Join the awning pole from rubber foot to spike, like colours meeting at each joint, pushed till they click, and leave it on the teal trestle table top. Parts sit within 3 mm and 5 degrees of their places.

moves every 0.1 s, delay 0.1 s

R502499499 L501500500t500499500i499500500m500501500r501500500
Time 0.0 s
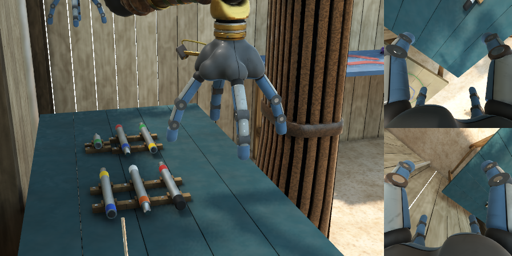C519 R381550745500600500518500402196t500390679i609500679m500609679r391500679e475492792 L519573464500600500482500598195t500610679i610500679m500390679r390500679e461513549

R502499495t500506500i494500500m500494500r506500500 L499500504t500494500i494500500m500506500r506500500
R503499487t500512500i489500500m500489500r511500500 L495500511t500488500i488500500m500512500r512500500
R505499474i489500500m500489500r511500500 L488500524t500489500i488500500m500512500r512500500
R506499461t500509500i489500500m500489500r511500500 L481500537t500491500i489500500m500511500r511500500
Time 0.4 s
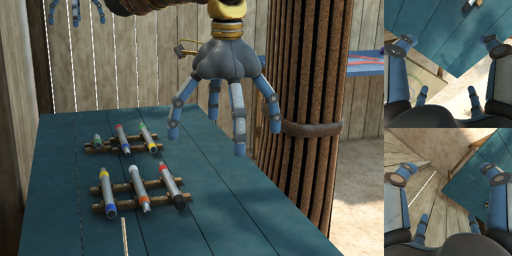C519 R382550741500600500518500402183t500399679i601500679m500601679r399500679e474493792 L517573468500600500482500598182t500601679i601500679m500399679r399500679e460513552

R507499452t500506500i489500500m500489500r511500500e481501484 L477500545t500494500i489500500m500511500r511500500e488499555
R507499448t500505500i489500500m500489500r511500500e479500482 L475500549t500495500i489500500m500511500r511500500e490496560
R507499452t500505500i489500500m500489500r511500500e479502482 L474499551t500495500i489500500m500511500r511500500e494496564
R507499459t500507500i489500500m500489500r511500500e482503483 L475500551t500493500i489500500m500511500r511500500e498496565
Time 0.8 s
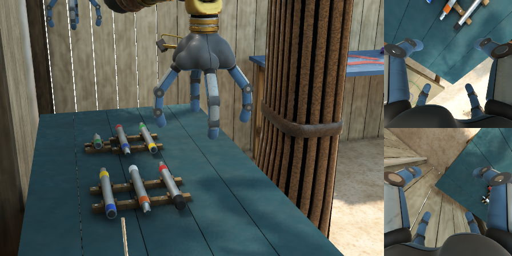C519 R385550721500600500518500402162t500407679i588500679m500588679r412500679e467493786 L506573488500600499482501598160t500592679i588500679m500412679r412500679e456513574

R506498470t500508500i489500500m500489500r511500500e486502487 L475500550t500492500i489500500m500512500r511500500e502494565
R504498481t500508500i489500500m500489500r511500500 L474500550t500491500i488500500m500512500r512500500e506492566
R503499490t500508500i489500500m500489500r511500500 L474499550t500491500i488500500m500512500r512500500e510491566
R502499495t500509500i489500500m500489500r511500500 L474500551t500491500i488500500m500512500r512500500e515490565
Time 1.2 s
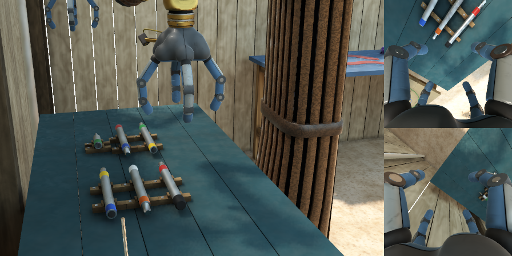C519 R386550710500600500518500402140t500416679i576500679m500576679r424500679e462494781 L494573511500600499482501598137t500583679i575500679m500426679r425500679e457511604

Rt500509500i488500500m500488500r512500500 L474500550t500491500i488500500m500512500r512500500e518487564
Rt500509500i488500500m500488500r512500500 L474500550t500491500i488500500m500512500r512500500
Rt500509500i488500500m500488500r512500500 L475500549t500491500i488500500m500512500r512500500
Rt500511500i487500500m500487500r513500500 L475500548t500489500i488500500m500512500r512500500
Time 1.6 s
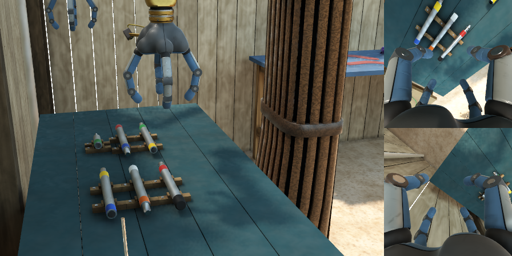C519 R386550709500600500518500402115t500427679i562500679m500562679r438500679e461494780 L482573534500600500482501598112t500572679i561500679m500439679r439500679e465506632

Rt500512500i487500500m500487500r513500500 L478500543t500488500i488500500m500512500r512500500
Rt500512500i489500500m500489500r511500500 L481500537t500488500i494500500m500506500r506500500
Rt500513500i494500500m500494500r506500500 L486500527t500487500i494500500m500506500r506500500
Rt500513500i496500500m500496500r504500500 L492500517t500487500e512492517
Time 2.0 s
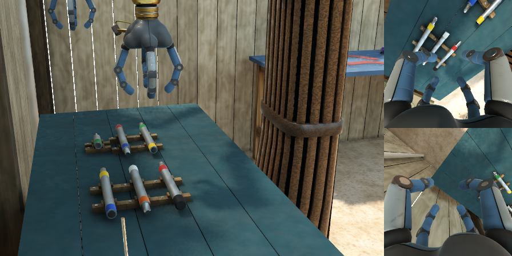C519 R386550709500600500518500402087t500442679i548500679m500548679r452500679e461494780 L472573552501600500482500598087t500558679i549500679m500451679r451500679e477502654

Rt500504499i493500498m500493498r507500498 L496500508t500496499i492500498m500508498r508500498
R502499499t500514495i478500492m500478492r522500492 Lt500486495i476500492m500524492r524500492
Rt500504500i501500500m500501500r499500500 L501499499500500501500t500497499i497500499m500503499r503500499
Rt500509498i493500497m500493497r507500497 Lt500488497i489500496m500511496r511500496
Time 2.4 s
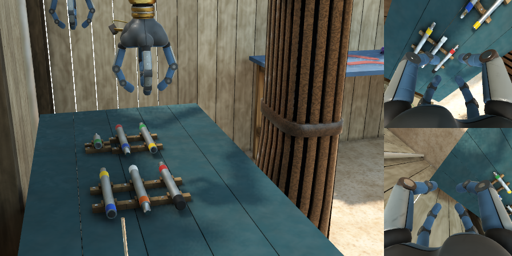C519 R386550709500600500518500402061t500455677i535500676m500535676r465500676e461494780 L470573555501600500482500598059t500544677i535500675m500465675r465500675e481500658

Rt500497503i512500504m500512504r488500504 Lt500503503i513500504m500487504r487500504
Rt500498501 Lt500503502
hold
R502498498 L502500498
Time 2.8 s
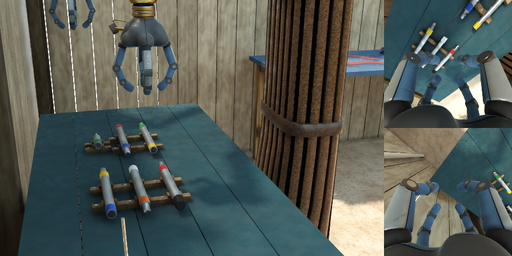C519 R386550709500600500518500402069t500455679i544500678m500544678r456500678e461494780 L470573555500600500482500598067t500544679i543500678m500457678r457500678e481500658

hold
hold
R502498499
hold
B500501500
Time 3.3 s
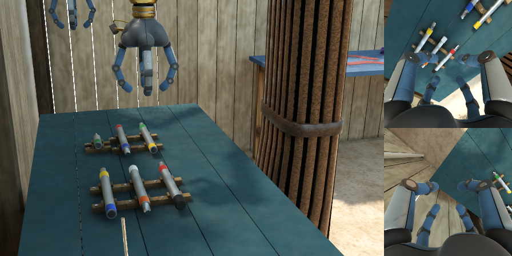C519 R387550709500600500518500402071t500455679i545500679m500545679r455500679e461494780 L470573555500600500482500598071t500545679i545500679m500455679r455500679e481500658

B498505500
B495513499
B492523498
B489532497
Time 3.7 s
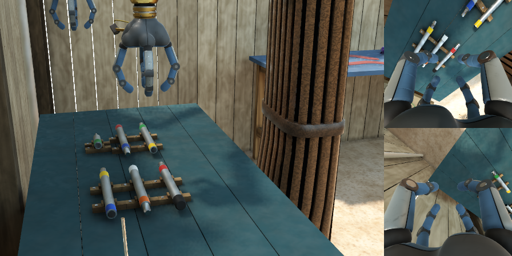C519 R388550707501600500518499402071t500455679i545500679m500545679r455500679e463494778 L472573553500600499482501598071t500545679i545500679m500455679r455500679e482500656

L504500495 B485539496
B483546496
B481552495
B480557494
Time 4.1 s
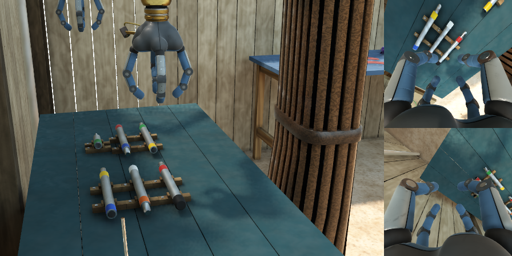C519 R399549691500600500517500401071t500455679i545500679m500545679r455500679e473494764 L481573536500600500483500599071t500545679i545500679m500455679r455500679e491500641

B478560494
B478562495
B477564495
B477564494
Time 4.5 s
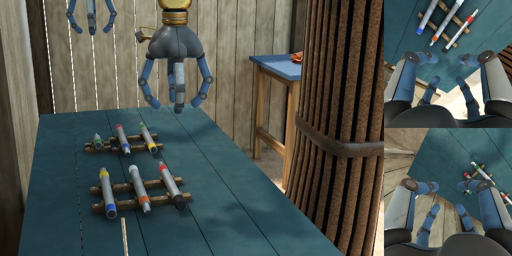C519 R414550669500600500515500401071t500455679i545500679m500545679r455500679e489494742 L493573513500600500485500599071t500545679i545500679m500455679r455500679e505500619

B478562494
B479559495
B480555495
B482550495
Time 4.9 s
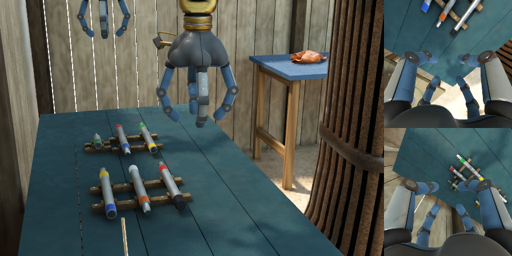C519 R429549647500600500513500401071t500455679i545500679m500545679r455500679e505494718 L506573489500600500487500599071t500545679i545500679m500455679r455500679e519500595

B484543496
B487536497
B490528498
B493520498
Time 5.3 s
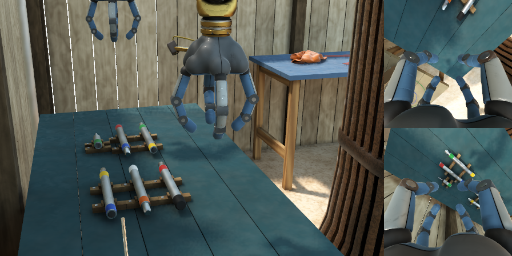C519 R439549632500600500512500401071t500455679i545500679m500545679r455500679e517494701 L514573473500600500488500599071t500545679i545500679m500455679r455500679e529500578

B496511499
hold
hold
hold
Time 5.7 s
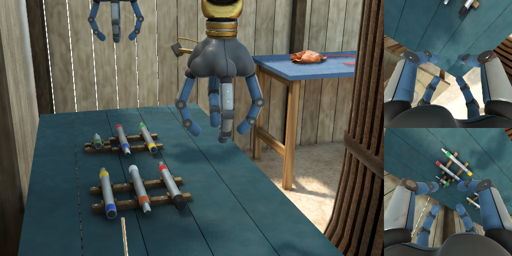C519 R441550629500600500512500401071t500455679i545500679m500545679r455500679e520494695 L515573470500600500488500599071t500545679i545500679m500455679r455500679e532500572

hold
hold
hold
hold
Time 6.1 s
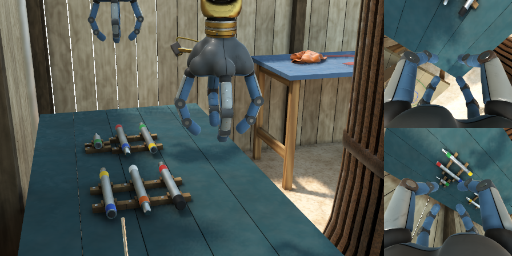C519 R441550629500600500512500401071t500455679i545500679m500545679r455500679e520494696 L515573470500600500488500599071t500545679i545500679m500455679r455500679e532500572

hold
hold
R501508498500502500500 L497504508
R502517496500507500500 L493509518500502500500
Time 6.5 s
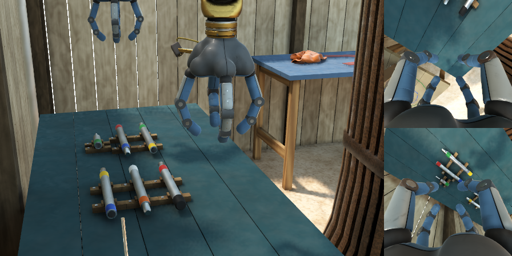C519 R441550629500600500511500401071t500455679i545500679m500545679r455500679e520494696 L515573470500600500488500599071t500545679i545500679m500455679r455500679e532500572

R502528494500520500500 L487515531500507500500
R502536493500532500500 L482521542500511500500
R502540493500539500500e502529492 L479524549500513500500
R502540493501542501500e502529491 L478525551500514501500
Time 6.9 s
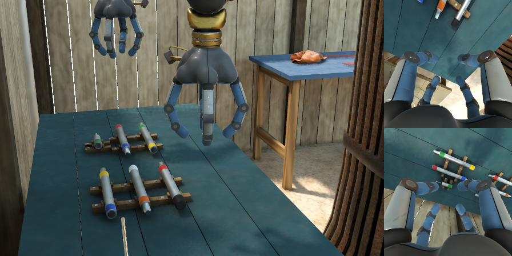C519 R441564627501600499476500403071t500455679i545500679m500545679r455500679e520503694 L508581486500600499500501600071t500545679i545500679m500455679r455500679e543502581

R502540492501543501500e503532489 L477525551501515501500
R502540491500543501500e504534487 L478525551501516500500
R502540492500543500500e505534486 L478526551501515500500
R502540493500543500500e506534485 L478528550501515501500
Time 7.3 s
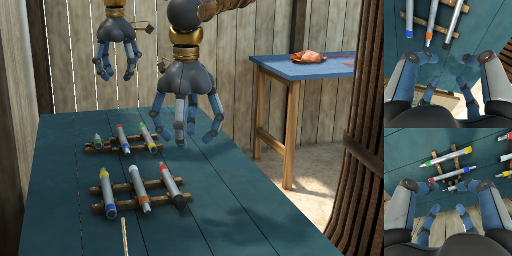C519 R441582624500600500421500438071t500455679i545500679m500545679r455500679e522516689 L497592509501600500523500597071t500545679i545500679m500455679r455500679e558504590

R502540494500543501500e508534485 L479532548501515501500
R502540494500543501500e509535483 L481536543500515501500
R502540494500543501500e509535481 L486542532500513501500
R501540495501542501500e509533480 L491544520501510501500
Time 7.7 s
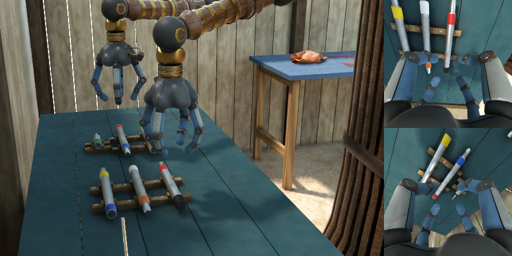C519 R441601622501600499400501500071t500455679i545500679m500545679r455500679e526532683 L488608530501600499544501590071t500545679i546500679m500455679r455500679e567510592

R501541496501537500500e509530480 L496536509
R502539497500530500500e509525483 L500523501501502501500
R502529498500517501500 L502511498
R502518499
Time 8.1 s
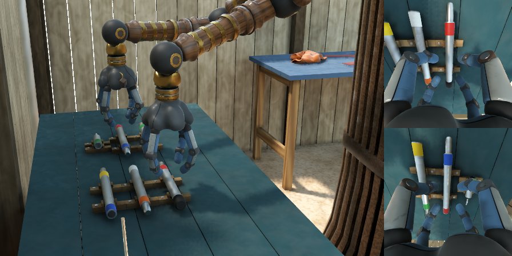C519 R441618620501600500413501549071t500455679i545500679m500545679r455500679e530545675 L486622534501600500551500586071t500545679i546500679m500455679r455500679e568518589

R502508500
hold
hold
L500500498
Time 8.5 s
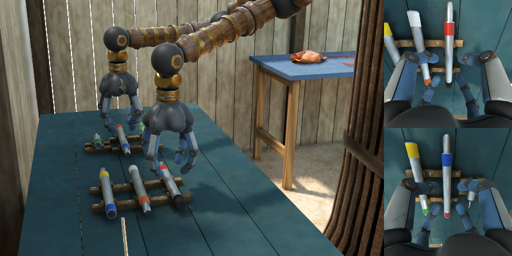C519 R442622620500600500414500550071t500455679i545500679m500545679r455500679e531547673 L486622534500600500551500586071t500545679i546500679m500455679r455500679e569519589

hold
L501499499
hold
L501498499
hold
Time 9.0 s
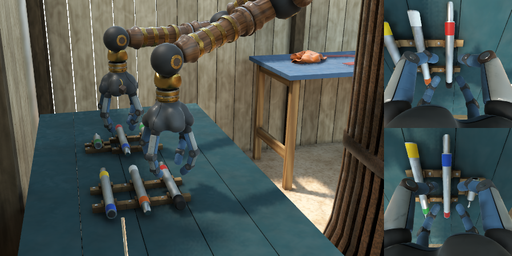C519 R441622620500600500413500550071t500455679i545500679m500545679r455500679e531547673 L486622534500600500551500586071t500545679i546500679m500455679r455500679e568519589

hold
hold
R501505500t500505500i495500500m500495500r505500500 L502506501t500495500i495500500m500504500r504500500
R502512501500501500500 L504513503
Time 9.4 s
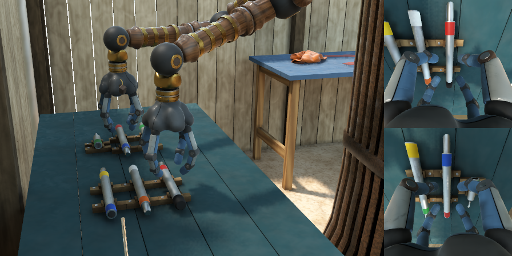C519 R441622620500600500413500550071t500455679i545500679m500545679r455500679e531547673 L486622533500600500551500586071t500545679i545500679m500455679r455500679e568519589

R503518501i495500500m500495500r505500500 L504518503t500495500m500505500r505500500
R503519500t500505500i495500500m500495500r505500500 L503521501t500495500i495500500m500505500r505500500e498508495
R502518499i495500500m500495500r505500500 L502519500t500495500i495500500m500505500r505500500
R501514499t500505500i495500500m500495500r505500500 L501515499500499501500t500495500m500505500r505500500
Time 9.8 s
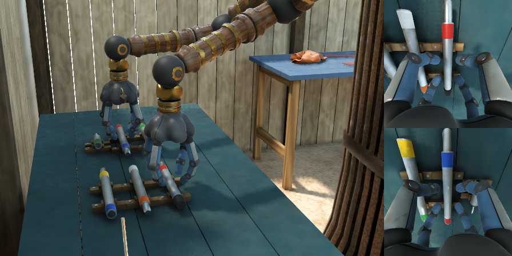C519 R442630621500600500414501551059t500461679i539500679m500539679r461500679e533550671 L487630535500600500551500586058t500539679i540500679m500460679r460500679e569522588

R501509499t500505500i495500500m500495500r505500500 L502510499t500495500i495500500m500505500r505500500
R501504499t500505500i495500500m500495500r505500500 L502506499t500495500i495500500m500505500r505500500
R502501500t500505500i495500500m500495500r505500500e497498500 Lt500495500i495500500m500505500r505500500
Rt500505500i494500500m500494500r506500500e497497501 Lt500495500i495500500m500505500r505500500
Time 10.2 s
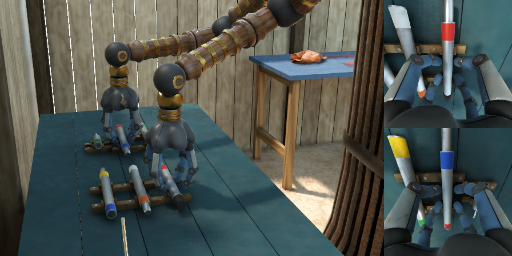C519 R442634621500600500414500551047t500467679i534500679m500534679r466500679e533551670 L487635535500600500550500587047t500532679i534500679m500466679r466500679e569524587

Rt500505500i494500500m500494500r506500500 Lt500495500i495500500m500505500r505500500
Rt500505500i494500500m500494500r506500500 Lt500495500i495500500m500505500r505500500
Rt500499500i499500500m500499500r503500500 Lt500500499i495500500m500501500r505500500
R501499499t500505497i492500496m500492496r508500496 Lt500501500i500501500m500499500r505500500
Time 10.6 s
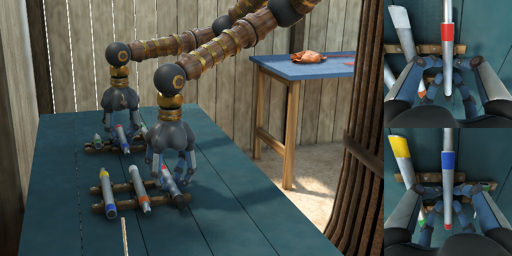C519 R442634621500600500414500551038t500471679i529500680m500529680r471500680e533551671 L487635535500600500550500587038t500528679i530499679m500470679r471500679e569524587

Rt500510495i484499492m500484492r515500492 Lt500496498i495501498m500506498r504500498
Rt500515493i479499489m499479489r521501489 Lt500489496i487501494m500514494r511499494
Rr519502490 Lt500484493i479500490m499521490r518499490
Rm497483491 Lt500485493i479501489m499520490r518499490
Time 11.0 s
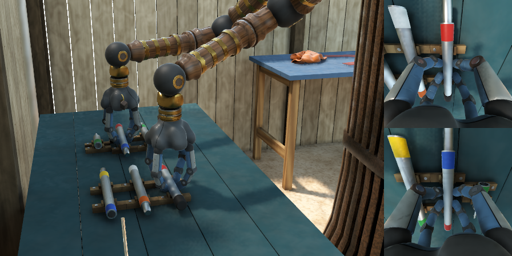C519 R442634621500600500414500551033t500473678i526502678m502526678r475498678e533551670 L487635535500600500550500587033t500526678i528499679m502473678r474501678e569524587

R501497499i482497491r517503491 L501498499i480503489m497518490
R501490499i482496491 L500491499i482506490m496517491r514496492
R503481498501499500500r517504491 L502482498m495517491r514495493
R512471491501494500500 L511472492i483508491m495516492r514494493
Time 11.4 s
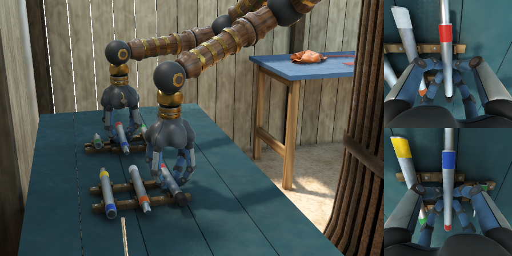C519 R442632621500600500414500551032t500474678i526502678m502525678r475498678e533550671 L487632535500600500550500587030t500524678i525496677m503475677r477503676e569524587

R523467483500487500500i482495491m496483491e503494512 L522468483
R531476477500474500500e504492514 L533476474500501500500
R534489475500462500500i482494490r517505491e502490513 L541490466500502499500i483509491m494516492r514493493
R533497475500457500500e499488511 L544499463499502499500
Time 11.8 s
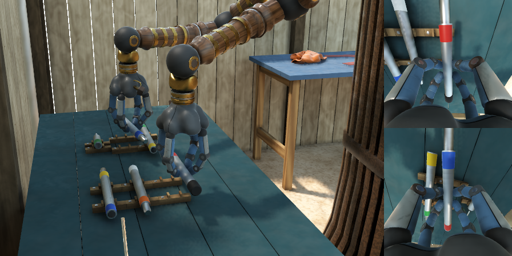C519 R452621613499600500403499523032t500474678i526502678m502525678r475498678e535548676 L498621527499600500551500586030t500524678i525496678m503475677r476503677e574520591

R532501475500456499500e496487510 L544502462499502499500i483511491r514492493
R532501476501456499500i483493490m495483491e493486509 L545502463499502499500
R532500475501456499500e491485507 L545503463
R533500475500457499500e489483506 L543510465499501499500i482512490m493516492r514491493
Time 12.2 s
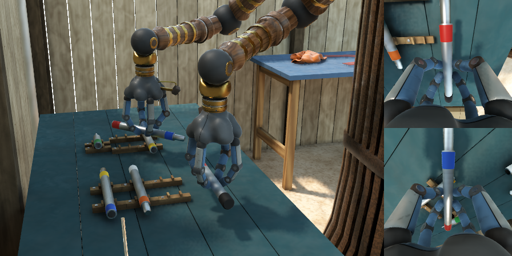C519 R466621603498600501409499458032t500474678i526502678m502525678r475498678e534543681 L517622510500600499553501585030t500525678i525497678m503475677r476503677e580526590

R533500476500457499500i483492491m494483491r517506491 L537518469
R532500476500457499500 L525526479i482513490m492516492r514490493
R532499475500457498500 L513530489
R532500476501456498500 L505525496500501500500
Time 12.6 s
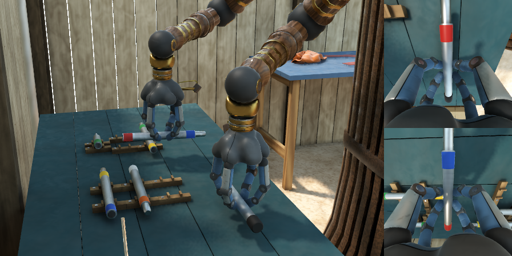C519 R480622593498600501455500411032t500473678i526501677m502525678r475498678e529535683 L531632499500600498554501584030t500525678i525497678m503475677r476502677e584534586

R532500477501456499500e477480493 L502515499
R532500476500457499500t500513493i483491491r517507491e476480491 L501506500500500500500
R532499476500457499500e475481487 L501501499t501487493i482514490m491516492r514489492
R533499476500457499500i483490491m493484491e474482483
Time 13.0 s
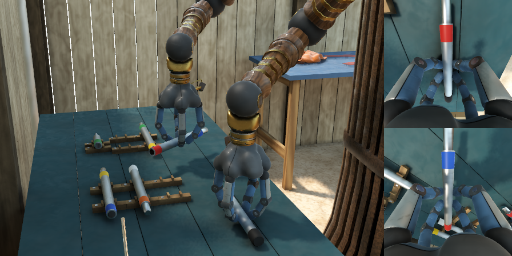C519 R494622583499600501520501402032t500474678i526501677m502525678r475499678e519527680 L531638499500600498554501584030t500525678i525497678m503475677r476502677e585537584

R533500475501457499500
R534502474501458499500 Lt501487493m490516492r514488493
R535505474500462498500
R530513478500476499500
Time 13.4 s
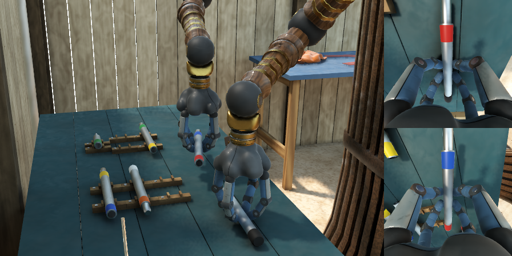C519 R508623572499600502576502435032t500473678i526501678m502525677r475499678e507520670 L531638499500600498554501584030t500525678i525497678m503475677r476502677e585538584

R523521483500490499500i483489491m492484492r516508491
R513520491 Lt501487493m489516491r514488492
R504514497
R500507500
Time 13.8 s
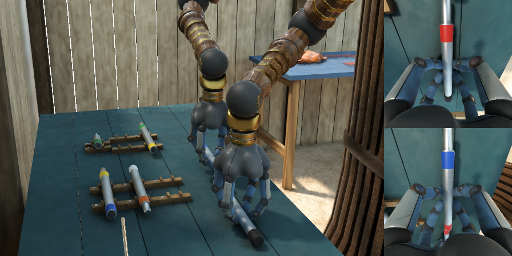C519 R516631566500600502585501447033t500473678i526501678m502525677r475499678e504524661 L531638499500600498554501584030t500525678i525497678m503475677r476502677e585537584

R501502500 Lt501487493m488516491
hold
Rt501513493m491484492r516509491
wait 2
L501500500t501487493i483514490m487516491
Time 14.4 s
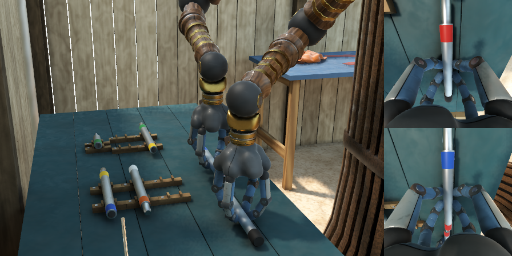C519 R516633566500600502585501447033t500473678i526501678m502526678r475499678e504525661 L531638499500600498554501584030t500525678i525497678m502475677r476502677e585537584

Lt501487493
R501499499t501513493i483488491m490484492 Lt501487493
Lt501487493
Lt501487493
Lt501487493
R500501499 L501500499t501487493
R499506498 L501502499t502487493
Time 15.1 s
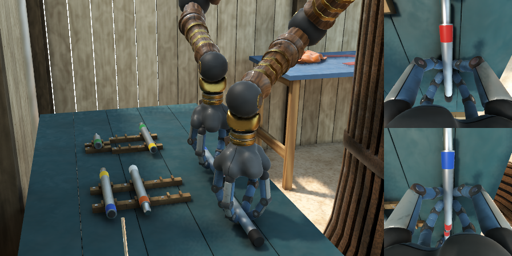C519 R516633566500600502585501447033t500473678i526501678m501526678r475499678e504525661 L531638499500600498554501584030t500525678i525497677m502475677r476502677e585537584

R499509496501500501500 L501503499t502487493
R499509496t501513493m489484492r517510491 L501502499t502487493
R500509496 L501501499t502487493
R499509496500499500500 Lt502487493
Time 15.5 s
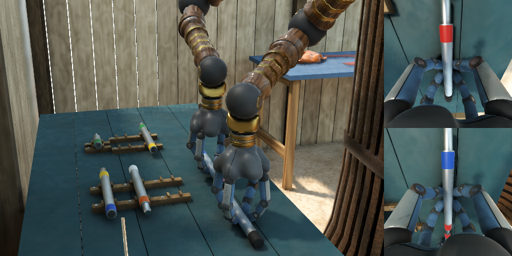C519 R515636565499600502585502447033t500473678i526501678m501526678r475499678e504527659 L531639499500600498554501584030t500524678i525497677m502475677r476502677e585538584

R499507496 Lt502487493
R501502495 Lt502487493
R502501494 Lt502487493
R502501492 Lt502487493
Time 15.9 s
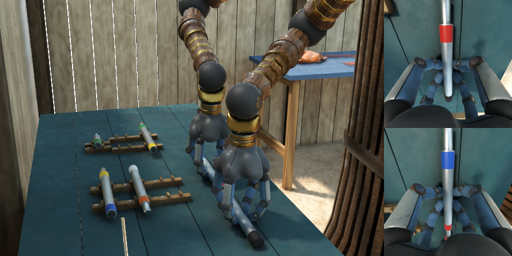C519 R515639564500600502585502448033t500473678i526501678m501526678r475499678e504528657 L531639499500600498554501584030t500524678i525497677m502475677r476502677e585538584

R503501489 Lt502487493
R504501487 Lt502487493
R505501484 Lt502487493
R506501481 Lt502487493
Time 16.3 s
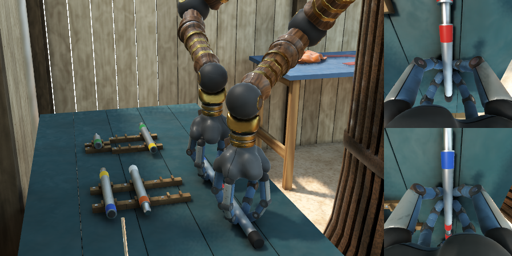C519 R515639560500600502585502448033t500473678i526501678m501526678r475499678e504530653 L531639499500600498554501584030t500524678i525497677m502475677r476502677e584538584

R506501480t501513493m488484491r516511491 Lt502487493
R506501481 Lt502487493
R506501483 Lt502487493i483514491
R507501482t501514493m488486493r516512492 Lt502487493m488517491r515488492
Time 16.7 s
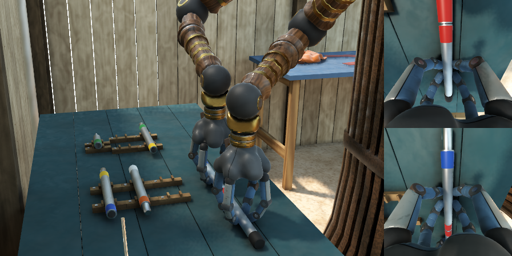C519 R517639553499600503585502448033t500473678i526500678m502525677r475498677e503533647 L531639498501600498554502584030t500524678i525496677m501474678r476501677e584538584

R506500483499500500500t500514494i481501491m498484492r517503492 Lt502488493
R506500484 Lt500489494i484505491m500519490r517500491
R506500486
hold
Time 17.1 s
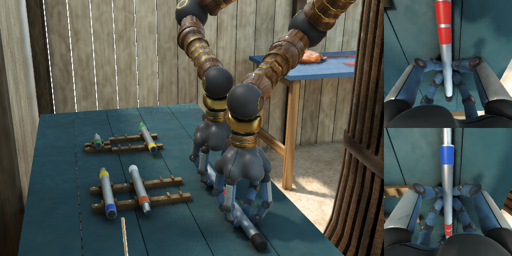C519 R518639549499600504585503447027t500473678i526501678m508519675r481492675e502534642 L532639497501600497554502584030t500523677i524494677m501473678r475500677e585538583

R505499493 Li485509492m496519490r513497493
Lt500492496i485511493r510496495
hold
R504499496t500506497i491499496m496495497r505504497 Li485509493m496519491r512497494
R503499501t500499500i500499500m499500500r499500500
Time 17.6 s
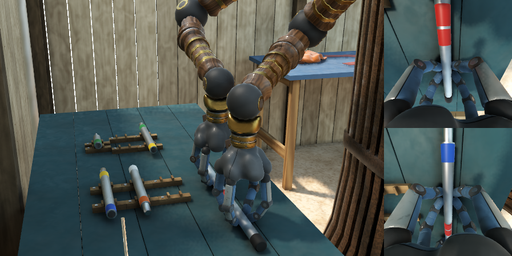C519 R518639548499600504585503448026t500473678i525502677m509518674r482491675e502535641 L532639497501600497555502584028t500521676i523491676m504473677r479503675e585538583

R502499504i501500500m500501500
R501499505t500498500i502500500m499502500r498501500
R501494504t500498500i502500500m499503500r498501500
R501484502t500498500i502499500m499503500r497501500 Lt500490495i484507492m495516492r511495494
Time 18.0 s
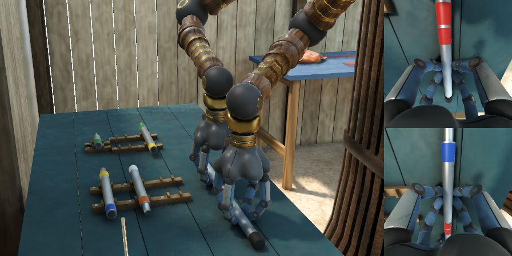C519 R518639550499600503585502448030t500470678i527503678m510520675r480490675e502534644 L531639499500600498555501584027t500522677i523492677m505475677r480505675e585538584

R493473497t500491500i509499500m496513502r486504502
R481463492t500486500i514498500m494520503r480506503
R467466486t500486500i516498500m493521503r479507503
R453480481500499500500t500492500i511499501m495515502r486505502
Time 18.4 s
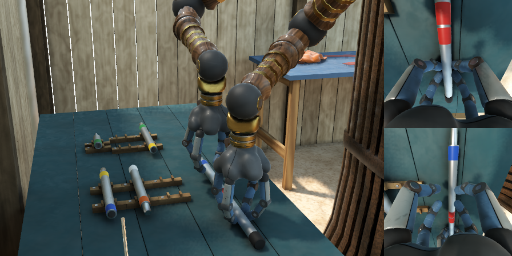C519 R512626548499600502585502447055t500460678i537501678m505534677r466495677e500529645 L531639499500600498555501584027t500522677i523492677m505475677r480505675e585538584

R445492477i506499501r492503501
R442496476499499500500m498504501e488488477
R443498476r498501500e489489476
R443498477i501500500e491492474
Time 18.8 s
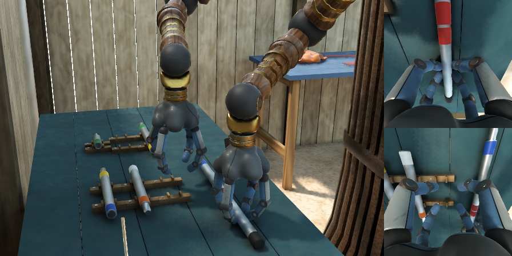C519 R488623539500600502586501449071t500454678i545500679m501545678r455499679e494522638 L531639499500600498555501584027t500522677i523492677m505475677r480505675e585538584

R443498477499499501500e492494471
R443497477e493495468
R445498478499500501500e494495466
R448498479499500501500e496496465
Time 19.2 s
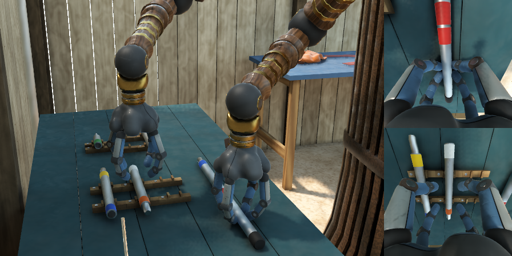C519 R462622529501600501586500450072t500454679i546500679m500545679r454499678e490519624 L531639499500600498555501584027t500522677i523492677m505475677r480505675e585538584

R457498482e498497469
R471499488e499498477
R484499494e500499487
Re501501495 Lt500489494i484507491m494515493r510494494
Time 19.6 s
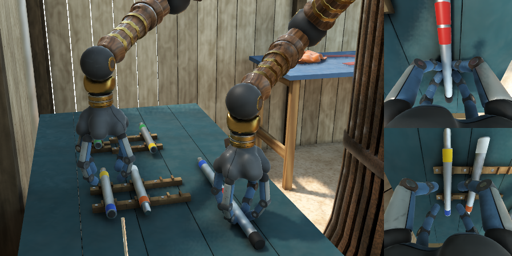C519 R445622522501600501586500450072t500454679i546500679m500545679r454499678e489517611 L531639499500600499555501584027t500522677i523492677m505475677r480505675e585538584

hold
R502500500
hold
hold
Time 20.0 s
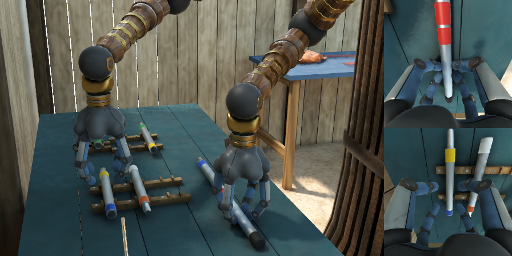C519 R445621522500600500586500450072t500454679i546500679m500545679r454499678e489517610 L531639499500600498555501584027t500522677i523492676m504475677r480505675e585538584

hold
R501500499
hold
R501500500
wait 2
R502505502t500502500i497500500m500498500r502501500
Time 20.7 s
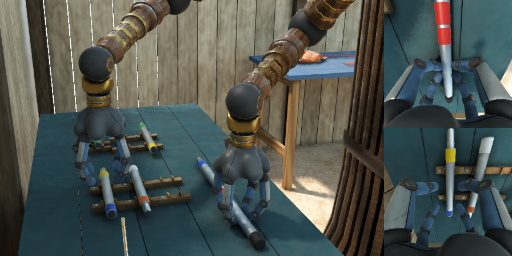C519 R445622522500600500586500450072t500454679i546500679m500545679r454499678e489517610 L531639499500600498555501584027t500522677i523492676m504475677r480505675e585538584

R504511505499499500500t500504500i495500500m500496500r504501500
R504517505m500495500
R503520503t500504500i495500500m500495500r504500500
R502519501t500504500i495500500m500495500r504500500e504508492 Li484508491r510493495
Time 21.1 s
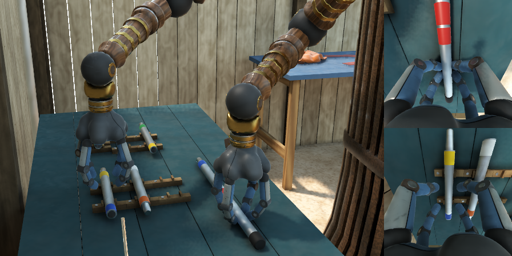C519 R445627523500600500587500450065t500458678i542500679m500542679r457500678e490520611 L531639499500600498555501584027t500522677i523492676m504475677r480505675e585538584

R502515500t500504500i495500500m500495500r504500500
R502509499t500504500i495500500m500495500r504500500
R502505500t500504500i495500500m500495500r504500500
R500502500t500504500i495500500m500495500r504500500
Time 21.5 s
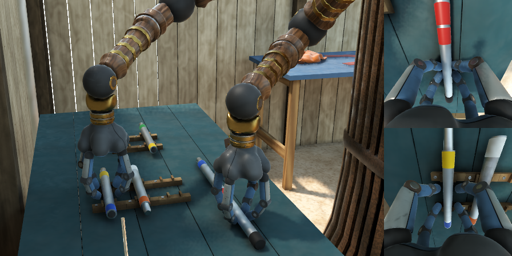C519 R446634524500600500587500450055t500462678i537500679m500537679r461500678e492523609 L531639499500600498555501584027t500522677i523492676m504475677r480505675e585538584

Rt500504500i495500500m500495500r504500500
R501499499t500504500i495500500m500495500r504500500
Rt500504500i495500500m500495500r504500500
Rt500504500i495500500m500495500r504500500
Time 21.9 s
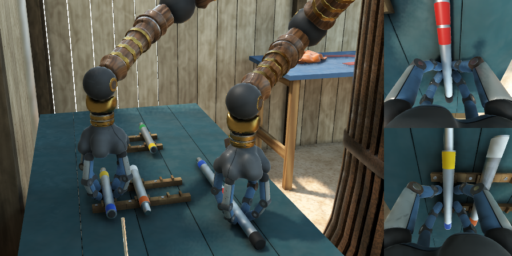C519 R446634524500600499587500450045t500467678i531500679m500531679r466500678e492524609 L531639499500600498555501584027t500522677i523492676m504475677r480505675e585538584

Rt500504500i494500500m500495500r504500500
Rt500499500i499500499m500495500r504500500
Rt500502499i495500498m500496498r503500499
Rt500507497i487500494m500489494r511500495 Lt501488493
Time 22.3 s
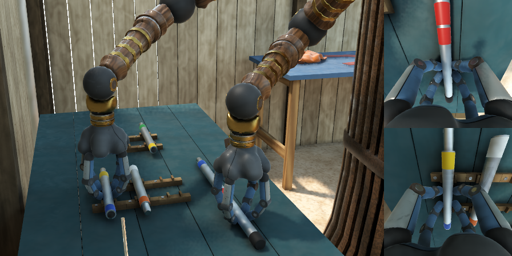C519 R446634524500600499587500450038t500470679i528500680m500528680r469500679e492524609 L531639499500600498555501584027t500522677i523492676m504475677r480505675e585538584

Rt500513494i481499490m499483490r517500491
Rt500514493i480499489m499481490r519501490
Ri482497490m498483491
Rm498484492r516503492
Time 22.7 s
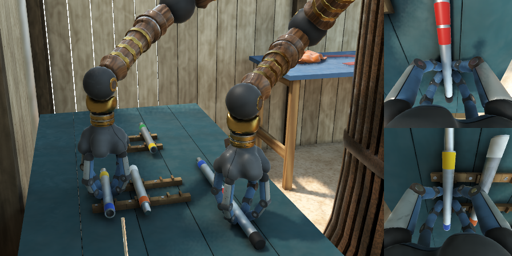C519 R446634524500600499587500450032t500472678i525502678m501524677r472498677e492524609 L531639499500600498555501584027t500522677i523492676m504475678r480505675e585538584

Ri483495491
Rm497484492r516504492
R501498500
R501490500
R502480501i483494491r516505492
R509471513
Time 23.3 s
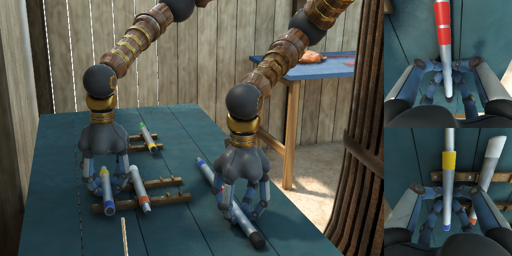C519 R446632524500600499587500450032t500473677i524502678m501524677r473498677e491523610 L531639499500600498555501584027t500522677i523492676m504475678r480505675e585538584

R517467527i483493491e494484540
R523477541e499488551
R528491550e506495555
R531498554501499499500i483492491m496485492r515506492
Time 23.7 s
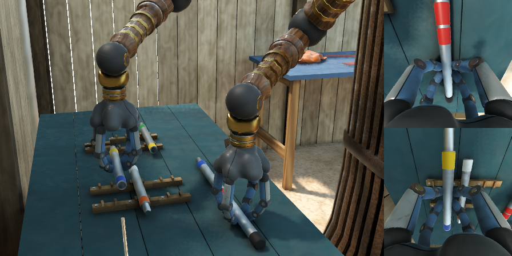C519 R453621538499600499587501450032t500472677i524502678m502524677r473498677e490517627 L531639499500600498555501584027t500522676i523492676m504475678r480505675e585538584

R531500554
R532501554 Lt501488494i483509491m494515493r509492495
R532501554e519496551
R531501554502499499500t500512494i483491491m495485492r515507493
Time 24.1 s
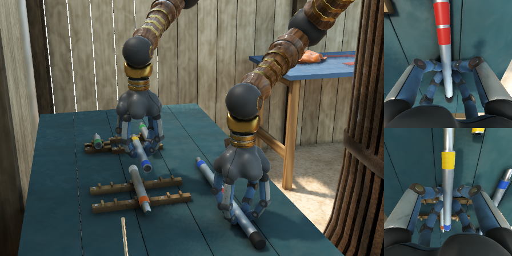C519 R466621562499600499587501451032t500472677i524501678m502524677r473499677e496517652 L531639499500600498555501584027t500522677i523492676m504475678r480505675e585538584

R531501554
R531501553
R532501553i483490491m494485493
R531501554e531487544
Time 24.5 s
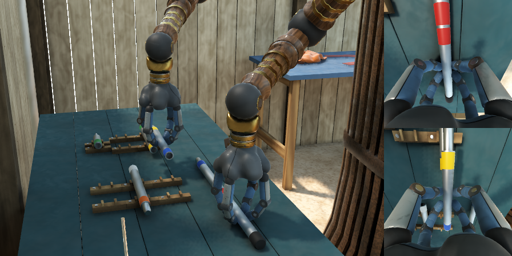C519 R479622585499600501588501452032t500472677i525501678m502524677r473499677e507514674 L531639499500600498555501584027t500522677i523492676m504475678r480505675e585538584

R531501554501499499500
R531503553
R530505551i483489491m493485492
R524514540501500500500
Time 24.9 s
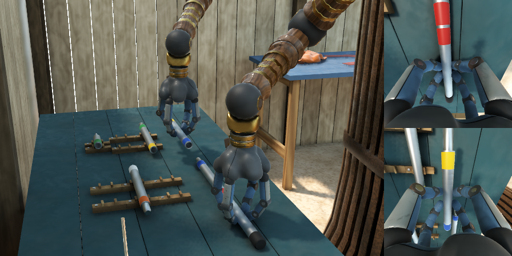C519 R492623609499600501588501453032t500472677i525501678m502524677r473499677e523508694 L531639499500600498555501584027t500522677i523492676m504475678r480505675e585538584

R516522527
R509523513i482488490r515508492
R503517504
R501509500
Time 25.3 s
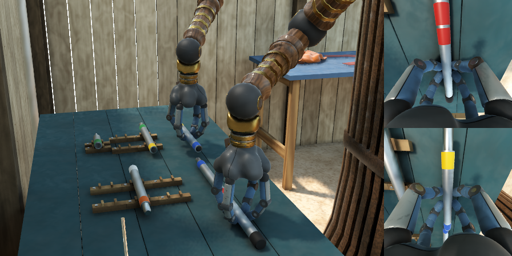C519 R498632620499600501588501453032t500472678i525501678m502524677r473499677e533509702 L531639499500600498555501584027t500522677i523492676m504475678r480505675e584538583

hold
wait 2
Rm492485492r515509492
R500499499 Lt501488493m495514493r509491495
R499503497
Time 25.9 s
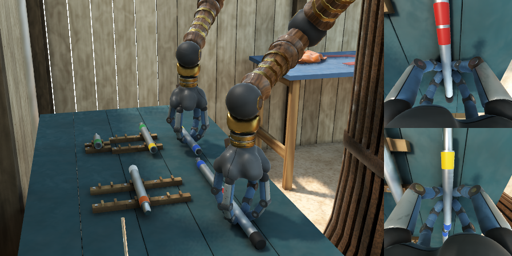C519 R498634620499600502588502453032t500472678i525501678m502524677r473499677e533510701 L531639499500600498555501584027t500522677i523492676m504475678r480505675e584538584

R499507496
R499510495501501500500
R499509494m491485492
R500506494
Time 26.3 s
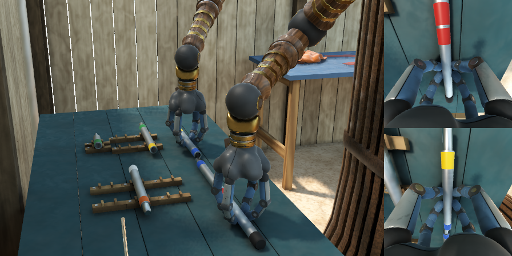C519 R497637619499600502588502452032t500472678i525501678m502524677r473499677e532513699 L531639499500600498555501584027t500522676i523492676m504475678r480504675e584538584

R501503494
R502501493
R502500492
R503500489t501513494m490485493r515510493
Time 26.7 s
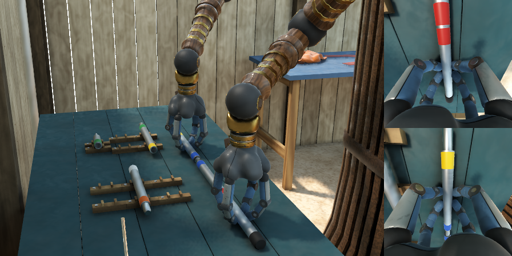C519 R497639616499600502588502452032t500472678i525501678m502524677r473499677e531515697 L531639499500600498555501584027t500522676i523492676m504475678r480504675e584538584

R505500486
R506500483
R506500481
R506500481
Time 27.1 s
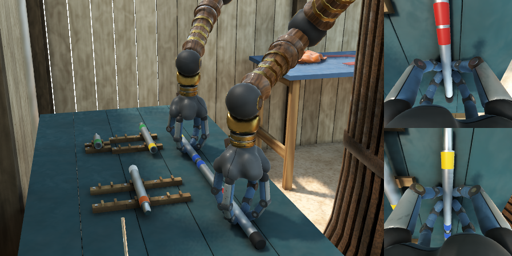C519 R498639611499600502588502452032t500472678i525501678m501524677r473499677e529518695 L531639499500600498555501584027t500522676i523492676m504475678r480504675e584538584

R506500482t501513493m489486492
R507500482
R507500482 Lt501489493i484511491m496517492
R507500483t500514494i481502490m498485492r515503492
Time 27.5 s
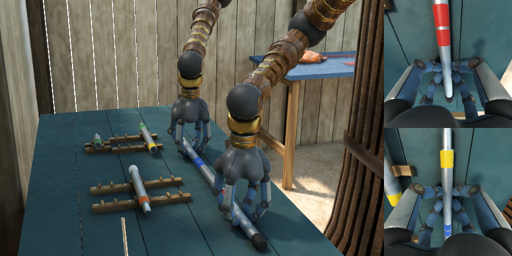C519 R500639605499600503587503452032t500470678i525498678m502522677r474497677e526520691 L532639497501600497554502584027t500520676i523490676m503473678r479502675e584538583

R507500484 Lt500493496i486511493m497520490r513498493
hold
R505498491
hold
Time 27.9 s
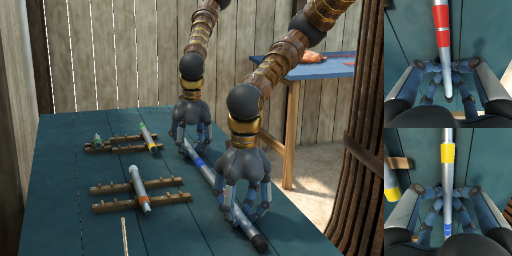C519 R501639602499600504587503452025t500472678i523503677m509517674r480492674e525522689 L532639497501600497554502584027t500520675i522489676m504473678r479502675e584539583

hold
R503498496t500510495i486498493m496493496r507504497
R501498501t500504499i495499498m497497499r503503499
R501498504t500499500i501500500m500501500r499500500
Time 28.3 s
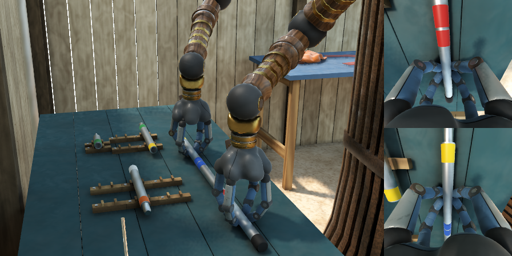C519 R501639603499600503588503452025t500472678i523503677m510517674r480491674e525522690 L531639497501600497555502584027t500520676i522489676m504473678r480503675e584539583

R501497504t500499500
R501490502t500498500i502499500m499502500r498501500 Li486509493m495517491r511495494
R500481501t500498500i502499500m499502500r497501500
R493470504t500495500i506499500m498507501r494501501
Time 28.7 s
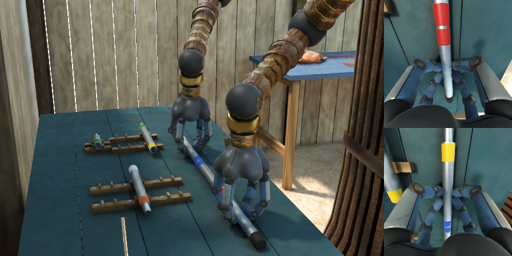C519 R500636605499600502588502452029t500470678i525503678m510518674r478491674e526520692 L531639499500600498555501584027t500522676i523491676m504475677r480505675e585538584

R482463509500501500500t500489500i514498501m495518503r485504503
R469471517t500485500i518498501m493523504r480506504
R457483523499501499500t500490500m494520503r483506503 Lt500490495m495515492
R451491526t500495500m496512502r489504502
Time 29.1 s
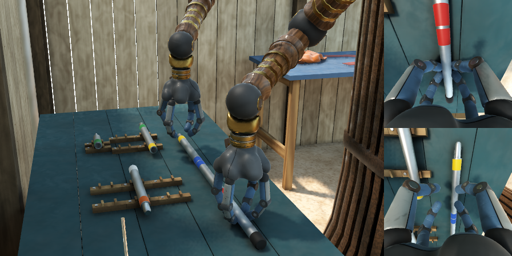C519 R490624611499600502587502451060t500457679i539501678m504536678r463496677e525509695 L531639499500600498555501584027t500522676i523491676m504475677r480505675e584538584

R451495527499501500500t500499500i504499500m497506501
R455496525499501500500
R461496522r498501500
R472497515
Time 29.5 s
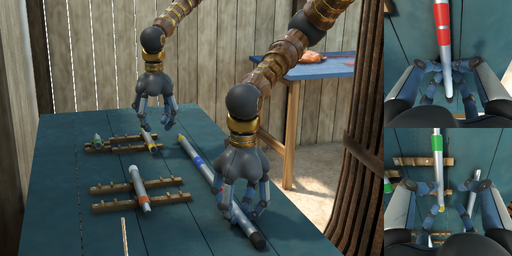C519 R469622622501600500587499450071t500455679i545500679m500545679r455499678e523503696 L531639499500600498555501584027t500522676i523491676m504475677r480505675e584538583

R484498509m500501500
R493498503
hold
R501499499
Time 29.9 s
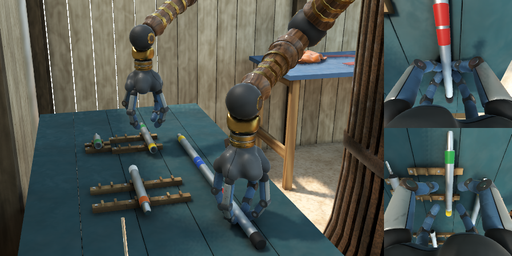C519 R462621625501600500587500450071t500455679i546500679m500546679r454500678e522502695 L531639499500600498555501584027t500522676i523491676m504475677r480505675e585538584

hold
R502501500t500502500i498500500m500497500r502500500 Li485508492m495515493r510494495
R503506501t500504500i495500500m500495500r504500500
R503512502t500504500m500495500
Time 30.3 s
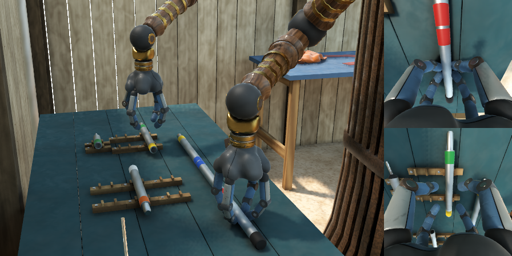C519 R462622626500600500587500450070t500456679i545500679m500545679r455500678e522502695 L531639499500600498555501584027t500522676i522491676m504475678r480505675e585538584

R503517502500501500500t500504500i496500500m500495500r504500500
R503520501t500504500i495500500m500495500r504500500
R502519500500500501500t500504500m500495500r504500500 Lt500489494m494514493
R501515500t500504500i495500500m500495500r504500500
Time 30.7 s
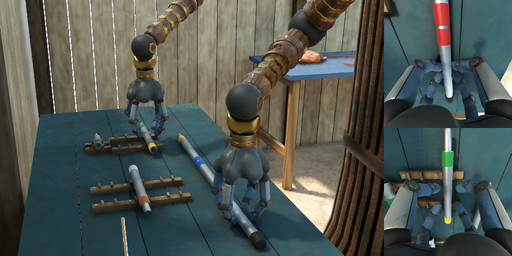C519 R463630627501600500586500449058t500461679i539500679m500539679r460500678e523507694 L531639499500600498555501584027t500522676i522491676m504475678r480505675e585538584

R502509499t500504500i495500500m500495500r504500500
R502505499t500504500i495500500m500495500r504500500
R501502500t500504500i495500500m500495500r504500500
Rt500504500i495500500m500495500r504500500
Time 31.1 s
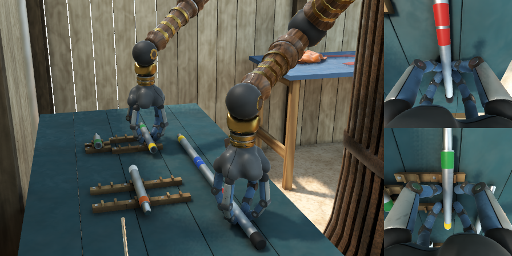C519 R463634627500600500586500450048t500466679i534500679m500533679r464500678e523511693 L531639499500600498555501584027t500521676i522491676m504475678r480505675e585538584

Rt500504500i495500500m500495500r504500500
Rt500504500i495500500m500494500r504500500
Rt500504500i495500500m500494500r504500500
Rt500499500i495500500m500499499r504500500
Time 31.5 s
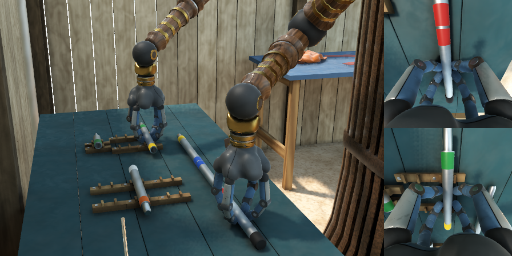C519 R463635627500600500586500450039t500470679i529500679m500528680r468500678e523511693 L531639499500600498555501584027t500521676i522491676m504475678r480505675e585538584

Ri500500499m500500499r504500500
Rt500504498i495500497m500493497r504500498
Rt500511496i488499494m499485494r511501495
R501499499t500515493i480500490m499478489r518501490
Rt500514493i479499489m499479489r519501490
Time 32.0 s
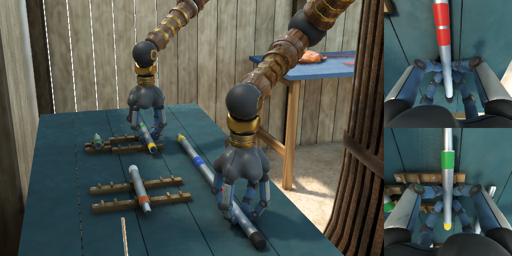C519 R463635627500600500586500450035t500471678i527501678m501525679r471499678e523511693 L531639499500600498555501584027t500521676i522491676m504475678r480505675e585538584

Ri481498490
R501498499t500513494i483496491m497481490r517503492
hold
R501498499i483495491r516504492
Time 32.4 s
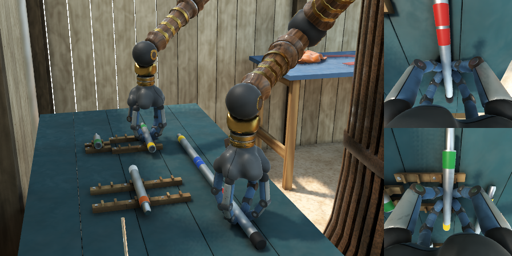C519 R463635627500600500586500450031t500472678i524503677m502523678r473497677e523511693 L531639499500600498555501584027t500521676i522491676m504475678r480505675e585538584

hold
hold
R501490499i483494491m496482490r516505492
R502480501
R506471513e507479514
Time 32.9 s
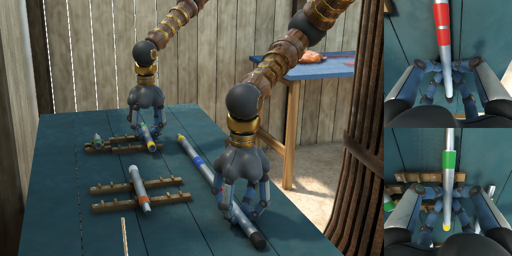C519 R463633627500600500586500450031t500472678i524502677m502523678r473497677e523510694 L531639499500600498555501584027t500521676i522491676m504475678r480505675e585538584

R511468526e516473522 Li484509491r509493495
R516477541500499500500i483493491m495482490r516506492
R520491550501498500500 Lm494513493
R522499554501497500500
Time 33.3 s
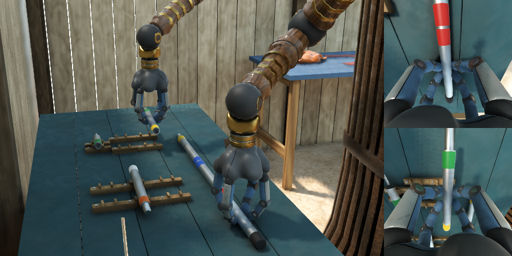C519 R467622638499600500587501450031t500472678i524502677m502523678r473498677e531500703 L531639499500600498555501584027t500521676i522491676m504475678r480505675e585538584

R522501554501497500500i483492491r516507492
R521504553501498500500e531489518
R520508550502499500500 Lt501488493m494513494
R516516538
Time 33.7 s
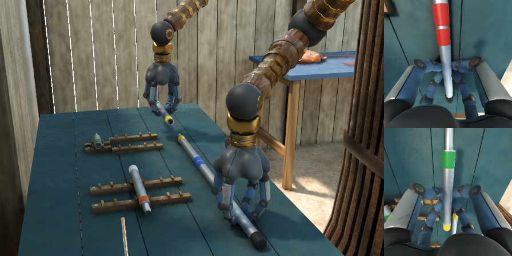C519 R476623662499600502589502454031t500472678i524502677m502523678r473498677e546495713 L531639499500600498555501584027t500521676i522491676m504475678r480505675e584538583

R511523524501499500500t500514493i483491491m494482490r516508492
R505521510
R502515502
R501506499
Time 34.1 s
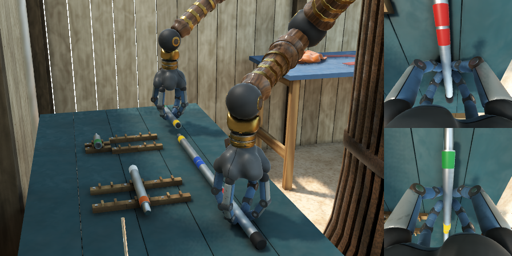C519 R480631674499600502589502455031t500472678i524502677m502523678r473498677e552498715 L531639499500600498555501584027t500521676i522491676m504475678r480505675e584538583

Ri483490491m493481490
hold
R501499499i483489491m492481490r515509493
R501500499
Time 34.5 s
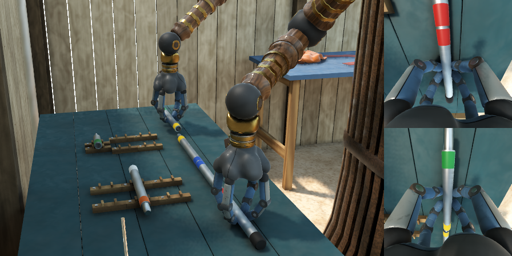C519 R480633674499600503589502455031t500472678i524502677m502523678r473498677e552499715 L531639499500600498555501584027t500521676i522491676m504475678r480505675e584538583

R501504498500501500500
R501508496
R501509495
R502509496501501500500
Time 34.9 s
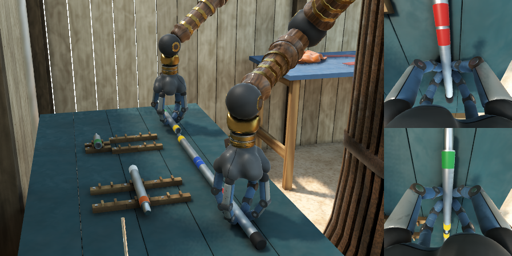C519 R480636674499600503589502454031t500472678i524501677m502523678r473498677e552501714 L531639499500600498555501584027t500521676i522491676m504475678r480505675e584538583

R502506496i484488491m491481490r516510492
R503503494
R503501493
R504500491
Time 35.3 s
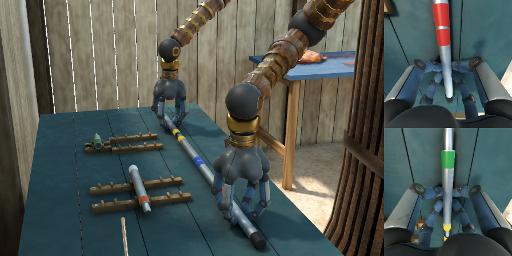C519 R481639672499600503588502453031t500472678i524501677m502523678r473498677e551504713 L531639499500600498555501584027t500521676i522491676m504475678r480505675e584538583

R504500488
R505500486
R506500482
R507500480
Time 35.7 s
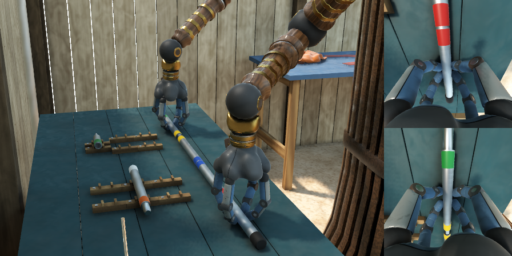C519 R482639668499600503588502453031t500472678i524501677m502523678r473498677e550505712 L531639499500600498555501584027t500521676i522491676m504475678r480505675e584538583

R506500481
R506500482 Lt501488494i484508491m493512495
R506500482t500515492m489482490r514511493 Lt501488493i484509491m493513494
R506500482499500500500 Lt501489494m494514493
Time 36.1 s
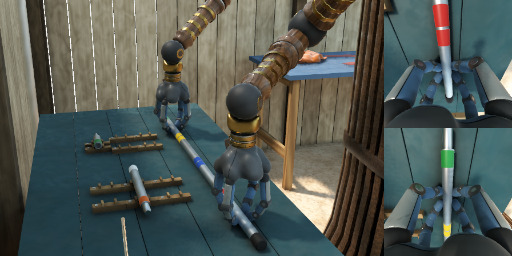C519 R484639661499600504588503453031t500471678i525500678m503521677r474497677e549506711 L531639498501600498555502584027t500520676i522490676m504474678r480504675e584538583

R506500482 Lt501490494i484511491m494516492
R506500483t500515493i481502490m497484491r515504492 Lt500493496i486512493m497520489r512498493
hold
hold
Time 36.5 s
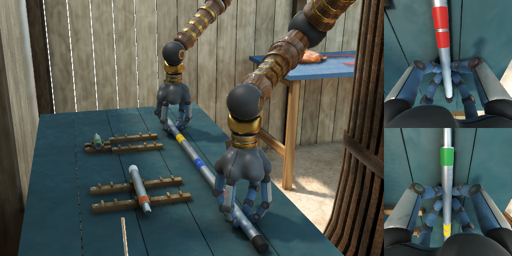C519 R485639658499600505588503452029t500470679i526498678m505519676r475494676e549507711 L532639497501600497555502584027t500519675i521488675m503472679r479502675e584539583

hold
hold
R502498496t500507497i491499496m496494497r505504498
R500498500t500499500i500499500m499500500r499500500
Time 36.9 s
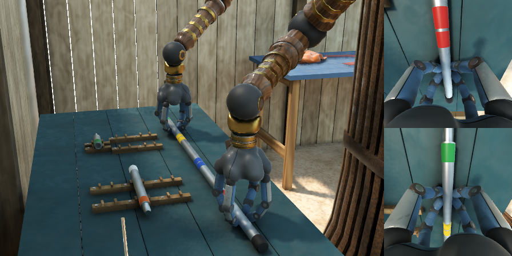C519 R485639658499600504588503453025t500472678i523503677m509516675r480491674e549508711 L532639497501600497555502584027t500519675i521488675m504473678r480503675e584539583

R500498503i501500500m500501500
R500497503t500498500i502499500m499502500r498501500
R500489502t500499500i502500500m499503500r498501500 Li487510493m495517492r510494495
R499479499t500498500i502499500m499503500r497501500e497485503
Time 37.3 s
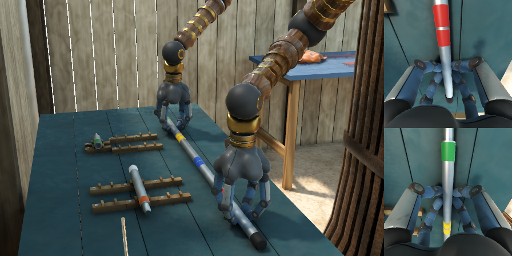C519 R484639659499600503588502453029t500469679i526503677m510518675r478490674e549507711 L531639499500600498555501584027t500521676i522490676m504475677r481505674e584538583

R490468495t500495500i507499500m496512502r492504502
R478462490t500497500i507498501m494513503r491506503
R463471483i506498501m493512503r491507504
R451485478499501499500i504498501m495508502r494505503
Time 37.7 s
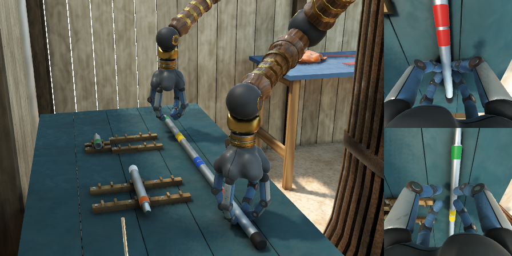C519 R477625657499600503588503453044t500465679i532501678m505529677r471495676e546499712 L531639499500600498555501584027t500521676i522490676m504475678r481505675e584538583

R446494476m496504501
R446497475499500500500r498502501e458508470
R447497475499501501500e459508468
R447496476e460509465
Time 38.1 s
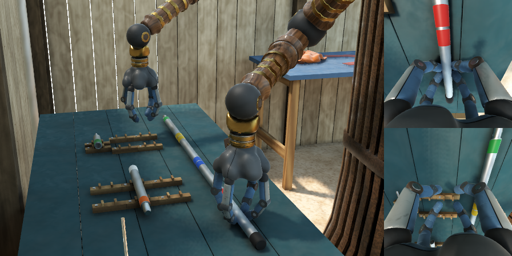C519 R453623646501600501588500452049t500465679i534500678m500534678r466499679e528500701 L531639499500600498555501584027t500521676i522490676m504475678r481505675e584538583

R447497476499501501500e462512462
R447497475e463510459
R450497477 Lt500490495i486509493m495515492
R456497480500500501500
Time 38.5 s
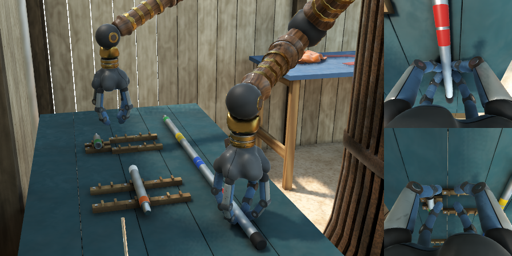C519 R430622636501600500587499451049t500466679i534500678m500534678r466500679e512504685 L531639499500600498555501584027t500521676i522490676m504475678r481505675e585538584

R469498486
R481498491m500501500
R492498496
hold
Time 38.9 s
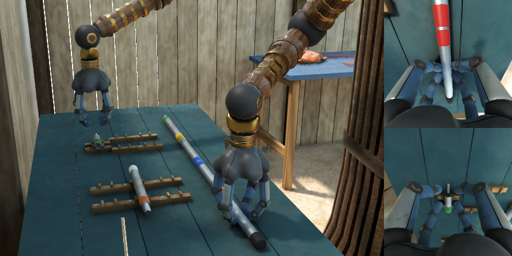C519 R417622630501600500587499451049t500465679i534500678m500534678r466500679e503507671 L531639499500600498555501584027t500521676i522490676m504475678r481505675e585538584

R501499500
hold
R501500499t500503500i498500500m500498500r503500500
R503506501t500505500i496500500m500496500r505500500
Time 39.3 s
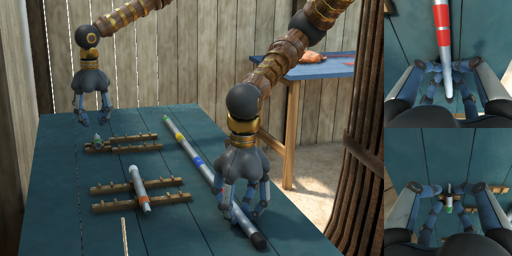C519 R417622630500600500587500451050t500466679i534500678m500535678r466500679e502507671 L531639499500600498555501584027t500521676i522490676m504475678r481505675e585538584

R504512502500501500500r505500500e500507495
R504517502t500505500i496500500m500496500r505500500e500510493
R502519501t500505500i496500500m500496500r505500500e499513490
R502519500t500505500i496500500m500496500r505500500
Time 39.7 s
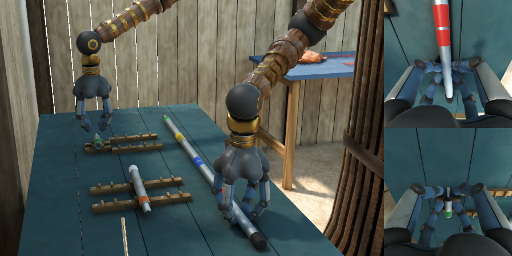C519 R417628631500600500587499450040t500471679i530500679m500531679r471500679e503510670 L531639499500600498555501584027t500521676i522490676m504475678r481505675e585538584

R502515500t500505500i496500500m500496500r506500500 Lt501489494m494514493
R501509499t500505500i496500500m500496500r506500500
R501505499t500505500i496500500m500496500r506500500
R502502499t500505500i495500500m500495500r506500499
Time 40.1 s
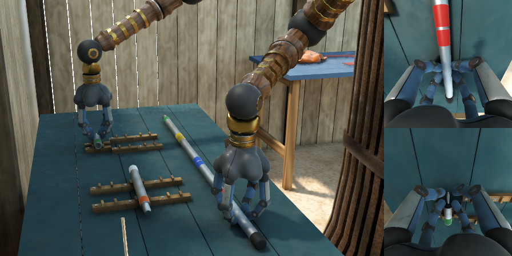C519 R417634631500600500587499450029t500478679i526500679m500526679r478500679e503514667 L531639499500600498555501584027t500521676i522490676m504475678r481505675e585538584

Rt500505500i495500500m500495500r506500499
Rt500505500i495500500m500495500r506500500
Rt500505500i495500500m500495500r505500500
Rt500505500i495500500m500495500r505500500
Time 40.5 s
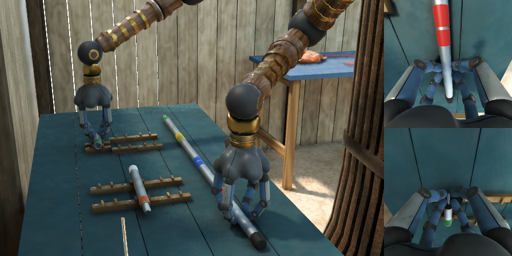C519 R418635631500600500587500450017t500484679i520500679m500521679r484500679e503515667 L531639499500600498555501584027t500521676i522490676m504475678r481505675e585538584

Rt500505500i497500500m500495500r501500500
Rt500500499i500500499m500497499
Rt500505497i492500496m500493496r508500496
Rt500509494i485499492m499487492r515500491
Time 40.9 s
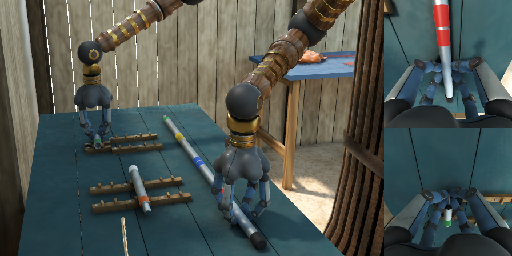C519 R418635631500600500587500450013t500486679i519500679m500518680r485500680e503515667 L531639499500600498555501584027t500521676i522490676m504475678r481505675e585538584

Rt500513492i481499489m499483489r520501488
Rt500512493m499484490r518501489
Rt500511494i483498491
Ri484497491m498485492
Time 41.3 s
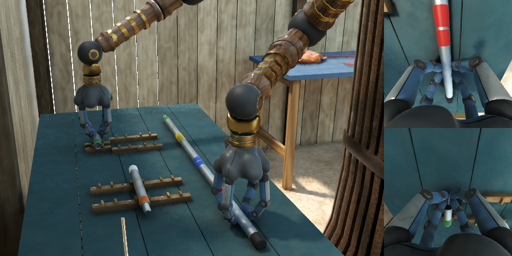C519 R418635631500600500587500450008t500488678i516502678m501516677r488499678e503515667 L531639499500600498555501584027t500521676i522490676m504475678r481505675e585538584

Ri485496491
R501497499
R501489499
R502479502
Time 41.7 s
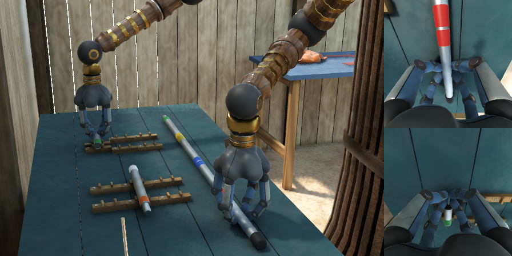C519 R418634631500600500587500450008t500488678i516502678m502515678r488499678e503515667 L531639499500600498555501584027t500521676i522490676m504475678r481505675e585538584

R508470513i485495492m497486492r516502490e507480521
R515466526
R522475540500500500500
R527489549500499500500i485494491m496486492
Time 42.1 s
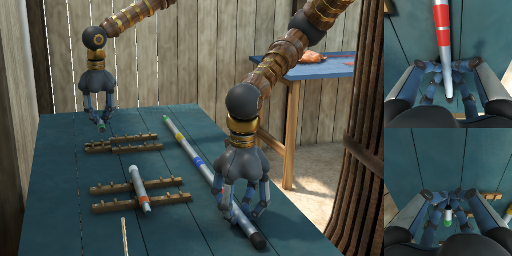C519 R421622639499600500587501450008t500488678i516502678m502515678r488499678e506506677 L531639499500600498555501584027t500521676i522490676m504475678r481505675e585538584

R529498553e530496534
R529500553e528495530
R529500552501499500500e529496528 Lt501489494i485509492m494513494r509493495
R529499552e530497526
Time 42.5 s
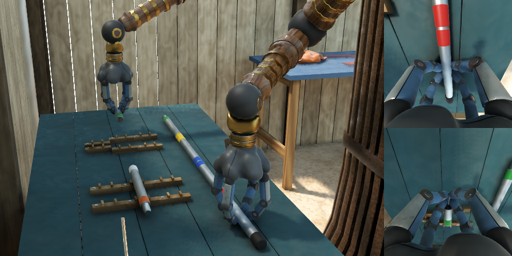C519 R434621663499600500587501451008t500488678i516501678m501515678r488499678e520503693 L531639499500600498555501584027t500521676i522490676m504475678r481505675e585538583

R529499553501499499500i485493491m495486492r516503490e530498523
R529500553e531498521 Lt501488493
R529500552500499500500e529500519 Lt501489494
R528499552e528499517
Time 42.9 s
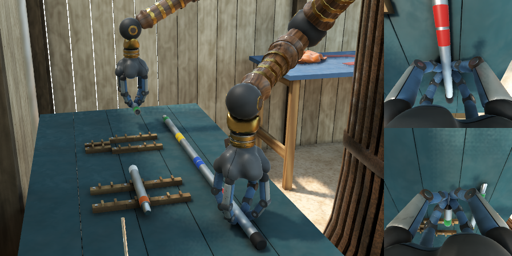C519 R446622686499600501588501452008t500488678i516501678m501515678r488499678e534501705 L531639499500600498555501584027t500521676i522490676m504474678r481505675e584538583

R528500552501499500500e528499515
R529501553t500511493i485492491e527500513
R529504552501499500500e524504510
R526509548e519509506
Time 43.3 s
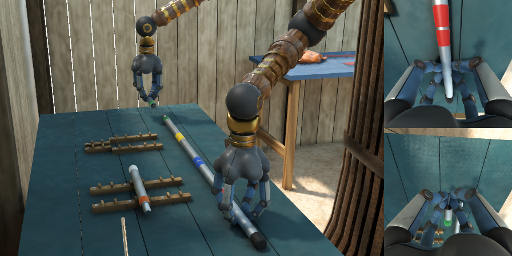C519 R458623710499600502589502454008t500488678i516501678m501515678r488499678e548500713 L531639499500600498555501584027t500521676i522490676m504474678r481505675e584538583

R519520534e510516500
R511528519e500523494 Lt501489494
R505525507i485491491m494487492r517504490e495521492
R502516500e494513494 Lt501489494
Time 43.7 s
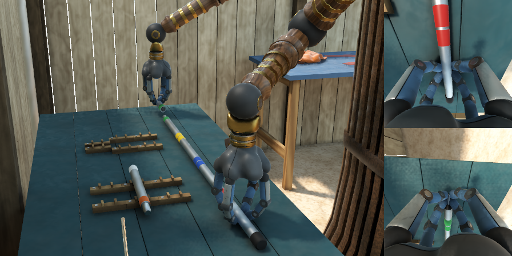C519 R465633724499600502589501454008t500488678i516501678m501515678r488499678e554506714 L531639499500600498555501584027t500521676i522490676m504474678r481505675e584538583

R502507499 Lt501489494
R502501498 Lt501488494m493513494
Lt501488494
Lt501488494
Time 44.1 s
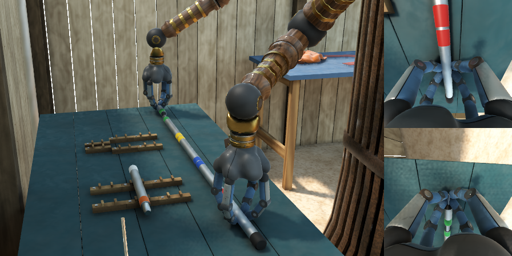C519 R465636724499600502589502454008t500488678i516501678m501515677r488499678e553508712 L531639499500600498555501584027t500521676i522490676m504474678r481505675e584538583

R501499499 Lt501489494
R501502498 Lt501489494i485509492
R502505496499501500500 Lt501488494
R503506494 Lt501488494
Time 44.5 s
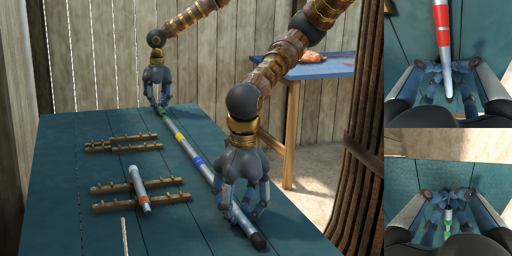C519 R465637723499600502589502454008t500488678i516501678m501515677r488499678e553509712 L531639499500600498555501584027t500521676i522490676m504474678r481505675e584538583

R504504493i486490492m493487493r517505489 Lt501488494
R504501492 Lt501488493
R503499491500501500500 Lt501488493
R503499491499501500500 Lt501488493r508494496
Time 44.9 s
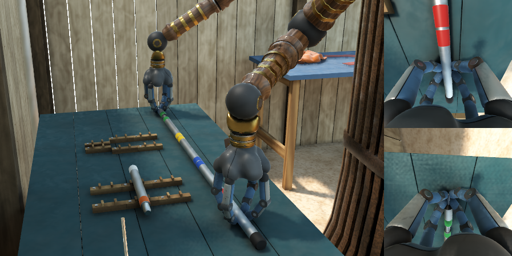C519 R466639720499600501588501453008t500488678i516500678m501515678r488499678e554510712 L531639499500600498555501584027t500521676i522490676m504474678r481505675e584538583

R503499491497500499500 Lt501489493i485509492
R503499494 Lt501489493
Lt501488493
Lt501488494
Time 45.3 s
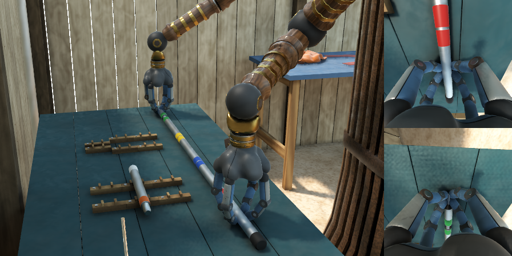C519 R467639718500600499588499453008t500488678i516500678m501515678r488499678e554511712 L531639499500600498555501584027t500521676i522490676m504474678r481505675e584538583

Lt501488494
Rt500509495i489496494m496490495r513504493 Lt501488494
R502499498t500503498i496498498m498497498r504501498 Lt502488493
Rt500499500i501500500m500501500r499500500 Lt502488493
R501497498t500499500i501499500m500501500r499500500 Lt502488493
R501495497t500498500i502499500m500502500r498500500 Lt502488493
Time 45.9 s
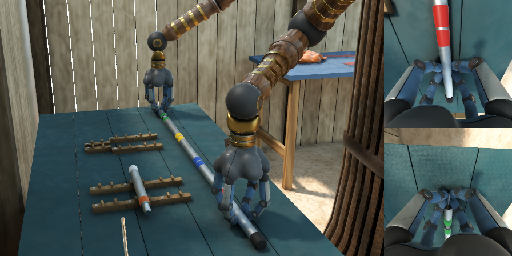C519 R467639718500600499588499453010t500487678i517501678m502516678r487499679e554511712 L531639499500600498555501584027t500521676i522489676m504474678r481505675e584538583

R502491495t500498500i502499500m499502500r498501500 Lt502488493
R504487491t500493500i505499500m499506500r492501500e501491503 Lt502488493
R506487483t500486499i512499499m498514500r485502499e502489504 Lt502488493
R508491476501501500500t500483500i516500500m497522500r477502499 Lt502489494
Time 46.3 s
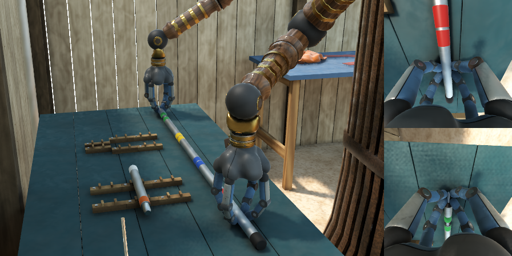C519 R468636716500600499588499453016t500483679i520500679m502519678r484498678e555508713 L531639499500600498555501584027t500520676i522489676m504474678r481505675e584538583

R509496474t500487500m497521500r479503500 Lt502489494
R508500477t500493501i507500501m499509501r490500501 Lt502489494
R506505483500500500500m500499501r498500501 Lt502488493
R504508490r502500501 Lt502488493
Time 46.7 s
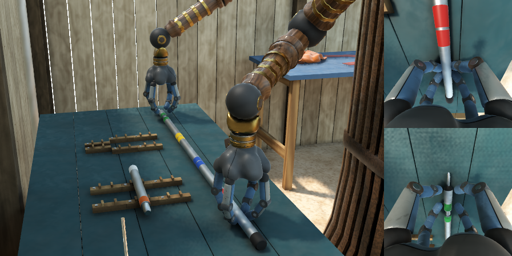C519 R471634706500600500588500452054t500466678i535500679m500539678r463500678e557506715 L531639499500600498555501584027t500520676i522489676m504474678r481505675e584538583

R503508495 Lt502488493
R502507498 Lt502489493
R501504499 Lt502489493r508493496
Lt502489494
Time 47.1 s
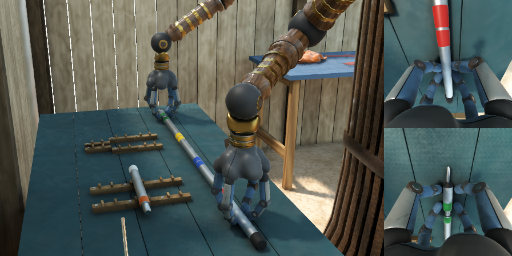C519 R472638703500600500588500452050t500465679i535500679m500535679r465500679e557508714 L531639499500600498555501584027t500520676i522489676m504474678r481505675e584538583

Lt502488494
Lt502488494
Rt500503500i497500500m500498500r502500500 Lt502486492i482509490m493517492r512493494
Rt500505500i495500500m500496500r504500500 Lt502482488i476509485m493523487r518494489
Rt500505500m500496500r504500500 Lt502481488i475509485m493524487r519494489
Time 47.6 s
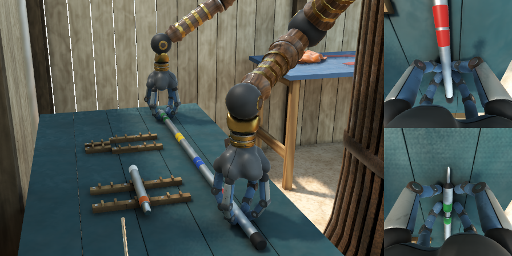C519 R472639703500600500588500452050t500466679i535500679m500535679r465500679e557509714 L531639499500600498555501584027t500520676i522489676m504474678r481505675e584538583

Rt500505500i495500500m500495500r505500500 Lt502481488i475509484
Rt500505500i495500500m500495500r505500500 Lt502482488
Rt500506500i498500500m500495500r505500500 Lt502482488
Rt500500499i500500499m500495500r499500500 Lt502482489m493524487
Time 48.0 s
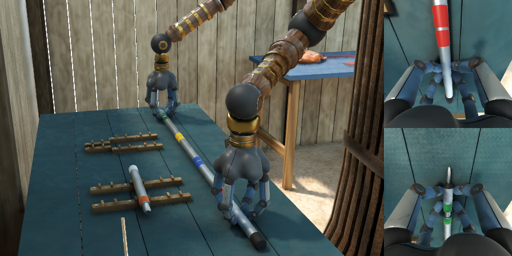C519 R471639703500600500588500452039t500472679i530500679m500530679r469500679e557509714 L531639499500600498555501584026t500520675i521489675m504474678r482505674e584538583

Rt500505497i492499496m500494497r507500497 Lt502482489
Rt500513493i479499490m500482491r518500491 Lt502482489
Rt500522489i470499484m500473484r529501484 Lt502482489r517493490
Rt500522487i469499482m499471482r530502482 Lt502482489
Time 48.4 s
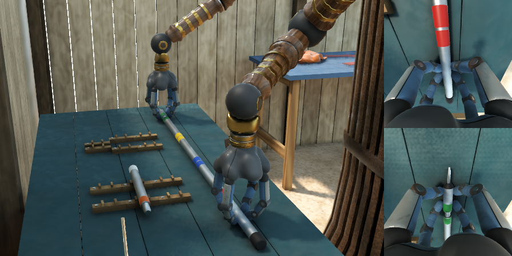C519 R472639703500600500588500452034t500473679i528501678m501527678r472499678e557509714 L531639499500600498555501583026t500520675i521489675m504474678r482505674e585538583

R502498495t500520489i470496483m497474484r526504485 Lt502482489
R503498491i472493483r522507487 Lt502482489
R505499486500499500500i473491484m495475485e498499499 Lt502482489m493525486r518493489
R506500481t500519489i473490484m494475485r521509487e497499499 Lt502482489
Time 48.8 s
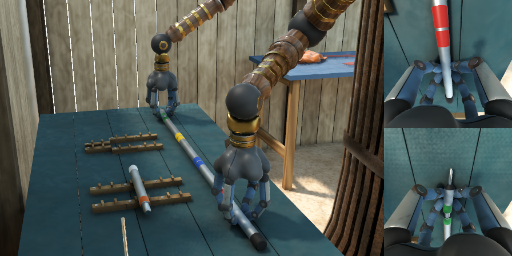C519 R472639702500600501588500452027t500477677i524505677m503523676r478496676e557508714 L531639498501600498555502584026t500519675i521488675m504474678r482504675e584539583

R506500478499499500500 Lt502483489i476511485
R506499478499498500500i474489484m490478486r519512488 Lt502483489
R507499477i473488484r518513489 Lt502483489m494527485
R507499477i473496484m494478486r521506487 L499500507502499501500t500487492i477513486m496530482r520497487
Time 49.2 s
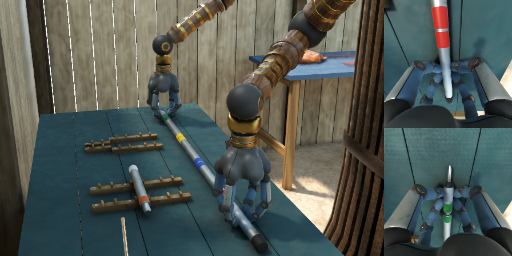C519 R474639697500600501589501454026t500476678i524504677m506521675r480494675e557508714 L532639497501600497555502584026t500518675i521487675m504473678r482503674e584539583

R506499480
R505500480498499500500
hold
hold
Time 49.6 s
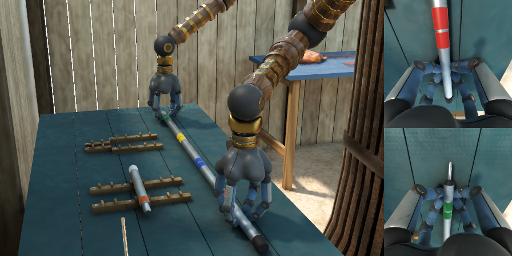C519 R475639692499600502589502455022t500476678i523505676m511517673r485489672e557508714 L532639496500600497555502584025t500518674i520486675m505473678r484505673e584539583

R503499488
hold
R503499489t500515492i480496489m492486492r512508493 Lt500491495i482505490m496523488r513496492
R501498494t500505498i493499497m497495498r504503498 Lt500497498i494504497m498508496r504499497
R499497500t500499500i501500500m500501500r499500500 Lt500501500i501500500m500499500r499500500
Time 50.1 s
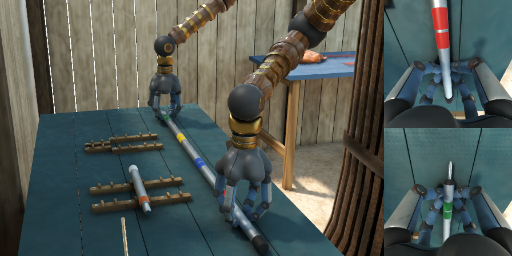C519 R475639692499600502589501455021t500476678i524505676m511517673r485489672e558508714 L532639497500600497555502584025t500517674i520485675m506473678r485505673e584539583

R499497504t500499500i501500500m500501500r499500500 Lt500502500r498500500
R499496506t500498500i501500500m499502500r498501500 L499499504501500500500t500502500i502502500m499499499r498500500
R500491504i501500500m499502500r497501500 L500494501t500502500i502502500m499499499r498500500
R500485502t500495500i506498500m497508501r491503502e497491502 L501488500t500507501i507504501m498495500r492499502
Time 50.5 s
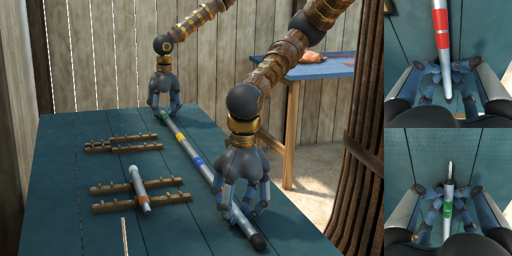C519 R474638694500600500589500455027t500473679i526506677m512519674r483488673e558508714 L531639499500600498555501584030t500521675i523485675m506471678r482506673e584538583

R501475500t500488500i513496501m493517503r482506504 L501477499t500517503i516509503m496488501r482497504
R501466499t500484500i517496501m492522504r477508505 L501467499t500521504i520511504m496485501r477496505
R501459499i514497501m493518504r481508504 L501460499t500517503i516509503m497489501r481496504
R501456499i508498501m495512503r488505503e504473507 L502457499i509506501m498494500r488497502
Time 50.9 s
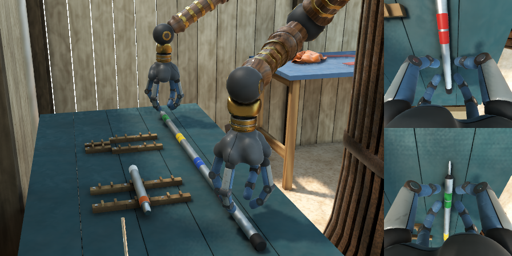C519 R474626695499600500589501455057t500460678i539502678m504536677r465495677e559501717 L531627499500600499555501584060t500539678i538495678m502459679r464502677e584534586

R501464500r494503501 L501465499
R501477499 L501478499i502502500r497499501
R501490499r498501500 L501490499t500501500
R501496499t500499500m499501500
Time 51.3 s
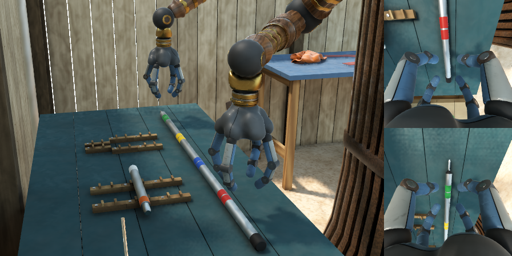C519 R474613695499600500589501455068t500456678i544501679m501544679r456499678e562491719 L531614499500600499555501584069t500544679i544499678m501455679r456500679e582529588

hold
hold
hold
hold
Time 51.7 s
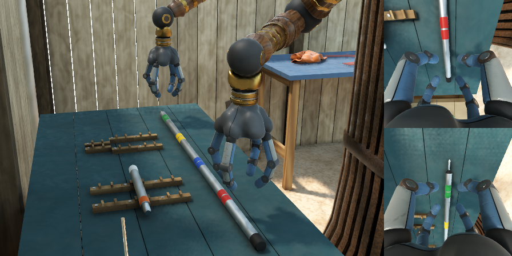C519 R474613695500600500589500455070t500455678i544501679m500545679r456500678e562491719 L531614499500600499555501584070t500545679i545500679m501455679r456500679e582529589

hold
hold
hold
hold
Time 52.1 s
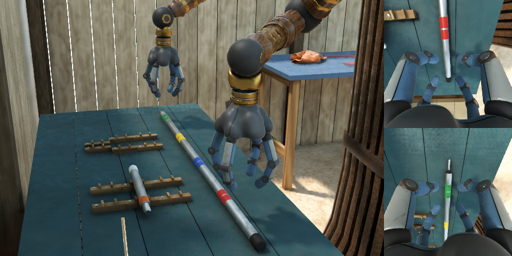C519 R474613695500600500589500455070t500455678i544501679m500545679r456500678e562491719 L531614499500600499555501584070t500545679i545500679m501455679r456500679e582529589

done
